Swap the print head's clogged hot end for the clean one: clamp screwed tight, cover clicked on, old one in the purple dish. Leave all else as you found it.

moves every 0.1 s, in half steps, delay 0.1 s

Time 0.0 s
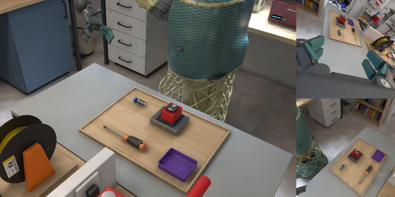C538 R449658565544540420423472443112e421620731

hold
R502494500
R502482500e500484500
R500468500e500466500
R501454498e500454500
R501450498e502454500
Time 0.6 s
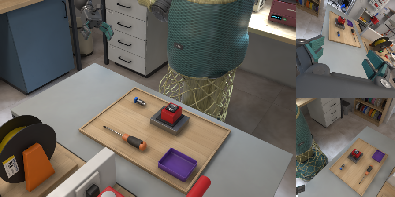C538 R449652565544540420423472443112e421614731

R500454500e502458500
R500458500e500460502
R502460500e500460500
R502462500e500462500
R502462500e500462500
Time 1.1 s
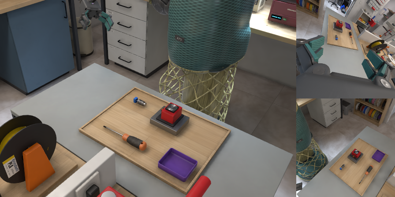C538 R449640565544540420423472443112e421603731

R500462500e500462500
R501470498e498466499
R501484498e496478499
hold
hold
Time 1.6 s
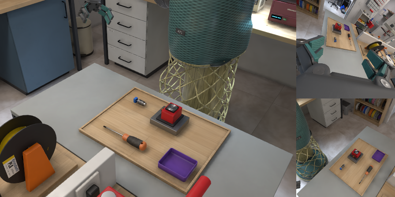C538 R449634565544540420423472443112e421596731

hold
hold
R502498500
B499500505
B497500514
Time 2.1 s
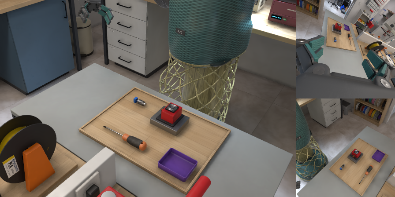C538 R449634565544540420423472443112e421596731

B494500527
R503500497 B492500539
B490500549
R503498497 B488499558
R503498497 B486499566
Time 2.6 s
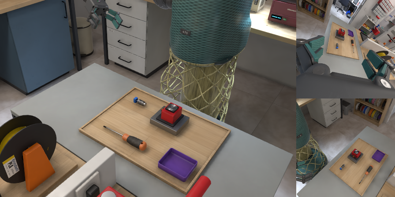C538 R464634551554540426431472433112e414596715

B484499571
B483499575
B483499578
B484499578
B484499575
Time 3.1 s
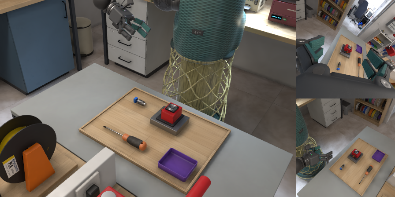C538 R504634528574540446454472416112e407595665

R502500500 B485499572
B486499566
B488499558
B489499549
R498498500 B491499538
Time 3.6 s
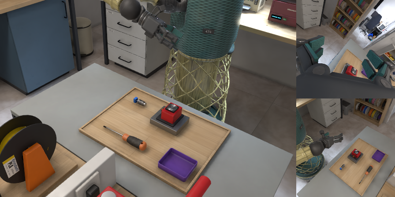C538 R538634519585540465476472407112e412595629

R499498502 B494500527
R499498502 B497500515
R496500501
hold
hold
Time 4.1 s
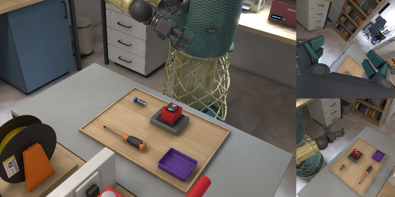C538 R546634518586540470480472406112e414596622

hold
hold
R502500500
hold
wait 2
R499502494502494510500
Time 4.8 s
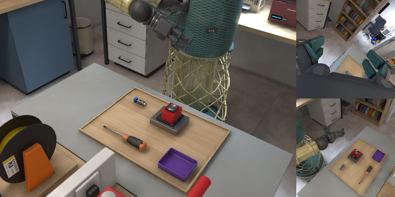C538 R546634518586540470480472406112e414596622

R494508483507486521466
R490514467509476537500e547426446
R487520456510468549500e570406422
R483524448508466558500e590392412
R480526443505464563500e606392409
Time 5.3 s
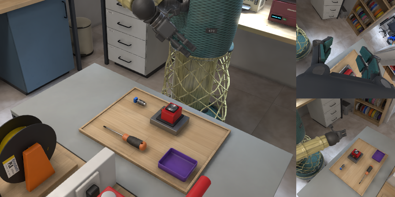C538 R542639509571570492512477403078e428575606

R477526438497462564500e616400410
R476528434491460566500e622410415
R476530434485460565500e622420427
R475530432481460564500e621430438
R473532432474460562500e614438452
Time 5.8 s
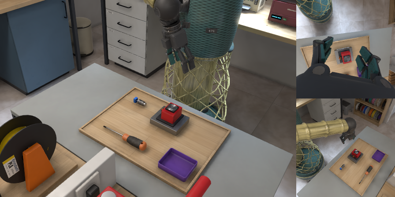C538 R535647491520598502556490418078e458554585

R475532432467460559500e607444464
R477532438466464554500e595452475
R481530447465468543500e581460485
R487526462474476529500e557474490
R493520479487488513500e531490491
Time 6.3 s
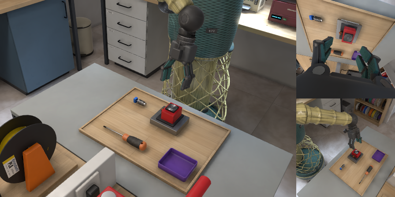C538 R530655476482595475580500440078e480543578

R496514491493496506500e513498493
hold
hold
hold
R502510500
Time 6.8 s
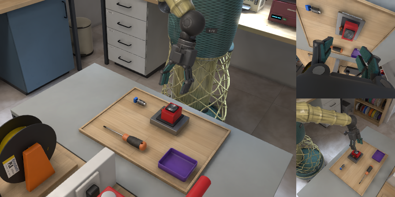C538 R529657475480594472581500442078e482543577

R502524500
R504542499
R506556501e510518473
R504568501
R504572499500498500500
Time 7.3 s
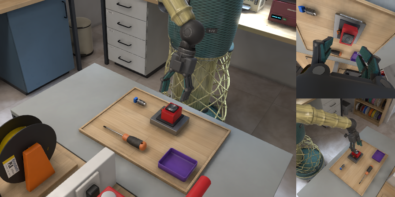C538 R530669475480594472581500442078e485546571

R502566501e515522468
R502556501e509522471
R500542502
R500526500
R502512500
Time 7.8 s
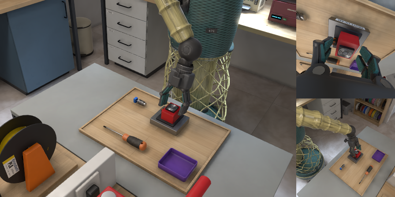C538 R531683475480594472582500442078e488551565

hold
hold
R500498500500500500467
R500498502
hold
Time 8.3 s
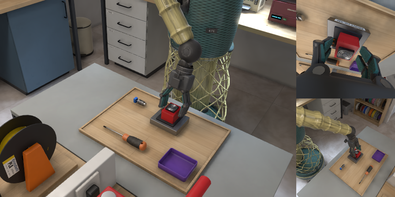C538 R531683475480594472582500442064e488551565

hold
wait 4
R500492500
R500482500
R500464500
R500456500e486488520
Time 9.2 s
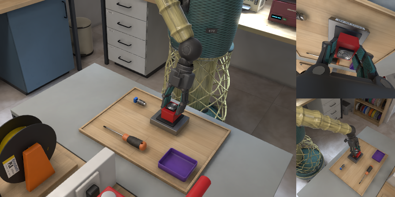C538 R531681475480594472582500442053e488550565

R502458500e486490518
R500468500
R500482500
R502492500
hold
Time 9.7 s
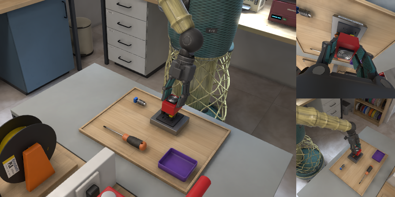C538 R531673475480594472582500442053e485547570

hold
R509490496
R521484487
R548492468
R570508450e554522450
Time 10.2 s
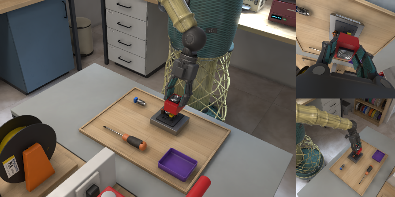C538 R536671471480594472582500442053e490547567

R583526443e565534437
R581540443500500500500e571540436
R573552452e567542438
R559560461e557544447
R539562474e542538459
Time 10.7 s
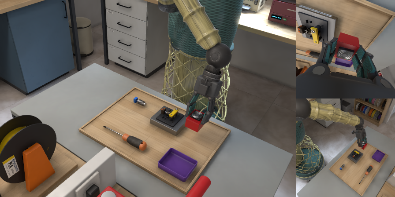C538 R555682457480594473581501442053e507558551

R519556485e527532469
R507542494e514522480
R502530500500500500518
R500514502500500500500
hold
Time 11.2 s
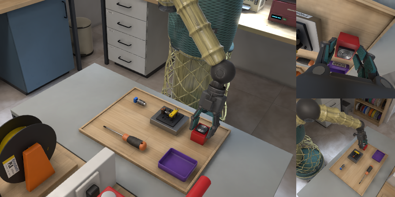C538 R558693455480594473581501442072e511564545

hold
hold
hold
R500486500
R500472500
R500456500
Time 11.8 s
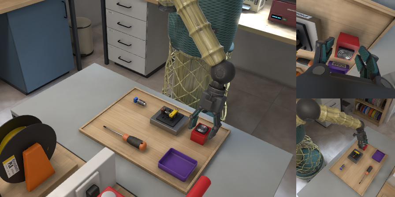C538 R558691455480594473582500442072e511562546

R498452499502498500500e479484515
R489462497509486494500e445508509
R473480492520474489478e412536501
R456492488531462484500e391566491
R445496484539452482500e391586483
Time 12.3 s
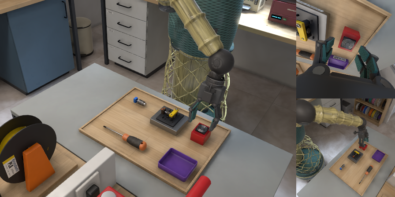C538 R554682454488597480589501454067e494567548

R439496484544446485500e418592477
R434496483545446489500e456588470
R434498481548446495500e496582460
R429500480549444498500e526576453
R427502479547444505500e551570449
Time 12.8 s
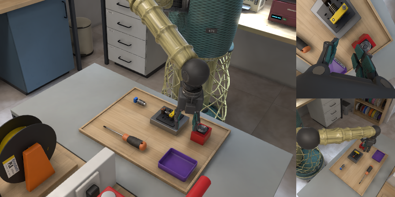C538 R537680449499598519600500503050e485590539

R425500479546442512500e570566448
R427500480545444518500
R427502480544444522500
R429504478541442527500e612538463
R429502478538442530500e618522469
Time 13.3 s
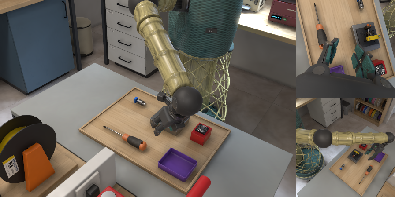C538 R518681445474584548588499548050e500603529

R437500478532448531500e604516481
R446502482526454531500e582510489
R461506485516466523500e553506491
R475508490508482515500
hold
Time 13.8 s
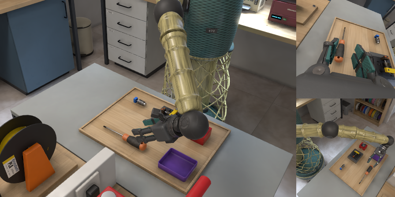C538 R501683439435559548559499581050e523609524

R498502499
hold
hold
hold
R493510506
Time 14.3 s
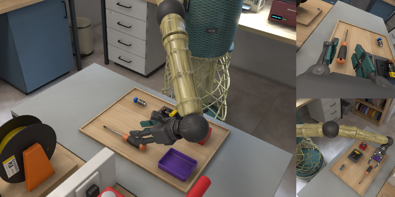C538 R500684439433557548558499582050e524609524

R484522510
R477536514
R473546517498500500500
R480542513
R491528506
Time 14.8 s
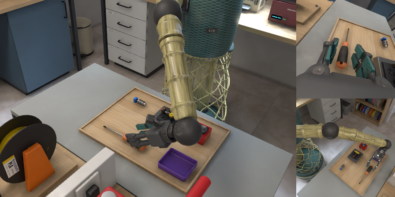C538 R495692442433557547558500582050e520610524

R500514502
hold
hold
R500498500500500500465
R500498500
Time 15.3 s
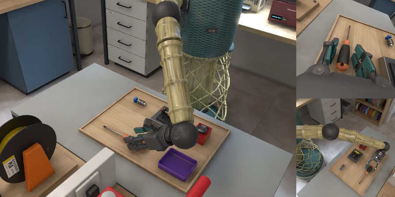C538 R495695443433557547558500582049e520611524

hold
hold
hold
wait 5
R502484501
R502470501498500499500
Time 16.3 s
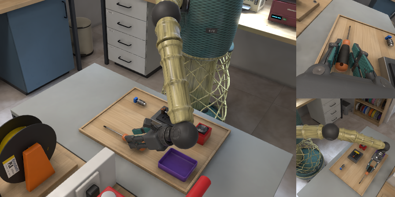C538 R495695442433557547558500582032e520611524

R501452504491500490500
R499440506487500480500e455426525
R498436507484504477500e447428527
R497444503484510477500e451446526
R493448496483518479500e452462524
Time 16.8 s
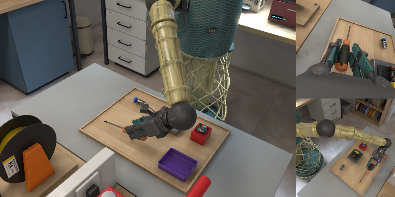C538 R495681444442570541559501581032e510593530

R486448491482524478500
R480444493478532477500
R476442493474538477500
R475444498474540479500
R476448502473542482500
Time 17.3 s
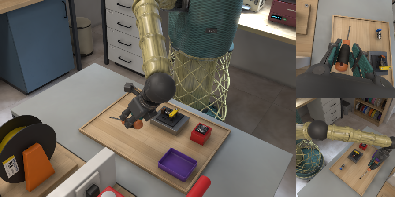C538 R491668442467586538577502564032e498587536

R478452510472546486500
R479454515472548488500
R482458521473548490500e432450560
R487462524474550494500e435450565
R492466529474554496500e450444566
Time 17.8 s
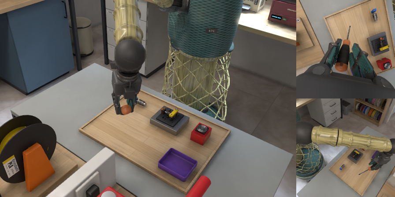C538 R484654445493598520598502521032e478572553

R497466532477558499500e465440566
R504468534482562502500
R510474535486566503500
R515478537489570505500
R520478540489570505500
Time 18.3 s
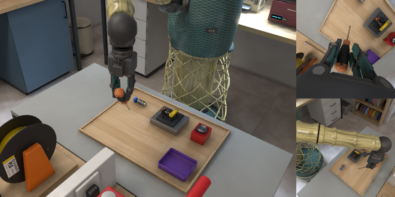C538 R484647452499600505595502469032e474559566

R526476541489568507500e536436545
R535478543490566511500e551436539
R541480542491564513500
R545482541493564512500
R551482539493562514500
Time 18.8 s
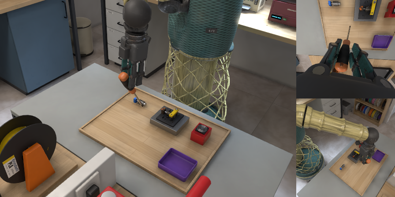C538 R492642464492600496558502419032e486541577

R555484534496560515500e614452512
R560484529496558517500e620464504
R561488524498558517500e625476497
R562488520500558518500e627490488
R566490517502558518500
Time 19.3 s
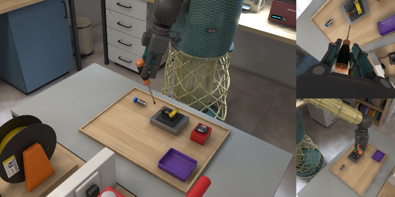C538 R508638473475597502499502400032e523529579

R568492510504558517500
R566494503507558519500
R567498496509558519500e596542454
R566502490511560518500e580552448
R559504488512556516500e565558443
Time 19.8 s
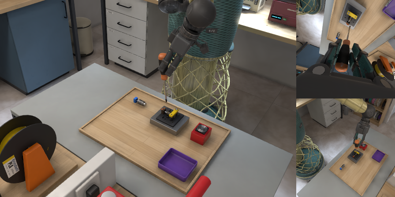C538 R526637474466591524447502415032e552537569

R552508485512550514500e547560446
R541514490508534508500
R526518496505518503500
R513516501
R504514501
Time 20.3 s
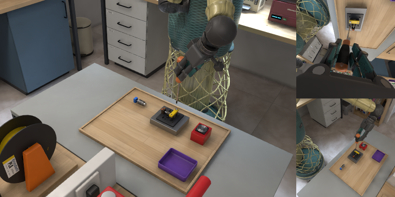C538 R537641472469585542422502438032e559547560

R500510500
R500508500
hold
hold
hold
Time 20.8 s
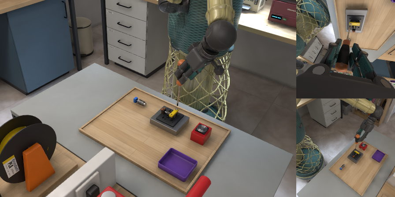C538 R538643472469586542422502437032e559548559

R500502500500500502500
R502506500
R502510500500500502500
R500512500
R500512502
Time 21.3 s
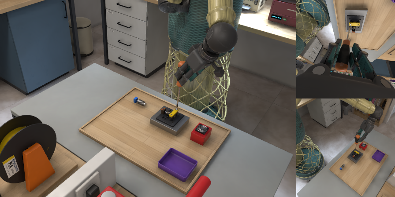C538 R538645472468585542422502438032e560549558

R500510502
R500508500
R500506500
hold
hold
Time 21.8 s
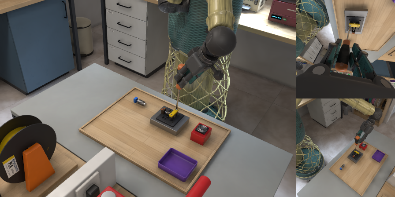C538 R538647472468585542422501437032e560550558

R500500500500500500506
hold
hold
R500498502492500494500
R500496502485500487500
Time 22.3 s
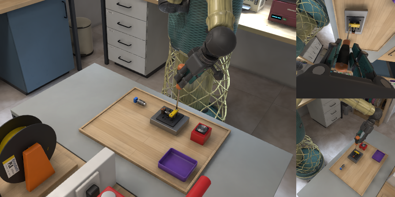C538 R538647472468585541422502437033e560550558

R500494502477500481500
R502494500476500477500
R502494500476500477500
R500494500474502477500e446454540
R500494502474502477500
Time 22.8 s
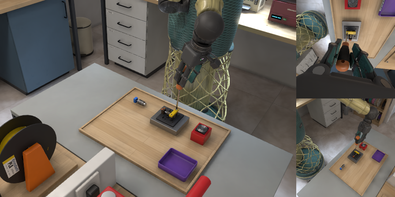C538 R538646472484596521422501437033e553540567

R500494502476500477500
R499494502479500480500
R500494502484500483500
R500496502491500488500
hold
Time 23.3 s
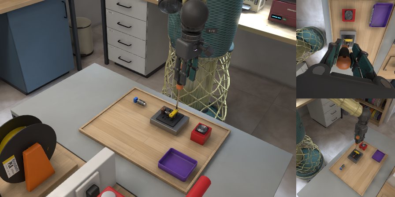C538 R537645472501600501423501437033e539530577

hold
R504498499502500500490
hold
hold
hold
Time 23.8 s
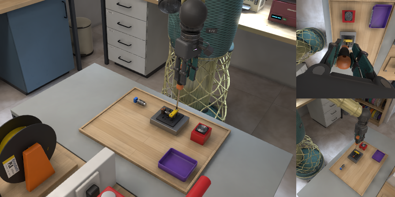C538 R537645472501600501423501437032e539530577

R500500502
R500502502
R500506502
hold
hold
R502506501500488498500
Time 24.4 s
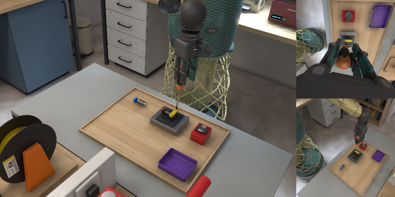C538 R537645472501600501423501437032e539530577

R503508505500468498500
R502510510499438496500e437498503
R501510514499412496500e409500506
R499510515499396496500e396504503
R499512515501388496500e393512499
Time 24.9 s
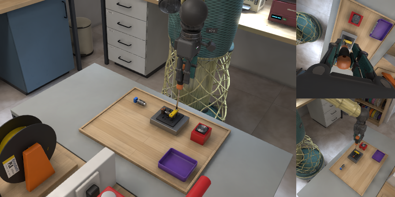C538 R538644474501600500465500406032e523529579

R499512515501386496500e396520494
R497512513501386498500e399526491
R495514512503386497500e401532489
R492514510503386497500e404538486
R490514511503386497500e406544486
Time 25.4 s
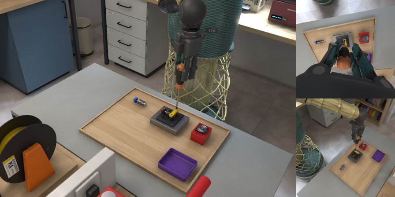C538 R538644478501600501556500417032e503533579

R490514509503386497500e410548485
R487516505504386499500e418550483
R486516501504384499500e422552482
R485516499504384499500e428554482
R485516496503386497500e434556483
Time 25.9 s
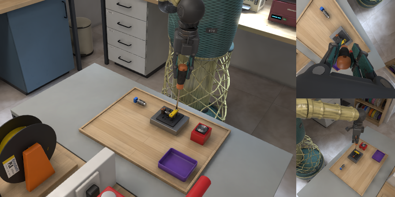C538 R535644479498600502600502508032e482543577

R486516493504386499500e440556482
R489518490504386499500e448556480
R491518490504388499500e456554478
R493518489504390499500e462552478
R495518487504390501500e468550477
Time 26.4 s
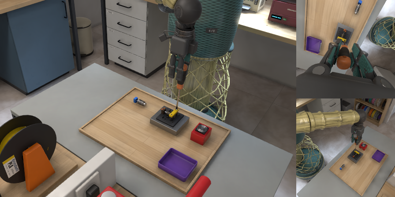C538 R532644477497600499533502594032e465558573

R499518486502390501500e472550478
R501518487502392501500e476546479
R503518487500392502500e479544480
R505518488500392502500e481542480
R508520490500392500500e483542481
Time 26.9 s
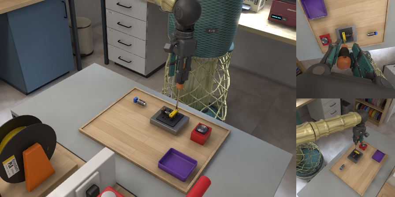C538 R532644474498600498446501584032e460567569

R508520492500392500500e484540483
R510520491500392500500e484542483
R511520493500392500500e486538485
R512520497500394498500e485538487
R510520500500412498500e484534492
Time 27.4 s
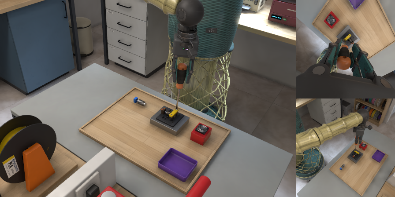C538 R535644473500600498401499489032e456578564

R506520499500438498500
R504520499499464496500
R501520498497484497500
hold
R500520498
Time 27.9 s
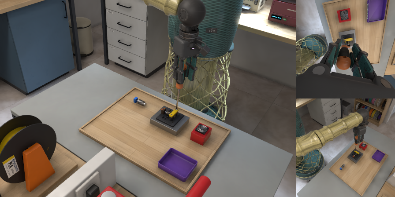C538 R536644473501600498413500451032e455580563

hold
R500514498500500500500
R499504496502500500500
R499496496502510500500
R497488497500530502500
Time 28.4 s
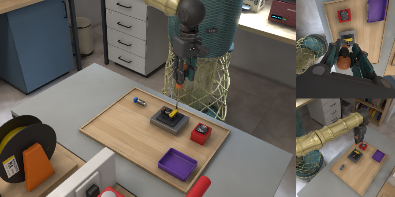C538 R536644472501600499412500453032e456580563

R495484497500556502500e509480504
R492484500500584502500e508476508
R488492501498600500500e508470515
R486496501498606500500e508468517
R489496507498608500500e510468516
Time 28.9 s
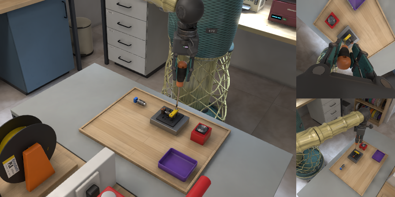C538 R533641472500600499404500529032e458573566

R492496508499608502500e512466516
R492500510500610502500
R495500512500610500500
R497498513498610500500e519462518
R499498515498610500500e521462518
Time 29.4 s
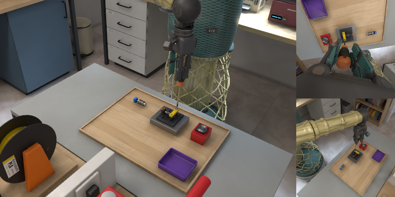C538 R531641475499600499475500597032e462563571

R501500514500610500500e525458519
R503498512500610500500e533456517
R507498511498610500500e537454518
R509498512498608500500e543454516
R513498509500608500500e549452515
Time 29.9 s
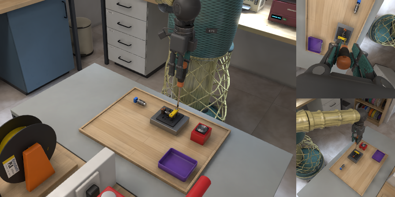C538 R532641478499600500562501578032e469553575

R514498505500610500500e557452513
R513498503498610500500e561454512
R513500503499610502500e566456511
R512498499500610500500
R513498495500608500500
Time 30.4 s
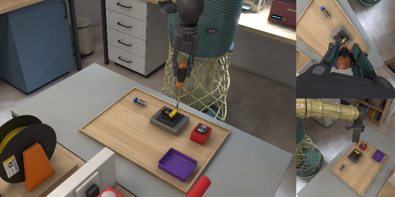C538 R536641479500600501597500477032e488539579

R513498493498608500500e582462507
R511498493499610502500e584466507
R508498490498608500500e586472506
R505500488498608500500e589476503
R503498487498610500500e591480503
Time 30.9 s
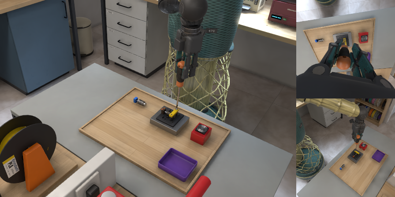C538 R538642476501600501530500405032e511530580

R501496487498608500500e591484501
R497498488498608500500e590490499
R495500489498608500500e592496498
R494500491498606500500e590502497
R492498494500602502500e585506496
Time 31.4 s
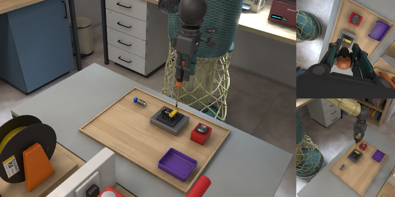C538 R537642473501600499442500418032e531528580

R493498496500584502500
R495498495498558500500
R497500497498532500500
R498504500500514500500
hold
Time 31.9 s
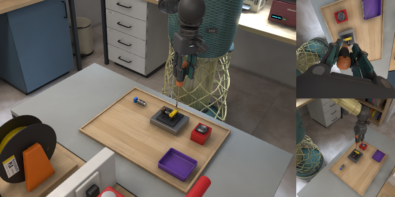C538 R536642472500600499407500464032e547529579

hold
hold
hold
R500500502
R501502504
R503504503500500498500
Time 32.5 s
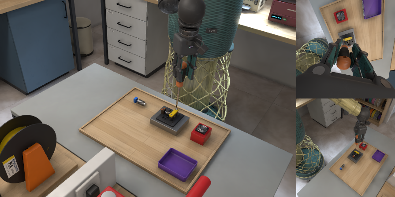C538 R536642472500600499407500463032e547529579

hold
R500502500
R500504500
R500506500
R500506500
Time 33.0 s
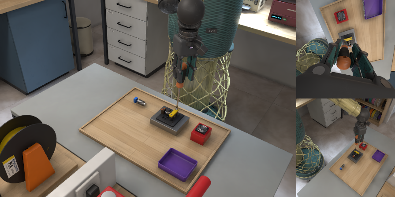C538 R536644472501600499407500463032e546529579

R500506502
R500506502
hold
R500504500
hold
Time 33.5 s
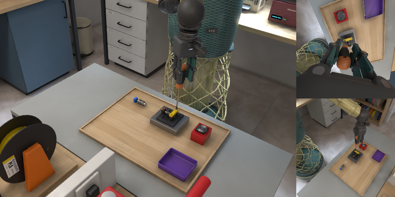C538 R536645472501600499407500463032e547530578

hold
R502506501500488500500
R505508503500470500500
R505508505500442500500e447494501
R506508507501416498500e419494499
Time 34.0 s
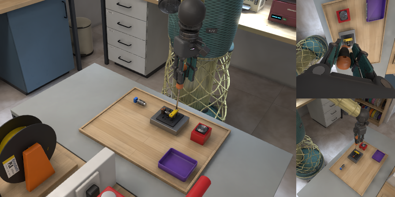C538 R537645473500600499414499449032e545529579

R506508509501400498500e405498500
R507508511501392498500
R507508511501388498500
R503508512503386495500e391514493
R499508513503388495500e389522492
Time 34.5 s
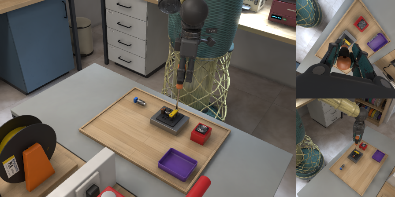C538 R539644476500600500503500400032e518529580

R497508513503388497500e393528493
R495510512503388497500e399532491
R494510510503388497500e403536488
R490510509503388497500e405542488
R487510507501386498500e409546489
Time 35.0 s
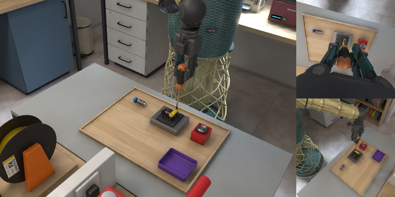C538 R537644479499600501588501452032e494536578

R487510505501386498500e415550488
R488510501503388497500e420552484
R487510497503388497500e426554483
R488510495503386497500e432556483
R488510495503386497500e438558482
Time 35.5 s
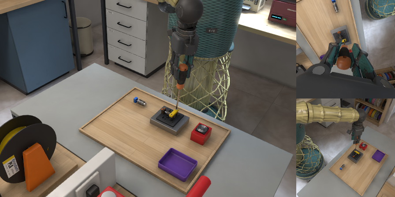C538 R533644479498600501585501552032e475548576

R490510492503386497500e444556483
R493510489503388497500e452556481
R495510487503388497500e458554479
R499510488503390497500e464552480
R501510487502390500500e471548480
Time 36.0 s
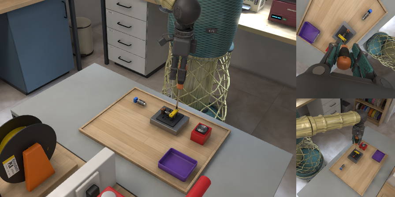C538 R531644476498600500498500600032e463562571

R503510489502392500500e477544481
R503510489502392500500e479542480
R505510488500394500500e483540481
R508508490500394500500e486538483
R511508493500392498500e486538485
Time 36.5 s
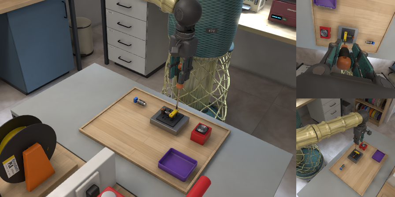C538 R533644473499600499415499553032e459572567

R513508495500392498500e485536487
R514508497499394496500e485536487
R514508499499398496500e485534489
R512508499499414496500e486530491
R508508500499442496500e488524495
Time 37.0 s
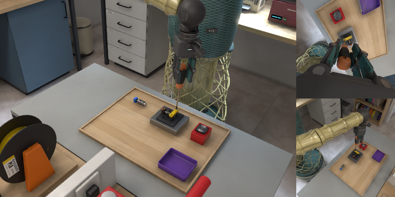C538 R536644473499600499407499464032e457579563

R504508501501468496500
hold
R502508501499496496500
hold
R502508500
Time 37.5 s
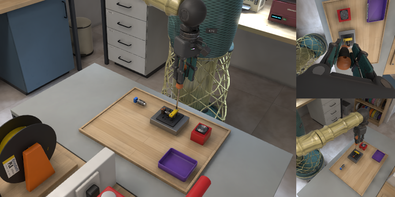C538 R536644473499600498413499450032e456580563

R501502498501502498500
R501492498502504500500
R500486498502524500500
R496486499500554500500
R492488500500580502500e506478509
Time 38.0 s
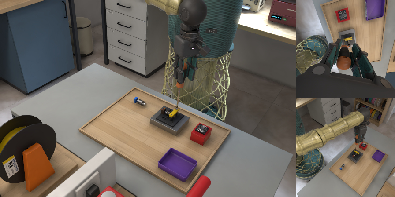C538 R536642472499600500405499469032e457578563

R490492500500596502500e507476511
R488494501499604502500e508470515
R489496505499606502500e508468517
R490498509498608500500e509468519
R492498508500608500500e509466520
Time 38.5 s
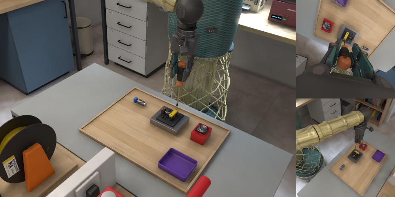C538 R533641473499600500420499560032e460570567

R492498510500608500500e513464520
R495498512500608502500e515462519
R499498515500608502500e517462521
R501498514498608500500e521458520
R503500514498608500500e526456521
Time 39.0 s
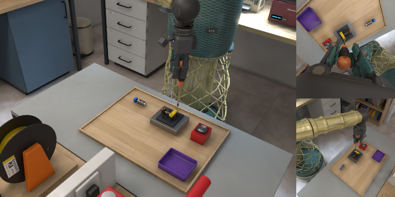C538 R532641476500600501499499600032e463562571

R505498513500608500500e531456519
R509498510500608500500e537456518
R511498510500606500500e543452516
R512498507500608502500e551450516
R514498505500608502500e557452515
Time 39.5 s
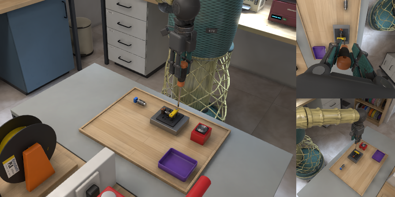C538 R533641479501600501584499554032e472550577

R513498503500608500500
R512498499500608500500
R512498497498608500500e577456510
R513498495499608502500e580460509
R511498493500604500500e582464507
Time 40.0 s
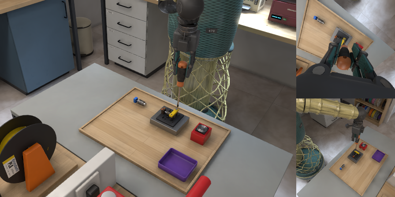C538 R537641478501600500585499448032e494535581

R510498491500598500500e581468505
R506498492498580500500e569478504
R503498495499554502500e548486503
R501500498500528500500
R500504500500510500500
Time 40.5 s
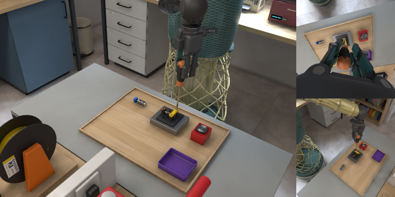C538 R538641477501600499538499407032e509530581

R500506502
hold
hold
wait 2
R500500500
R499502502502502500500
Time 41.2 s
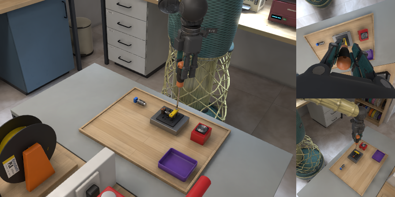C538 R538642477500600499537499407032e510530581

R499504502
hold
R500502500
R500502500
R500504500
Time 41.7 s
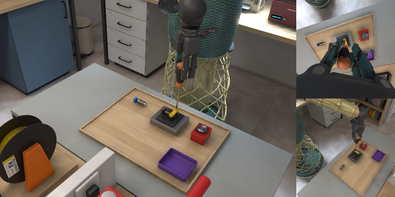C538 R538643477501600500536500407032e509530580

R500508500
R502508500
R502506500
R500506500
R500506500
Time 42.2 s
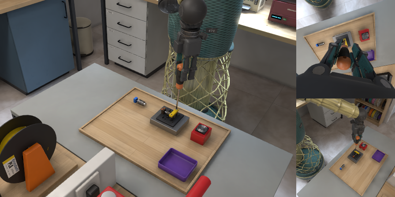C538 R538644477500600500536500407032e510530580

hold
hold
R500508502500486500500
R499510504500468500500
R495510505500440498500
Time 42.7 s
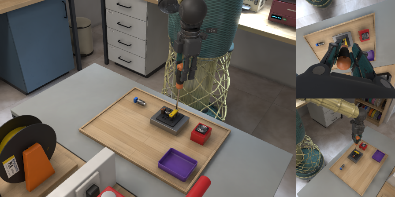C538 R538644477500600500540500408032e509530580

R492510508501412498500e416530493
R489510507501394498500e399540491
R489510507501388498500e401546489
R489510505503386497500e406552488
R488510503503386497500e412556484
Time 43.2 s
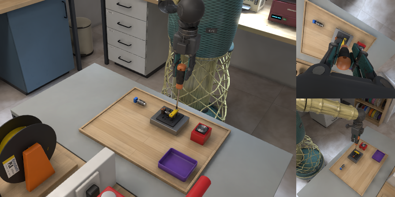C538 R536644479499600499597500475032e486540579

R485510499503386495500e418558483
R487510497503386495500e426560483
R488510495503386497500e434562481
R492510492503386497500e443560479
R493510489503386497500e451556477
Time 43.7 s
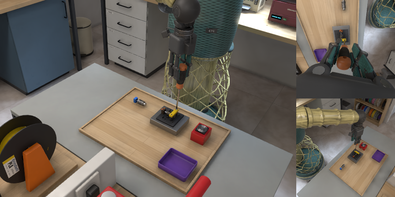C538 R532644479500600500576500564032e471551576

R495510489503390497500e459554477
R497510488503390497500e466552477
R502510489501392498500e472550478
R503510489502390500500e478546478
R505510488502390500500e484544477
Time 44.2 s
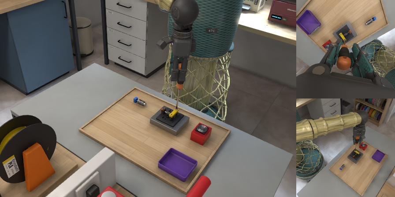C538 R531644475500600500474500597032e460566570

R508510490502392500500e487540479
R508508492502392500500e489538478
R511508493500390500500e489538480
R511508495500392500500e490536484
R512508497500392500500e490534486
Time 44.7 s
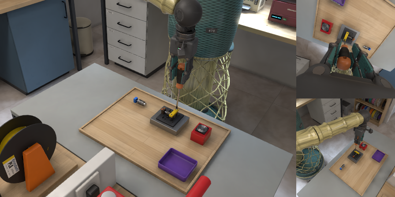C538 R534644473499600500404499529032e458575565

R512508499501394498500e488532486
R511508502501410498500e489526490
R507508502500438498500e490520494
R504508501500464498500
hold
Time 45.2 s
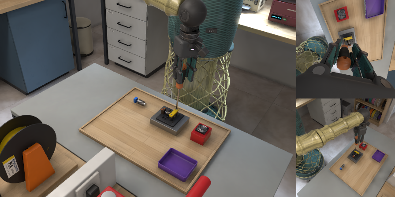C538 R536643473499600500411499454032e457580562

R500508500500496498500
R500508500
hold
R501504498502502500500
R501500496502506501500
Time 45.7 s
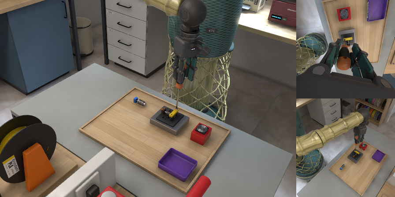C538 R536643473499600500413499451032e456580562

R501488496502506501500
R500470498
R491466504496510499500
R478478510491526496500
R459490518485542496500e452498547
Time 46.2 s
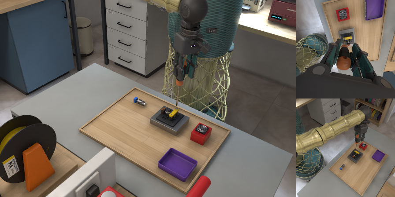C538 R535638472499600499409499459032e455577565

R442498524480558494500e437500563
R439502529474570496500e439494570
R445506530473572500500e452490565
R455512527474570504500
R464516521477570506500
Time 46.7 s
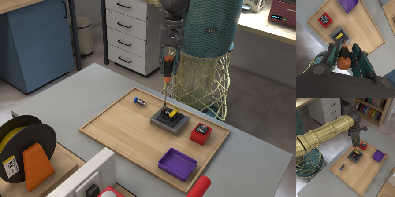C538 R521639478497598481400499509032e443576579

R471518515478570510500e506472517
R476520510479568513500e522470499
R482522500479568517500e541464482
R486524491482566519500e559464463
R488526482484566520500e572468448
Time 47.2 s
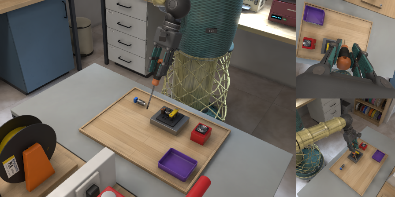C538 R513644482472591470426499568032e446569583

R487530472487566522500e585474434
R485532463491564523500e593486424
R483534455493562524500e596500419
R479534447495562524500e595516415
R474536443497562523500e594534412
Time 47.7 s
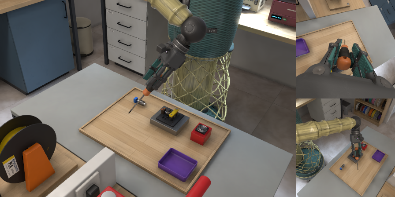C538 R508653474441580488478499598032e468564565

R469540438500560525500e596548411
R461544433502560524500e617548412
R456546430506558523500e636550416
R455542431505552521500e637568418
R459536442504542517500e611580432
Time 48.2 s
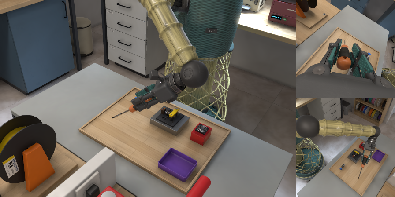C538 R497666455430564532541498591032e504580537

R467532458505530511500e570580450
R478530477503516505506
R487534491501506504500
R499538496
R511546493
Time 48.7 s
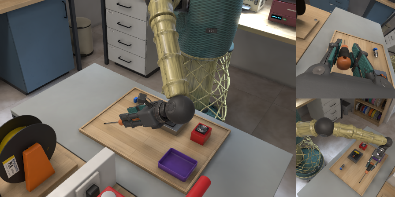C538 R490675447434557548558500581032e513596529

R520550487
R521556485
R518558488
R515558492
R511548495
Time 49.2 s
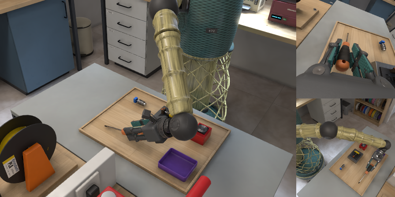C538 R494690444433557548558500581032e518608524

R505532497
R502516500500500498518e495514497
Re492504500
hold
hold
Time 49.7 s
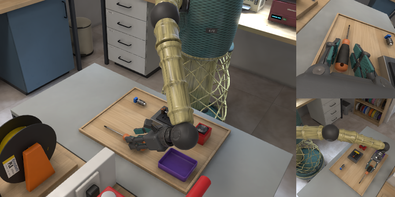C538 R495696443434557548558499581049e518612523

hold
hold
R500488500
R500472500
R502458501
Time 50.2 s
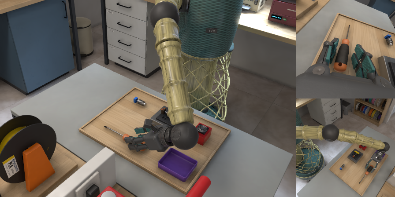C538 R495696443434557548558499581050e518611524

R505454505497506497477
R515464511489522488500
R525472517478540478500
R533474525471550474500e432456525
R540472529466558471500
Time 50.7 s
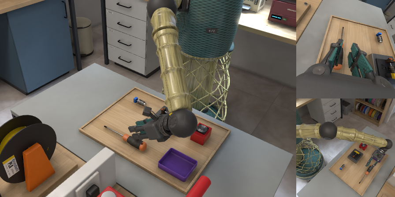C538 R498686445446567552570500571027e514603526

R545474532461560474500
R547476532458560479500
R549476531457562484500
R547476532455562486500
R547478532455560492500e435408579
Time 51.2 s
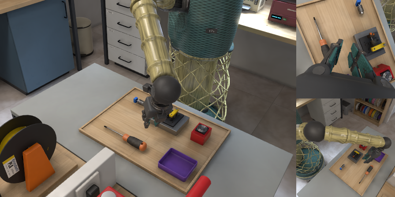C538 R511678454491593537598502519027e489577544

R547478532454560497500e456406581
R548480530453560503500e490402577
R546482530455560509500
R544484529458558512500
R537486526463552515500
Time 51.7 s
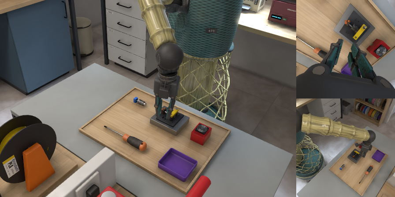C538 R523674462498600497593501464027e493551562

R525496519474538512500
R515502511487520507500
R505506505495508503500
hold
hold
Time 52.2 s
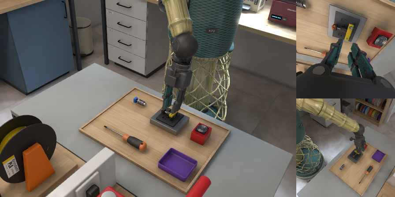C538 R528673466487597481582500442027e508541566

hold
hold
hold
R500500500
hold
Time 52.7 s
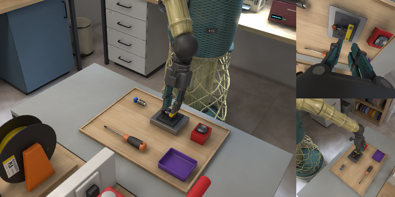C538 R528673466487597481582500442027e509541566

hold
R500512500
R499522502
R499532502e500514484
R498534500e500516482
R498530500e504514485
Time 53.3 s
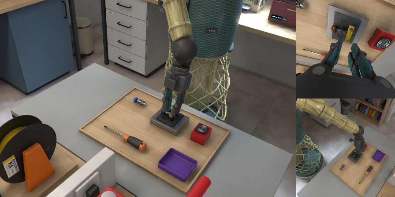C538 R528679466487597482582500442027e509544563

R500522500500500502500e505510488
R502512501e502506493
R502502501500500500500e501502498
hold
R500498500500500500483
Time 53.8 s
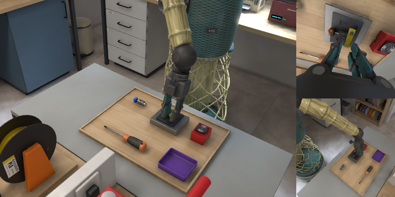C538 R528683466487597482582500442027e510545561

hold
R500500500
hold
hold
hold
R500494502493500506496
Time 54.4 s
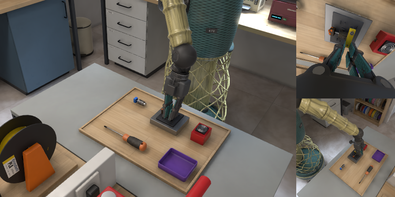C538 R528683466487597482582500442013e510545561

R503490503484500512505
R505486505478500518500
R507486504476498518500
R506488501482488512500
R508494498493478504500
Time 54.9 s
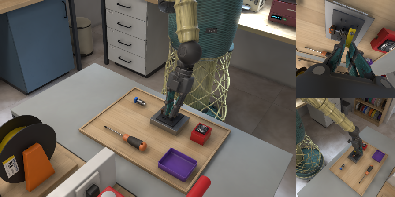C538 R528681467477592468582501443013e531539565

R505498497500476500500
R505498497500478500500
R503498497498484500500
hold
R500498500
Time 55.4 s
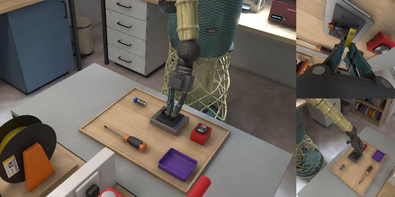C538 R530680466482590461591500459013e531537567

R500498500
R502498500500498500500
R506498499500486502500
R510498498500472500500
R516500498500454500500e412506503
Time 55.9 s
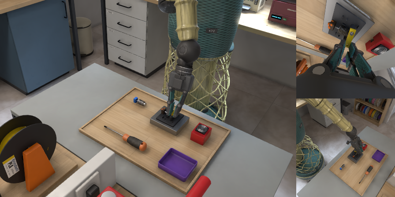C538 R531680466484590460594501466013e526537567

R522500499502440500500e371518502
R523502501501436498500e349532504
R523502503501436498500e351544503
R522502505501438498500e363554502
R524504507504440499500e362570498
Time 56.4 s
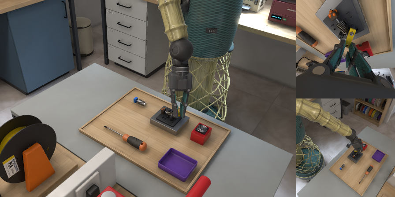C538 R537680465507591458598501520013e491546568

R522510505515446504500e378588482
R519516504528450512500e421592461
R522520505536452520500e475574448
R522520507535454526500e521552443
R518514508526462523500
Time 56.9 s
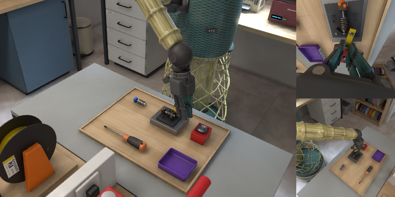C538 R542683467512598485577500564013e476566558

R514510507516470517513
R508506506508484508500
hold
hold
R500498500500500500500
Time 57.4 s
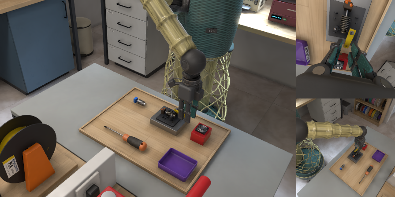C538 R544685468503600498564500576027e481568554

R500498500
hold
hold
hold
R500488500
R500476500
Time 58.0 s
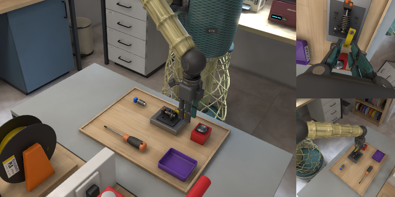C538 R544685468503600498564500577027e481568554

R495466503
R485464508500498500500
R462472520502494501500e465492527
R440484531503492503500e451496535
R426494534503492503500
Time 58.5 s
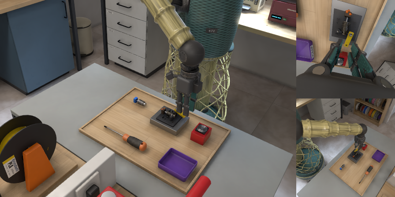C538 R540677470502600498563500578027e477565559

R430498533505492503500
R450504524503494503500
R473508515
R489506507500498502500
hold
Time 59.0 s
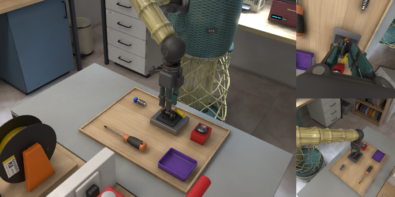C538 R525678477500600500558500581027e466564566

hold
hold
R500510500
R500522498
R500534498e497518486
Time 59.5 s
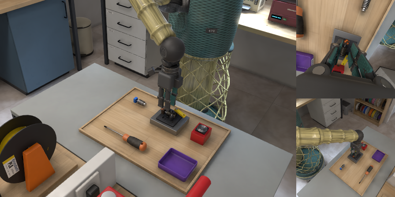C538 R524679477500600500558500582027e466564566

R500538498
R498532500
R500522500
R502510501
hold
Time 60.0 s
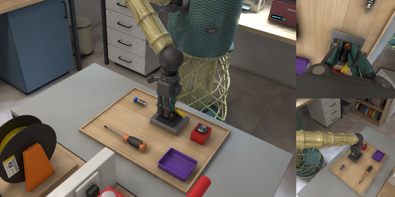C538 R524687477500600500558500582027e466568563

hold
R500500500502500500486
hold
R500500500500500500500
hold
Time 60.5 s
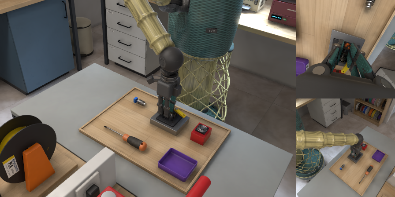C538 R524688477500600501557499582021e466569563

hold
hold
R502488500
R502474500
R501462498
R502458491498500500500
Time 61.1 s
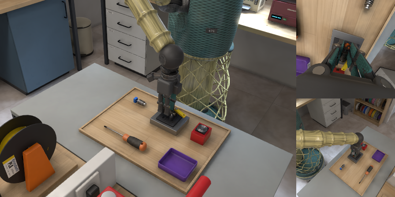C538 R524684477500600501558499582021e466567564

R505466468494496501500e508496498
R508480440491494504500e520508479
R510496415489492505500
R513500398484490504500
R514506394483490504500
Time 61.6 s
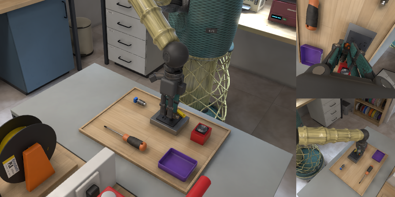C538 R526678459498600493552508585021e473569558

R514508394483490504500e544534450
R513512392484490504500e542542451
R514514394484490504500e544544450
R513516400483490504500e543542455
R511516411484492504500e538542460
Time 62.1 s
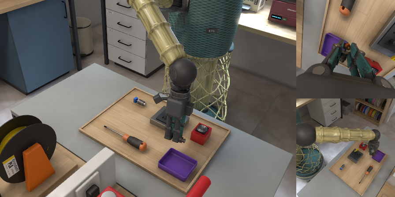C538 R529682431495598479544521587021e485580544

R509516436488494501500
R505514462492496500500
R503506485
R501500496498500500500
hold
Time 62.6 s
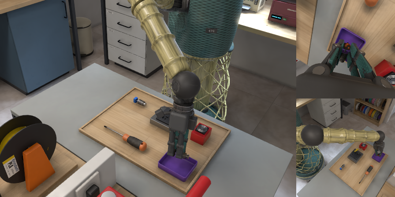C538 R530685421496596474541526587021e489585540

hold
R501506498500512500500
R502514493498522500500
R504532493499524502500
R505544495500520502500
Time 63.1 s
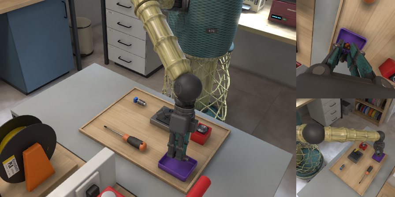C538 R531688420492596474552527581021e494586538

R501542496500512500500
R500528498500504500510
R500512502498500500508
hold
R500498502500500500500
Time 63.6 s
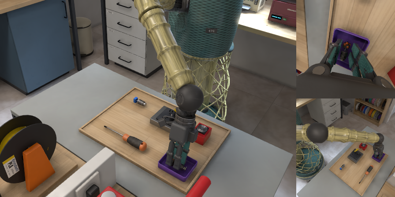C538 R531695419490596474556527578029e496588536

hold
hold
hold
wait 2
R502486500
R500472500e493492506
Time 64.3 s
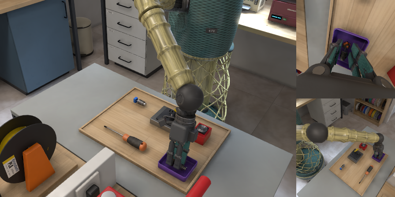C538 R531695419490596474556527578029e496588536

R499462506
R496462515502500500505
R485464539503500497500
R474468564507500496500
R465468585509500496500e438454550
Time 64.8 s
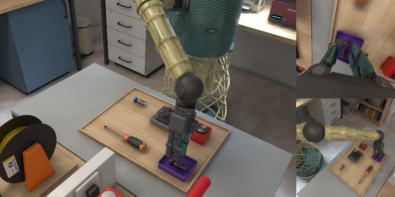C538 R529686425491597476556525579034e489580542

R461472594510500498500e433456555
R459476596510500498500e432458560
R460478598510502498500e434462561
R460480600511502495500
R460484600511500495500
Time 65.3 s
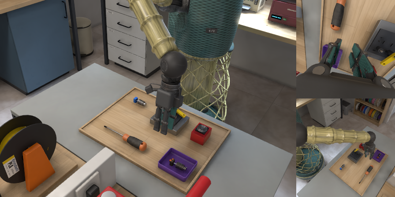C538 R518678450494598483557517580034e471568559

R460486600512500497500
R460488600510500498500e438480568
R460490600510500498500e434488569
R458496601512500497500e436494569
R458502601512500497500e440496568
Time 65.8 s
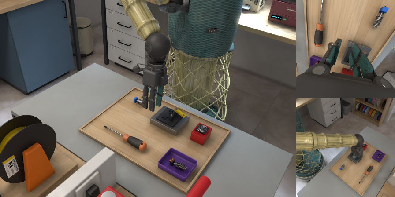C538 R508675477497600491558509581034e455563578

R462508598512500497500e444502567
R464514589510500498500e449506560
R469522577508500498500e456510550
R476532561508502498500e467514533
R482538545
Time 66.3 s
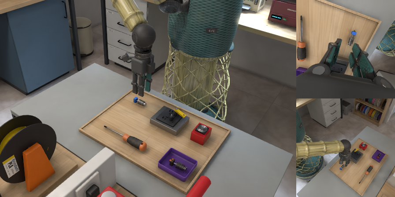C538 R498679501500600498558502582034e442565593

R490534525504500499500
R497528513
R501516504
hold
R500500500
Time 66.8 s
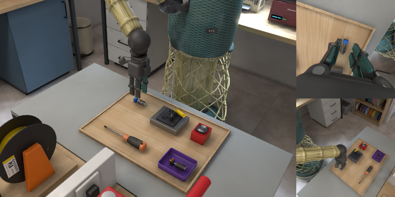C538 R496686506500600500558500581034e440567593

hold
hold
R500508498
R500520498
R500536498
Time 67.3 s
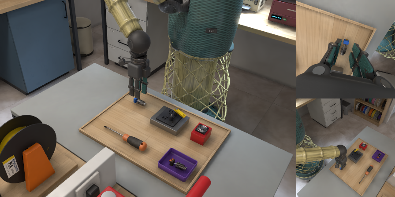C538 R496688505500600500558500581034e440568592

R498546499500498502500e501518477
R500540498
R500526500
hold
hold
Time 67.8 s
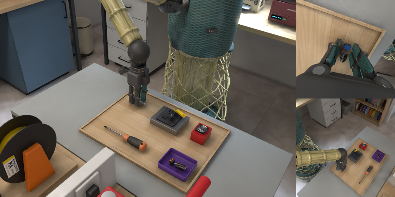C538 R495697505499600501557500582034e441571588

R502500501500500500479
hold
R500500500
hold
hold
hold
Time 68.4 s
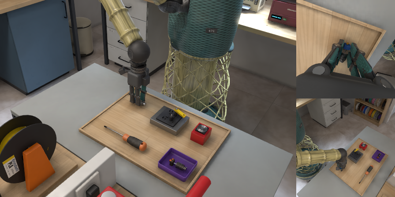C538 R495697505499600501557500582021e441571588

R502498500500500500490
hold
hold
R502498501
hold
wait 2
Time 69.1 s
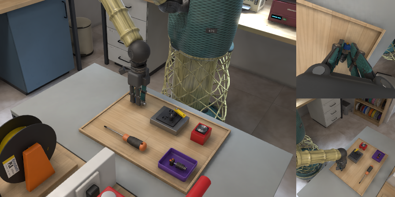C538 R495697505500600501557500582020e441571588

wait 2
R502486500
R503472497
R510458491
R522448480e513482501
R539444464e527480483
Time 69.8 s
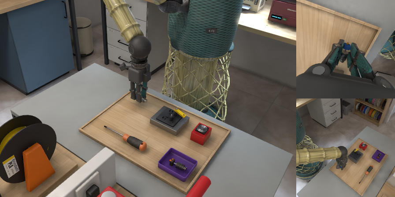C538 R497688503500600500557500582020e443567589

R554446450e545478464
R564454439500500502500e556480451
R570460434e561486444
R572470431e564490439
R568482434500500500500e564496439
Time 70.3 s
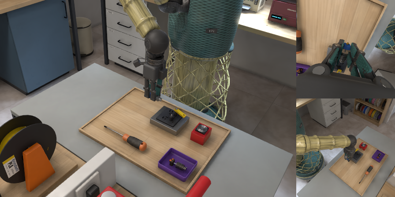C538 R512677488498600501557500582020e454563579

R557498445e553504446
R544512459e539510458
R523520478498500500500e522512472
R509522494
R500514500
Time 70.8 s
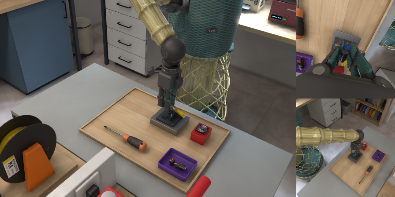C538 R524680477498600501557500582020e467565565

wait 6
R500500502
hold
hold
hold
R500506498
R500512498
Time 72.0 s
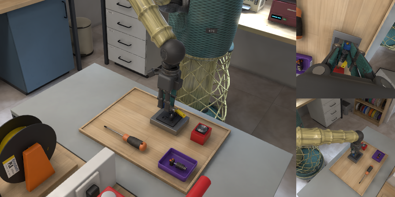C538 R524681478498600501557500582020e467565565

R501514498
R504512499
R504510499
R504508499
R500510500
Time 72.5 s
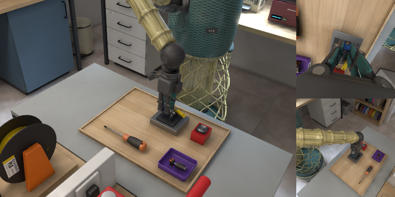C538 R524684477498600501557500582020e468567563

R499514502500502498500
R499514502
R498512500498500499500
hold
hold
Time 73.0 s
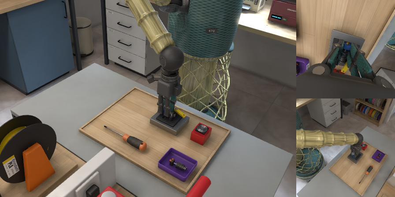C538 R524687477500600500557500582020e467568563

hold
R500500500500500500510
R500500500500500500505
hold
R500500502
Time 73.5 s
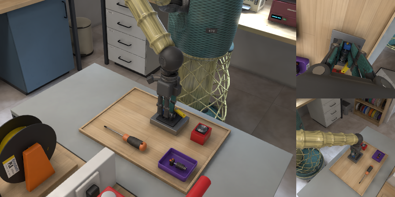C538 R524688477500600500557500582026e467568563

R500494502
R500482502
R502466501500502500500e495492512
R508456498
R524458488500504500500
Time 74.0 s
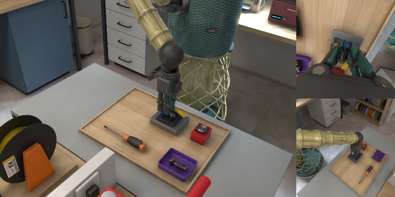C538 R524681477500600500558500581026e466566565

R550468476500506500500
R570478467500508500500
R577486463500508500500e559500461
R566494468500508498500
R544502479
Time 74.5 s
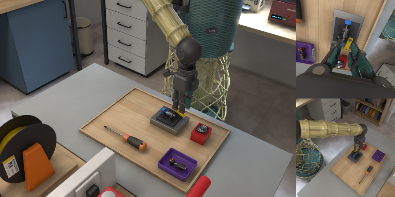C538 R541676469500600500563500577026e479564557

R522504490
R507502496498502500500
R502500500
hold
hold
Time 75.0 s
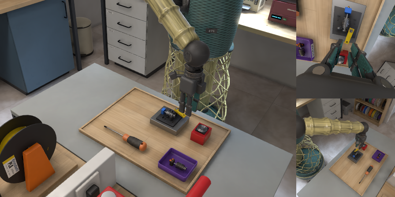C538 R544677467500600499565500576026e482564556

R500508500500502498500
R500518500500504498500
R500528500500504498500
R500532500500504500500
R500528500
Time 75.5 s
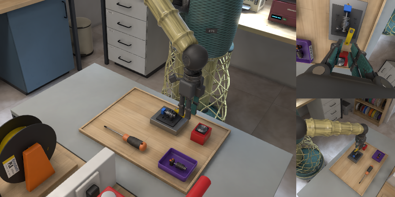C538 R544681467502600499566500575026e482566555

R502520500
R500510500
hold
hold
R502500501500500500484
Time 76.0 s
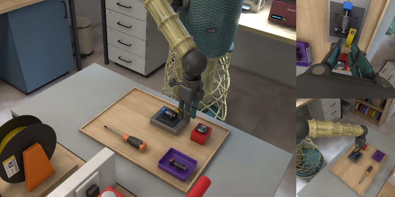C538 R544685467501600499567500574026e483567553

hold
hold
R500498500
hold
R500498500500500500496
R500498500500500500505
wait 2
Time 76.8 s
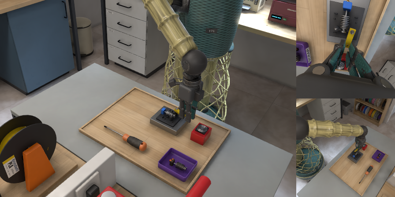C538 R544685467502600499567500574013e483567553

R497496497497510495500e485502506
R493494496491522490500
R486490495480534484500
R484488494470542478500
R483482496466546477500e474456554
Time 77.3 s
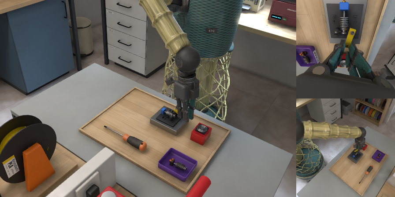C538 R542683466509599488580500560013e479565557

R481482498464546480500e508438550
R481486498472548488500e563418538
R484490500482550494500
R483494498490554500500
R479494499497560503500
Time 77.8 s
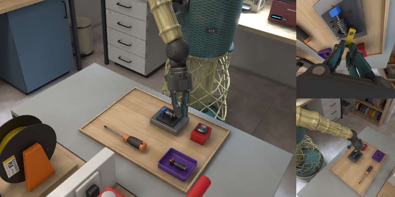C538 R536680465507590458599498514013e496544568

R477494499500564502500
R478494503502564501500e633474499
R477494506500564502500e619486498
R480494509500560502500
R483494508500548502500
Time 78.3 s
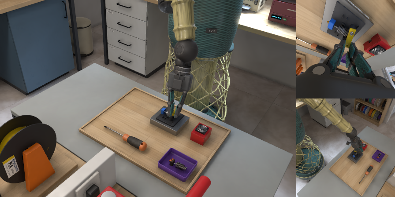C538 R530681466483591461590499457013e530538567

R489494507500534502500
R495494505500518502500
hold
R500494502500502500500
hold
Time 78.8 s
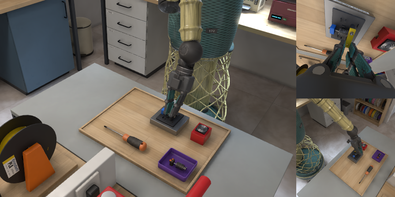C538 R528681467476591465582500443013e538538566

hold
R500498500501500498500
R500502500507502496500
R498506499511502493500
R498508499514500490500
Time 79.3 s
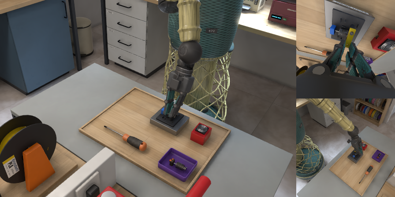C538 R528681467478593470581500442013e531539565

R498510499516502488500
R498512499514504488500
R498510499512502491500
R498508500509500494500
R500506502
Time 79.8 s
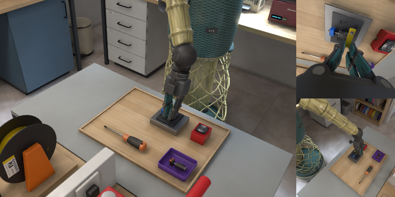C538 R527683466487597482580500441013e514544562

hold
R500504502
hold
R498504500500500500512
hold
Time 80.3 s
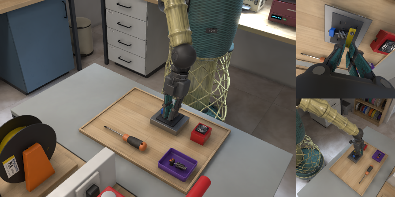C538 R527683466487598482580500441016e513545561

hold
hold
R502496501
R502486501
R500474500e493490512
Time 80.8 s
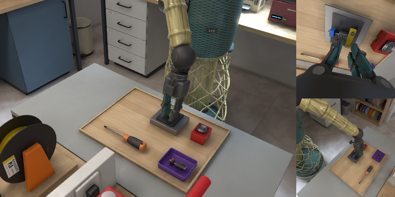C538 R527683466487598482580500441025e513545561

R500466498502498500500e479492513
R497466495505492497524e464498511
R488478486516474490500e435522495
R481490480529456485500e402556476
R473500472539446482500
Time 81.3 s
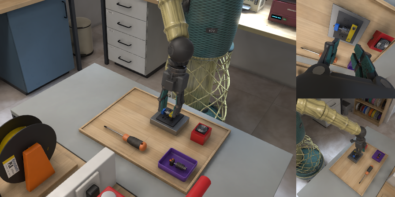C538 R525675464495600492590501456049e499548562

R467504467544442485500
R467506465545440489500
R469508466546440495500
R467508465546438501500
R464510463545438506500
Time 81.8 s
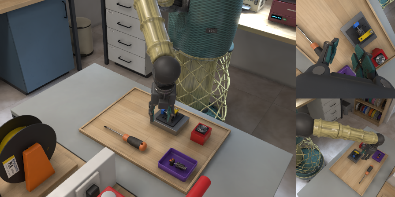C538 R517676455498596528600500505049e490570548

R464512463544440512500
R464512463543440516500
R466512461541440523500
R466514461538440528500
R469516464534442531500e578576467
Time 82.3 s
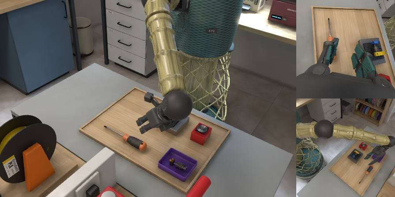C538 R505680444459574553579499562049e514600527

R472516470530446530500
R480516478518462522500
R488514486507480513500
R494506493503492505500
hold
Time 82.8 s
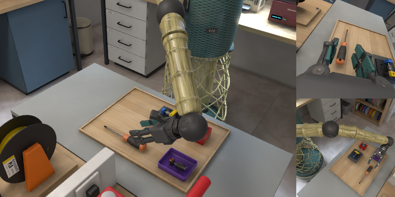C538 R500684439434558548558499581049e524609523

hold
hold
R495510503499500502500
R487524507
R479538513498502500500
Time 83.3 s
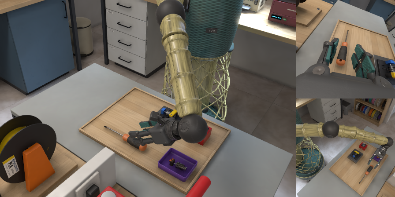C538 R499686439433557548558500581049e523610523

R477546516
R482540511500502500500
R493528506
R500512502
hold
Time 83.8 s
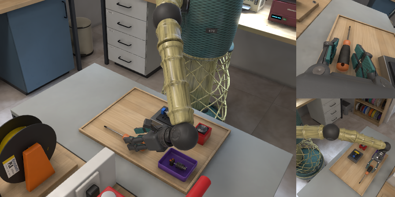C538 R495695442434557549559500580049e521613523

R500498500498500500465
R500500500
hold
hold
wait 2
R502486500
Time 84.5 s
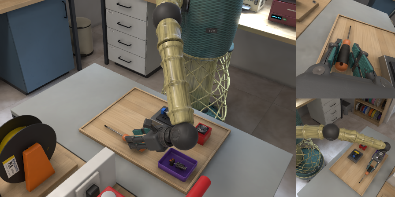C538 R495695442434557548559501580033e521612523

R503474503500498500500
R511462512499492496500
R519456520496484493500e479416526
R529450534493476487500
R536446547490468484500
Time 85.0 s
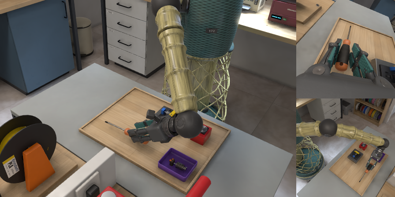C538 R498687445432561541552501586033e519601526

R540442556490462478500
R544438563492458475500e442364582
R541440568493456473500e429380589
R535444568497456472500e421400591
R530446567499454471500e411420593
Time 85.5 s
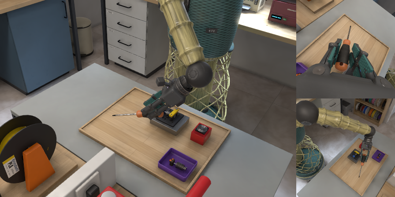C538 R510670463438578506511502599033e502559551

R526446564501452471500e399438594
R519450561505452470500
R512452557507452469500
R508454550509452471500
R502456543512452472500e383518571
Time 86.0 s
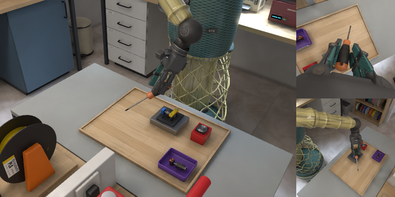C538 R515658478461591486470502595033e480549571

R500458535516448472500e386538558
R497460530520446471500e396548548
R496462519522446472500e417554530
R498462511523446476500e437556511
R502468500526446479500
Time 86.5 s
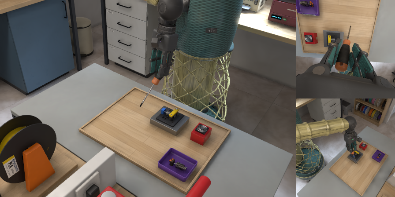C538 R515645487495599491425502566033e450561587

R504472491528446481500
R508476484531446484500
R515476476532444486500
R525480469533444490500
R533484467531446493500
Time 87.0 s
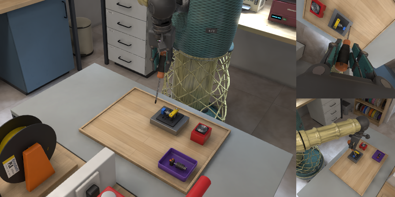C538 R517638483507598516403502526033e451568578

R541490465530448497500e577524411
R549494464531448501500
R556500466530450503500
R558504469528454506500
R549510480520466506500
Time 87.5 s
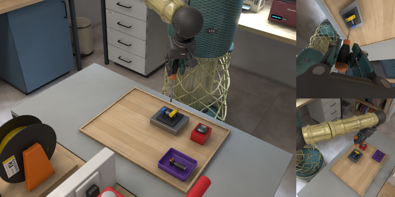C538 R531637473491588546403504474033e478574551

R535516492509480504500
R518518498502492501500
R506516501
R502512500
R500510500
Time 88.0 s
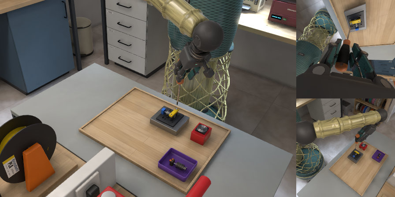C538 R536641471485586549406503466033e485577546

hold
hold
hold
R502502500502500501500
R501506498504502501500
R501508498
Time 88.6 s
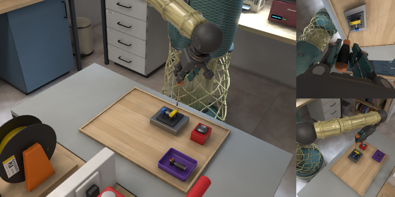C538 R536642471485585550406503466033e485577546

R501508498
R502508500
R502508501
R500508502
R500508500
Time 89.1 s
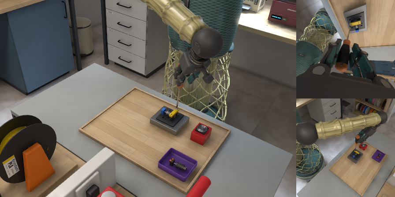C538 R536645471485585551406504467033e485579545

hold
hold
R500502502502500500506
hold
R500502502500500498500
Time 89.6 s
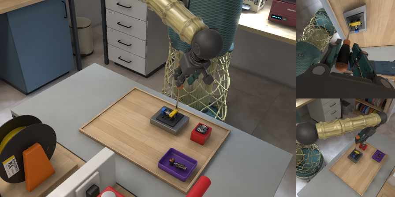C538 R536646471485585551406503467033e485579545

R502500500491500496500
R502498500482500492500
R500496502475500490500e450488533
R500496502470500487500
R500496500470500485500
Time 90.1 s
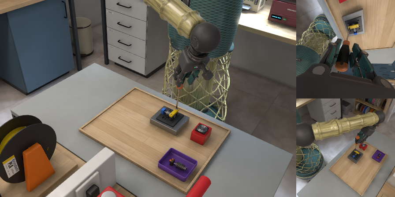C538 R536645471488592538406502466034e477576551

R502496500469500483500
R502496500470500485500
R500496502470500485500
R500496502472500486500
R500496502479500489500
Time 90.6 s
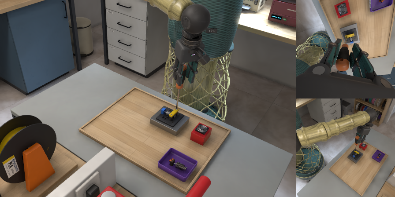C538 R536643471498599512406503465034e466573560

R502498500488500493500
hold
hold
R502500500500502498490
hold
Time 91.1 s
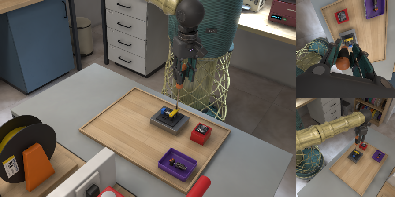C538 R536643471503600502407503464033e460573564

R502500501500500498500
hold
R502502500
R502504500
R500508500
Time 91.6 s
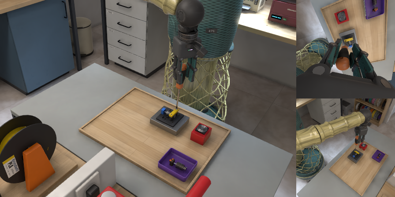C538 R536643471503600501407503465033e460573565

hold
hold
hold
R500508500500516498500e498504499
R496508499500534500500e499498502
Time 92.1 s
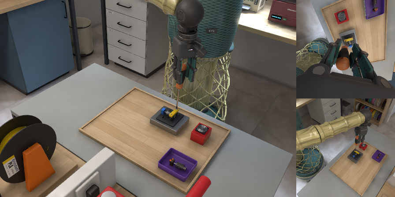C538 R536643471503600501405503469033e460573565

R492508500500562500500e502486508
R488508501500588500500e506474515
R487508505500602500500e509468519
R487508507502606500500e511466520
R488508511502608500500e515462521
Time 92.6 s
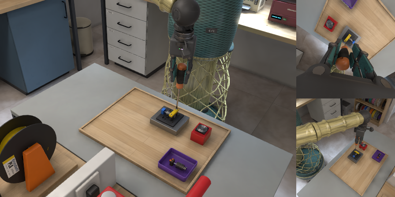C538 R533643472503600498411503545033e462565569

R489508513502610500500e517460521
R491508514502608500500e524458521
R496508515502608501500e531454519
R497508515502610501500e540452519
R500508516502610501500e550446519
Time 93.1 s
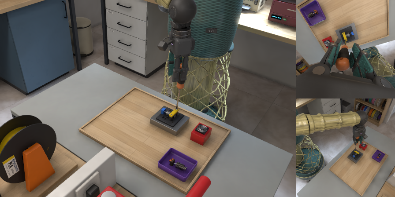C538 R531643475502600496491504600033e468553576

R504508517502612501500e560446517
R506508517503612503500e569446512
R510508516505612503500e578448508
R512508514504614501500e586450506
R515508511504614501500e594454504
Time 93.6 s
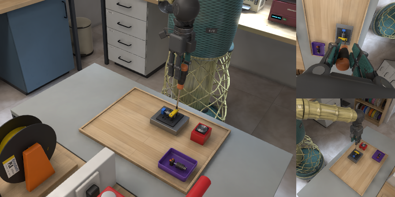C538 R533643479499600496582503557033e486538581

R516508506504612501500e597462499
R519508504504614501500e600468496
R518508500504614501500e602474496
R517508496504612499500e603480494
R514508490502614500500e603486492
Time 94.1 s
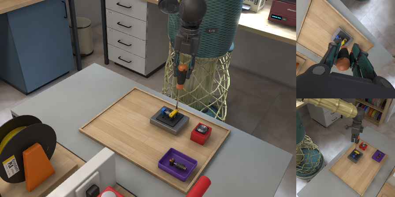C538 R537644480498600501591502458033e512529582

R514508488502614501500e600494490
R511508485502614501500e600500488
R506508484502612501500e598504487
R502508483502614501500e595508485
R498508484502614501500e591514486
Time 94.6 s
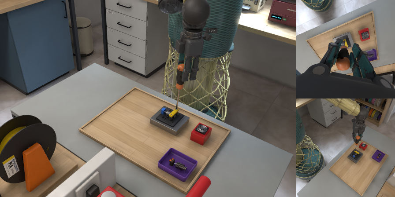C538 R540644476500600503518503402033e533528580

R497508486502612501500e587518485
R493508487502614501500e583522486
R491508488502614500500e578524483
R489506490502608500500e565524486
R488506495502600500500e535514490
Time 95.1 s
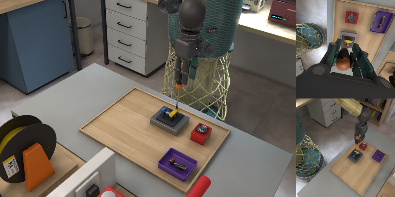C538 R537644471503600502418503442033e558533576

R491506498502582500500e513508495
R492506502502558500500e495502497
R498506500502534500500e487498497
R500506502
R502506501501504498500
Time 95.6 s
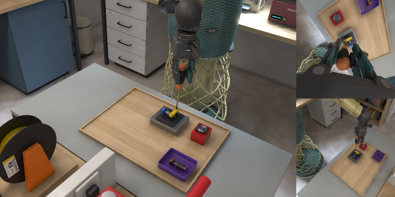C538 R535644471502600500401502485033e559534576

hold
hold
R502498501500496498500
R503488503500488498500
R507484504500458498500
R512486505500426500500
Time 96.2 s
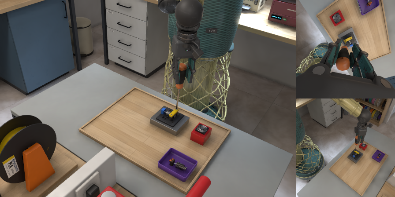C538 R536643471502600500403502477033e556532577

R512492507500404500500e431482511
R513494509500392500500e416482510
R512496514500388500500e412486511
R508498517501390498500e413490507
R506498517501388498500e411496505
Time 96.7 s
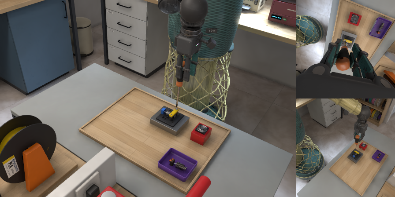C538 R539641474501600501462502407033e535528580

R502500516502388500500e409500506
R498500517502388500500e406506504
R496500515502388500500e404510503
R493500514500388498500e403516501
R489500513501388498500e405520500
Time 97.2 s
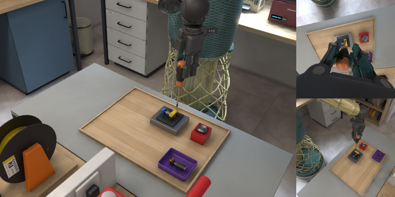C538 R539641478499600502562502422033e510530581

R486500512502386500500e405528498
R485500508500386500500e406532496
R484500504500388500500e410538495
R484500500502388500500e416544492
R485500496502388500500e421548488
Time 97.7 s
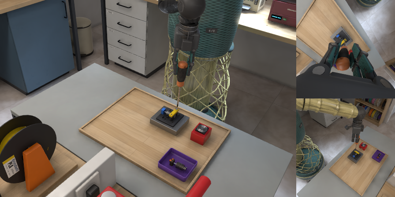C538 R535641480498600501600502505033e490536581

R486500491501388498500e427550487
R487500491501386498500e433552485
R491500488500386500500e440552483
R494498485500388500500e450550481
R496500484500392498500e458550481
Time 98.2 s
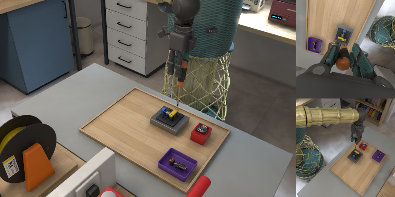C538 R531641478498600499534502594033e468553576

R500500484501394498500e464548480
R504500485502394500500e470548478
R507500486500392500500e476544479
R511500487500390498500e481542480
R512498489500392498500e483540479
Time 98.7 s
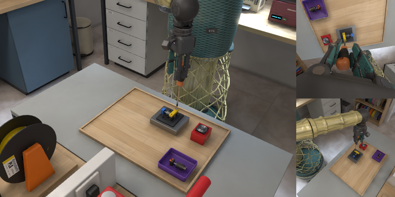C538 R531641473500600499438501579033e461565570

R514500490501392498500e486540477
R517500492502394500500e491534480
R517500496500396500500e493532481
R515498501500414498500e493526487
R509498504501442498500e496518491
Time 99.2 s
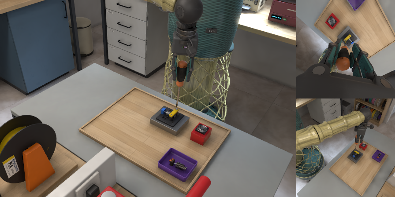C538 R535641471501600500400501492033e458574565

R504500501500468500500e499510494
R504506499
hold
R502502501500500500500
R500498502
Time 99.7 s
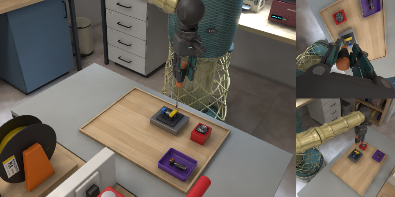C538 R536641471502600500404502472033e458576564

hold
hold
hold
R502500500500500502500
R502502500
R502504500
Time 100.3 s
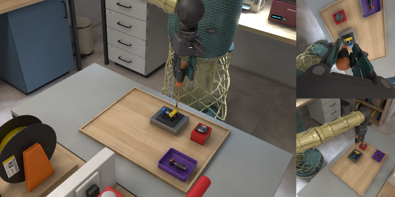C538 R536641471501600500404501472033e459575564

R500506500
R500506502
R502508501
R502508500
R500506500
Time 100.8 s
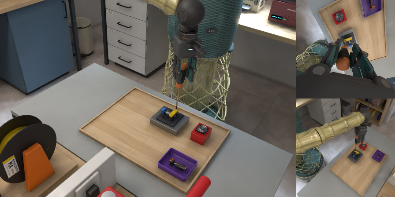C538 R536643471501600500404501472033e458576564

hold
hold
R498504500500514500500
R496504499500532500500
R492504500500562502500
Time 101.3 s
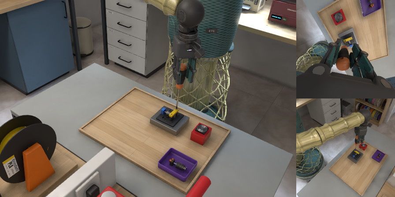C538 R535643471502600500402502483033e459575564

R488506501500588502500e503480512
R485506506500600502500
R485506508500604500500
R488506511500606500500e511466520
R491506513500608502500e513466520
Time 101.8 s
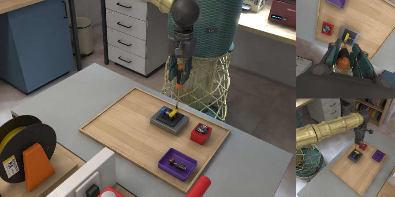C538 R532643473501600498425502566033e460567569

R493506514500608502500e519462518
R496506515500608502500e523456519
R497506515500606502500e529456518
R500506516502608501500e535454516
R504506516502608501500e543450516
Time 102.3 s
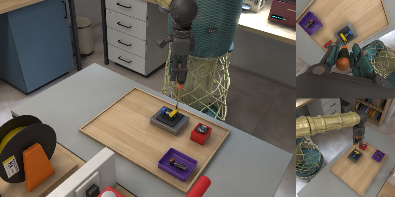C538 R531643476500600497515503599033e466556575

R508506517502610501500e551448515
R512506514502612501500e561448512
R513506513502612501500e566450509
R514506509504614501500e572452507
R516506506504612499500e579456504
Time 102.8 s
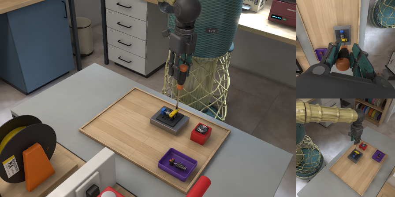C538 R533644479498600498592502538033e482542579

R519506502502612500500e585458502
R518506500502612501500e589462501
R517506496502612500500e590468499
R517506492502612500500e592474498
R514506488500614500500e594478496
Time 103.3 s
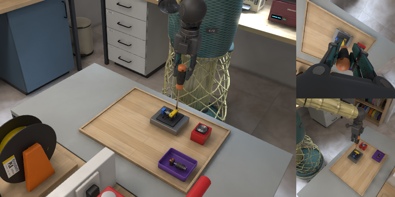C538 R538644479499600501580502440033e505532580

R511506485500612500500
R506504484500612500500
R504504483500612500500e594494496
R500504484499612502500e589498493
R496504484499612502500e591502493
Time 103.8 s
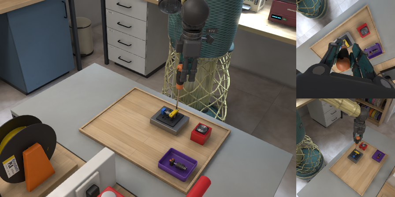C538 R539644475501600502498502400033e525529579

R493504487499612502500e591506493
R491504488500612500500
R489504490500610500500
R488504493500604500500
R491504496500586502500
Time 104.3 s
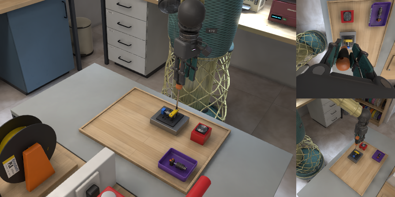C538 R537645471502600501414502449033e547531577

R494504499500560502500
R498504500500532502500
R498504500500512500500
hold
hold
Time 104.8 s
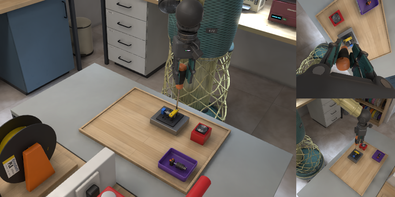C538 R535645471502600500401502485033e558533576

R502502501
R502494501500496500500
R503488503500486500500e483490508
R507484502500454500500e459484510
R509488504500422500500e441482510
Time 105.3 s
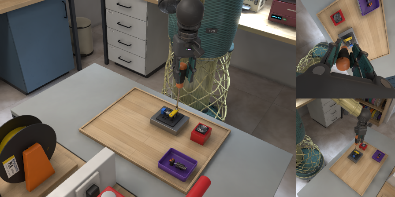C538 R536643471501600500405501469033e554531578

R512492507500402498500e426482510
R513494511501394498500e416484510
R512494514502390500500e412488509
R508498515500388500500e411492507
R506500515501388498500e407498506
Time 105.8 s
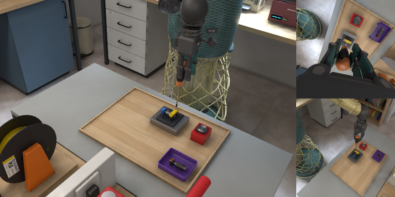C538 R539641474501600501474501403033e533528580

R502500518501388498500e406504504
R498500517502388500500e406508502
R496500515502388500500e405512500
R491500514501390498500e405518500
R489500513501388498500e405524500
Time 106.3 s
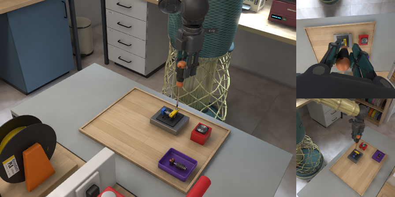C538 R538641478500600502571502430033e507530581

R486498510500388500500e407530498
R485498506500388500500e410536495
R484500504502388500500e414542492
R485502499502388500500e420544491
R485500496501388498500e425548489
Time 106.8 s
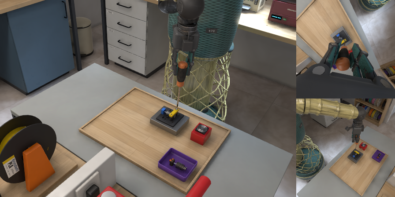C538 R534641480498600501596502528033e483540579

R486500493500388498500e431550488
R489500490500388500500e437550484
R491500488500388500500e446550482
R494500485502390500500e455550482
R496500484501392498500e460550481
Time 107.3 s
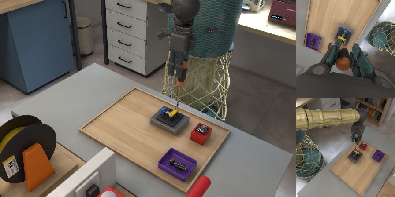C538 R531641477498600500524501597033e468554575

R500498484500392498500e467546481
R504498485500394498500e473544480
R509500486500392500500e478542478
R511500487500392500500e482540478
R512500489500392500500e485540479
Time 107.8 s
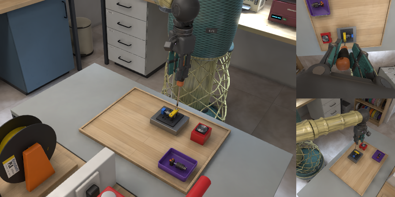C538 R531641473500600498438501578033e462564571

R514498490501392498500e489536480
R515500494501394498500e491534481
R516500498500398500500e492532483
R515498501500416500500e495524487
R511498502502440500500e496516491
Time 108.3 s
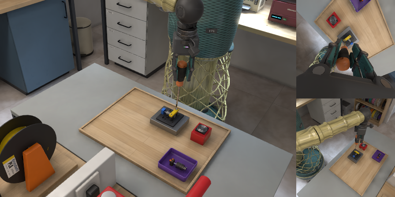C538 R535640471501600499401501486033e458574565

R506500501501468498500
R504504501500488500500
R502504501
hold
hold
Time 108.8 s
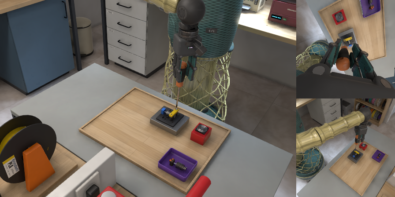C538 R536641471501600500404501472033e458576564

R500498500
hold
R502500500
R502502500
R502504500500498500500
R500504500
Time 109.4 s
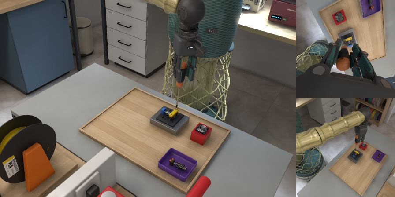C538 R536641471501600500404501472033e458576564

R500506500
R502508501
R502508501
R502506500
R500506500
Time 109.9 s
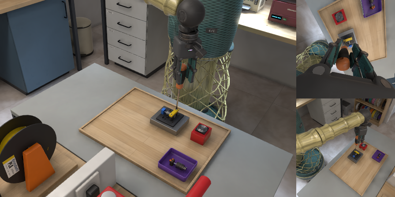C538 R536643471501600500404501471033e458577563

hold
hold
R498504500500516500500
R496504499500536500500
R492506500500564500500e500490508
R488506501500588500500e501482512
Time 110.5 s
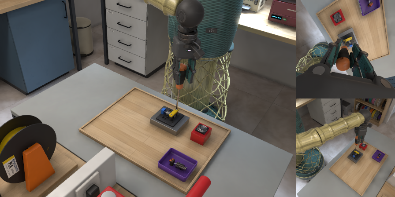C538 R535644471501600499401501489033e458575565

R485506506500602500500e504472517
R485506508500608500500e509468519
R488506511500608502500e511466520
R491506513500608502500e515464519
R493506514500608502500e517460519
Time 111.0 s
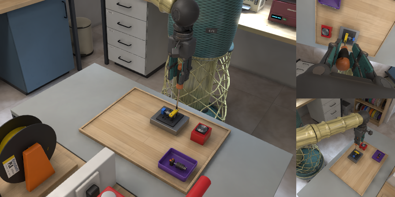C538 R531644473500600498434502575033e460566570

R496506515500610500500e523458517
R497506515502610500500e529456518
R502506516502608501500e535456516
R506506515502610501500e541452515
R508506517502612501500e548450513
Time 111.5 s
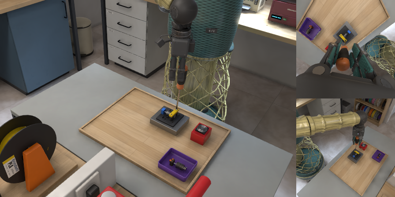C538 R531644477499600498529502596033e468554575

R512506514502612501500e556450511
R513506513502614501500e564450509
R516506508504614501500e572452507
R518506506504614499500e578456506
R519506502502614500500e581458503
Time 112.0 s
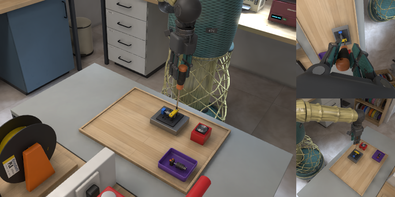C538 R534644479498600499595502532033e481542578

R518506500502614500500e585462502
R517506494502614500500e588468499
R516506490502614500500
R513504487500614500500
R509504486500614500500e592482498
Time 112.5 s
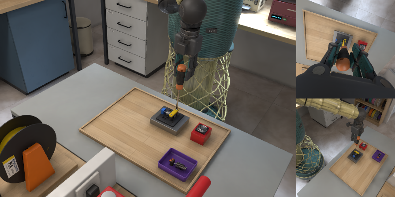C538 R538644478500600502567501426033e510531579

R506504484500614500500e589488495
R502504483500616500500e593490494
R498504484500614500500e593496494
R496504484500608502500e589502495
R495504489499588502500
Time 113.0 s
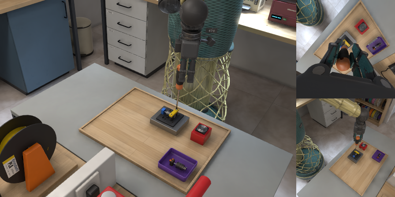C538 R539645474502600501470502404033e533529578

R496504493498562500500
R497504497500538500500
R498504499500518500500
hold
hold
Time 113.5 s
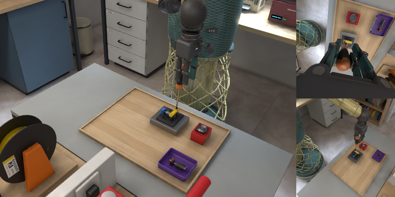C538 R538645472502600501437502423032e540530578

R500498502498498500500
R501490504498494500500
R499476502498492500500
R495466503498490500500
R488474503500470500500
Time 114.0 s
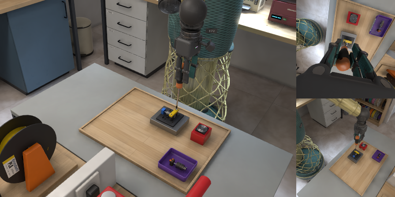C538 R538643473501600500439500420032e539528580

R478488503502446500500e433496504
R464498503502430500500
R453500503500420498500
R448502506500416498500
R446504507500416500500e393516501
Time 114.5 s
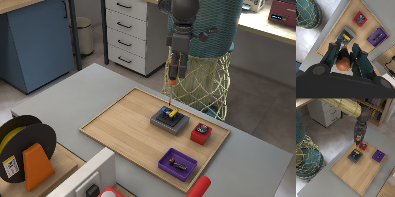C538 R529639474502600500495500400032e517528581

R441508504502416500500
R437510503502416500500
R439508502500424500500
R445506501500432500500
R447506494503438497500e420538494
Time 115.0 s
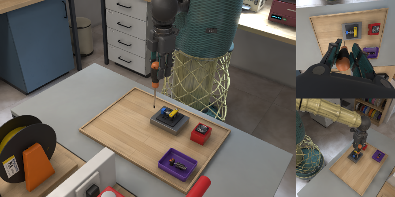C538 R513641475501600501564500423032e491535582

R447508486507442494500e424548483
R444510481513444493500e436554472
R445508476515444492500e450558463
R452508470517444494500e466560453
R455510466517444496500e484560444
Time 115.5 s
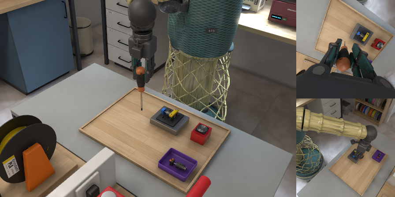C538 R498643470504599513595500468032e475550574

R460514462520444499500e503558437
R466516463523444501500
R476516461523444503500
R482518461524444505500
R489522464525446508500
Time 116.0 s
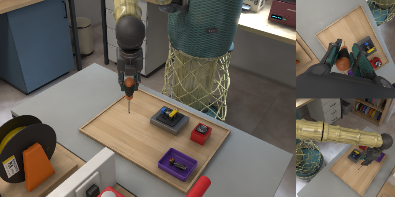C538 R488647461495595531599500516032e478563559

R494526466528446512500
R501528471527446516500
R507532476525448519500
R510536483524450523500e559530463
R514540488523452525500
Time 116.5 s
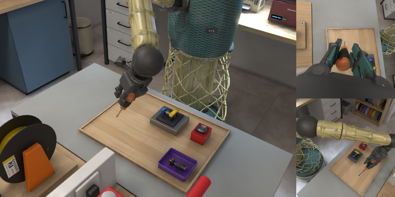C538 R486655452463582544576500565032e497577541

R512542491520462524500
R510540489518476522500
R507544486518488522500
R504550483516496523505
R501550485510498516500
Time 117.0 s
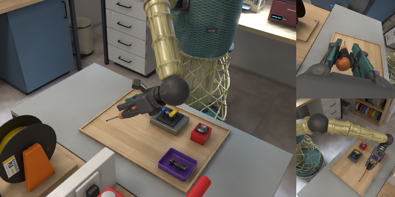C538 R488667448437562546558499581032e512589531

R501544494
R509542494
R520548489e510542483
R525556484e512550483
R521560485500500500500
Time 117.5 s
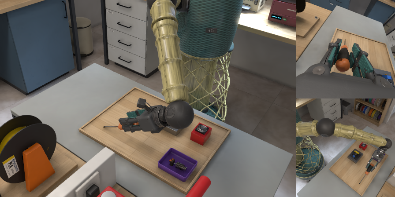C538 R491681445433557548558500582033e516601527

R516558490
R513552493
R507540496
R503526497498500500517
hold
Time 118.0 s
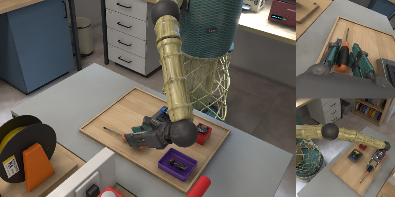C538 R494694443433557548558500581033e520611524

R500508500
hold
R500498502
hold
hold
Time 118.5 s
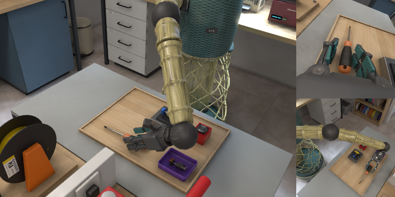C538 R494695443433557547558500581050e519611524

hold
R500486500
R502472500
R504460501
R507458502499504496500
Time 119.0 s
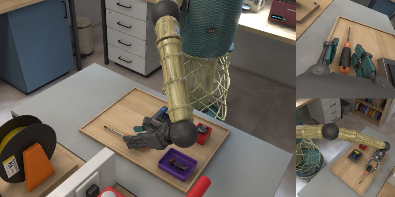C538 R494693442433557547558500582050e519609524

R520466506491516488500
R535478510483530479528e465478510
R553484514475542473500
R565486515468552471500
R576484517462556472500
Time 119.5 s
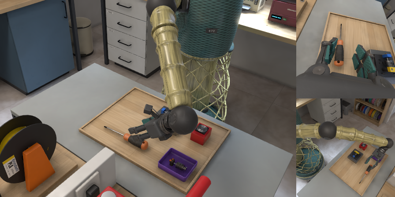C538 R504685445456574551576501565076e511599528

R580486518459556475500
R582486517456556478500e433420547
R584488517453556483500e439416554
R584488517452556487500
R584488517453556491500
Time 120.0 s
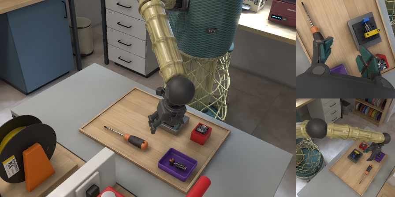C538 R525681449493596529598502519078e497577541

R584488515452556497500
R584490515451556502500
R580492516452552507500e587404547
R574492515456550513500e617416540
R563496514463546515500e629436533
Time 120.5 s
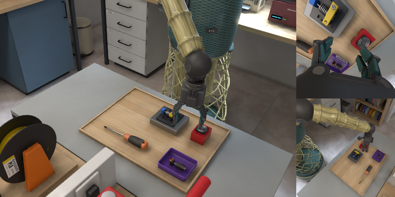C538 R547679453495599487595501468078e514553553

R554500512466542514500e632456526
R541504509476530512500e611476518
R526506506487516507500e583490511
R513504501e545496506
Re515498503
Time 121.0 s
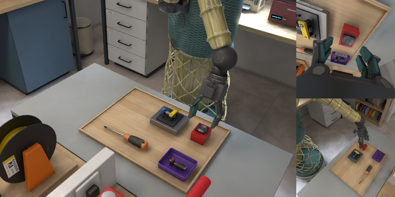C538 R558680455479593469582500443078e540546558

R498500500500500500500
R500500502
hold
R502510501
R501524504
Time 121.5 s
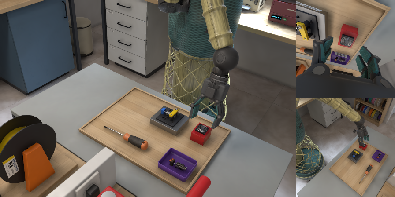C538 R558680455479593469582500443078e541546557

R501542506
R503554505e518524479
R503550503
R500536500
R500516500
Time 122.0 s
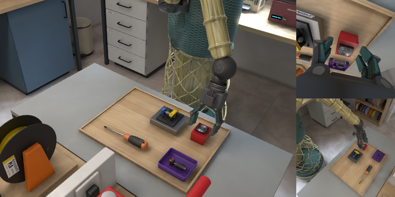C538 R559692456479593469582500443078e545552553

hold
hold
R500498500500500500467
hold
hold
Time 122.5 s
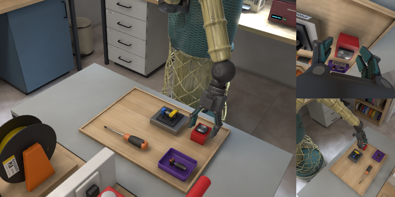C538 R559693456479593469582500443075e545552553

hold
hold
R500500500
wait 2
R500486500
R499470502
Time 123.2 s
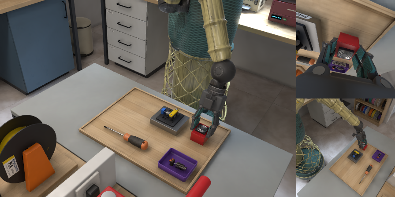C538 R558693456479593469582500443053e545551553

R490450509
R476438518e465460533
R456434531e451452543
R440438543502502500500e445448552
R426446553e444450557
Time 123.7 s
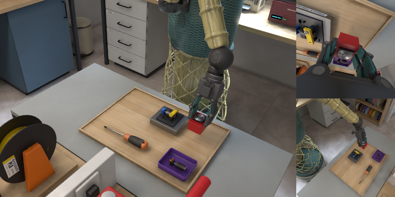C538 R553680460479593469582500443053e538543561

R421458556e444454557
R425476555e452464547
R435494546e465476533
R461510528e485492514
R484520512e501502498
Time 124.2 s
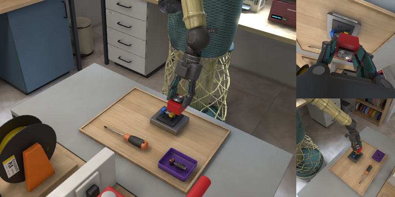C538 R533671475479593470582500442053e524532574

R497516503e507504494
Re503502497
hold
hold
R498512499498500500500
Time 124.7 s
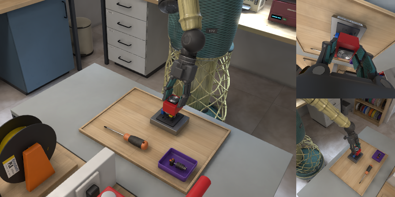C538 R532674475479593470582500442053e525533573

R495526497
R497534497
R498534499
R500526502
R500518502e508508490
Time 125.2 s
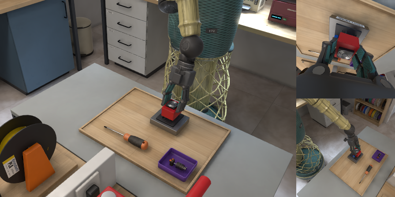C538 R531680475478593469582500442053e529535570

Re501504494
R500502500
hold
hold
R500504500
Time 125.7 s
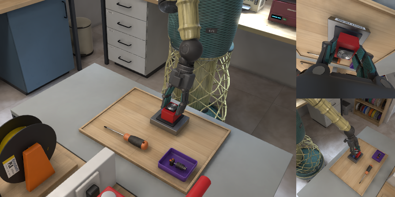C538 R531683475478593469582500442053e530536568

R500510500
R500514500
R500520500
R500526500
R500530500
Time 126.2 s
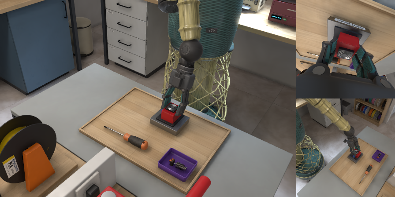C538 R531684475478592468582500442054e532537567

hold
R500528500
hold
hold
hold
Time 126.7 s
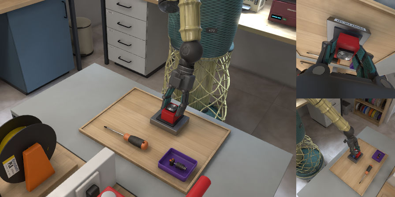C538 R531685475477592468582500442053e534537567

R500518500
R500510500
R500504500
R500498500e475500500
R500496500e475500500
Re481500498
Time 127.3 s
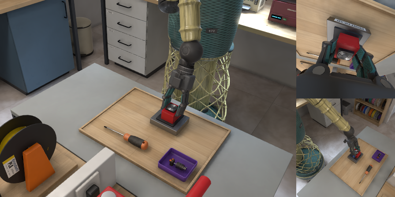C538 R531684475478592468582500442053e533537568

hold
hold
R500498500
R500500500502500500520
hold
hold
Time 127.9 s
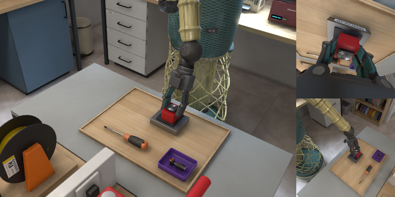C538 R531684475478592469582500442057e532537567

hold
R502498501
R502490501
R500478502
R499456504
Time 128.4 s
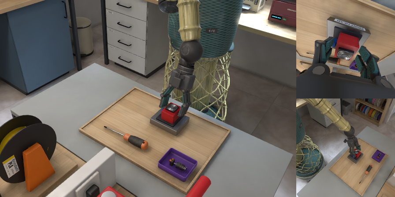C538 R531683475478593469582500442073e530536568

R500438510500500500526e467470543
R501430531e468460557
R502430549e476454570
R503438557e482456570
R504450552
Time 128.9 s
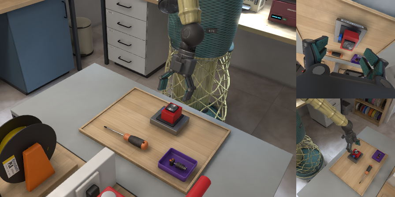C538 R531666483478592469582500442099e524526584

R501466537
R501480522
R500490510
hold
hold
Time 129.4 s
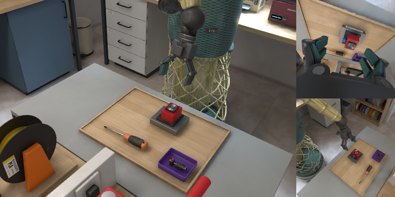C538 R531659490478592469582500442099e522522591

hold
hold
hold
hold
hold
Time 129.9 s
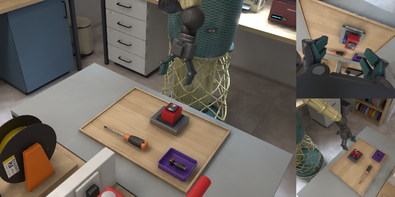C538 R531659490478593469582500442099e522522591

hold
hold
hold
hold
hold
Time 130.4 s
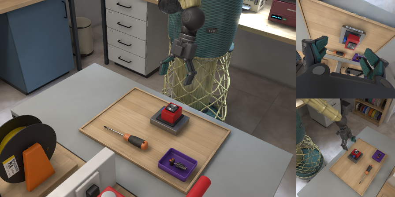C538 R531659490478593469582500442099e522522591

done
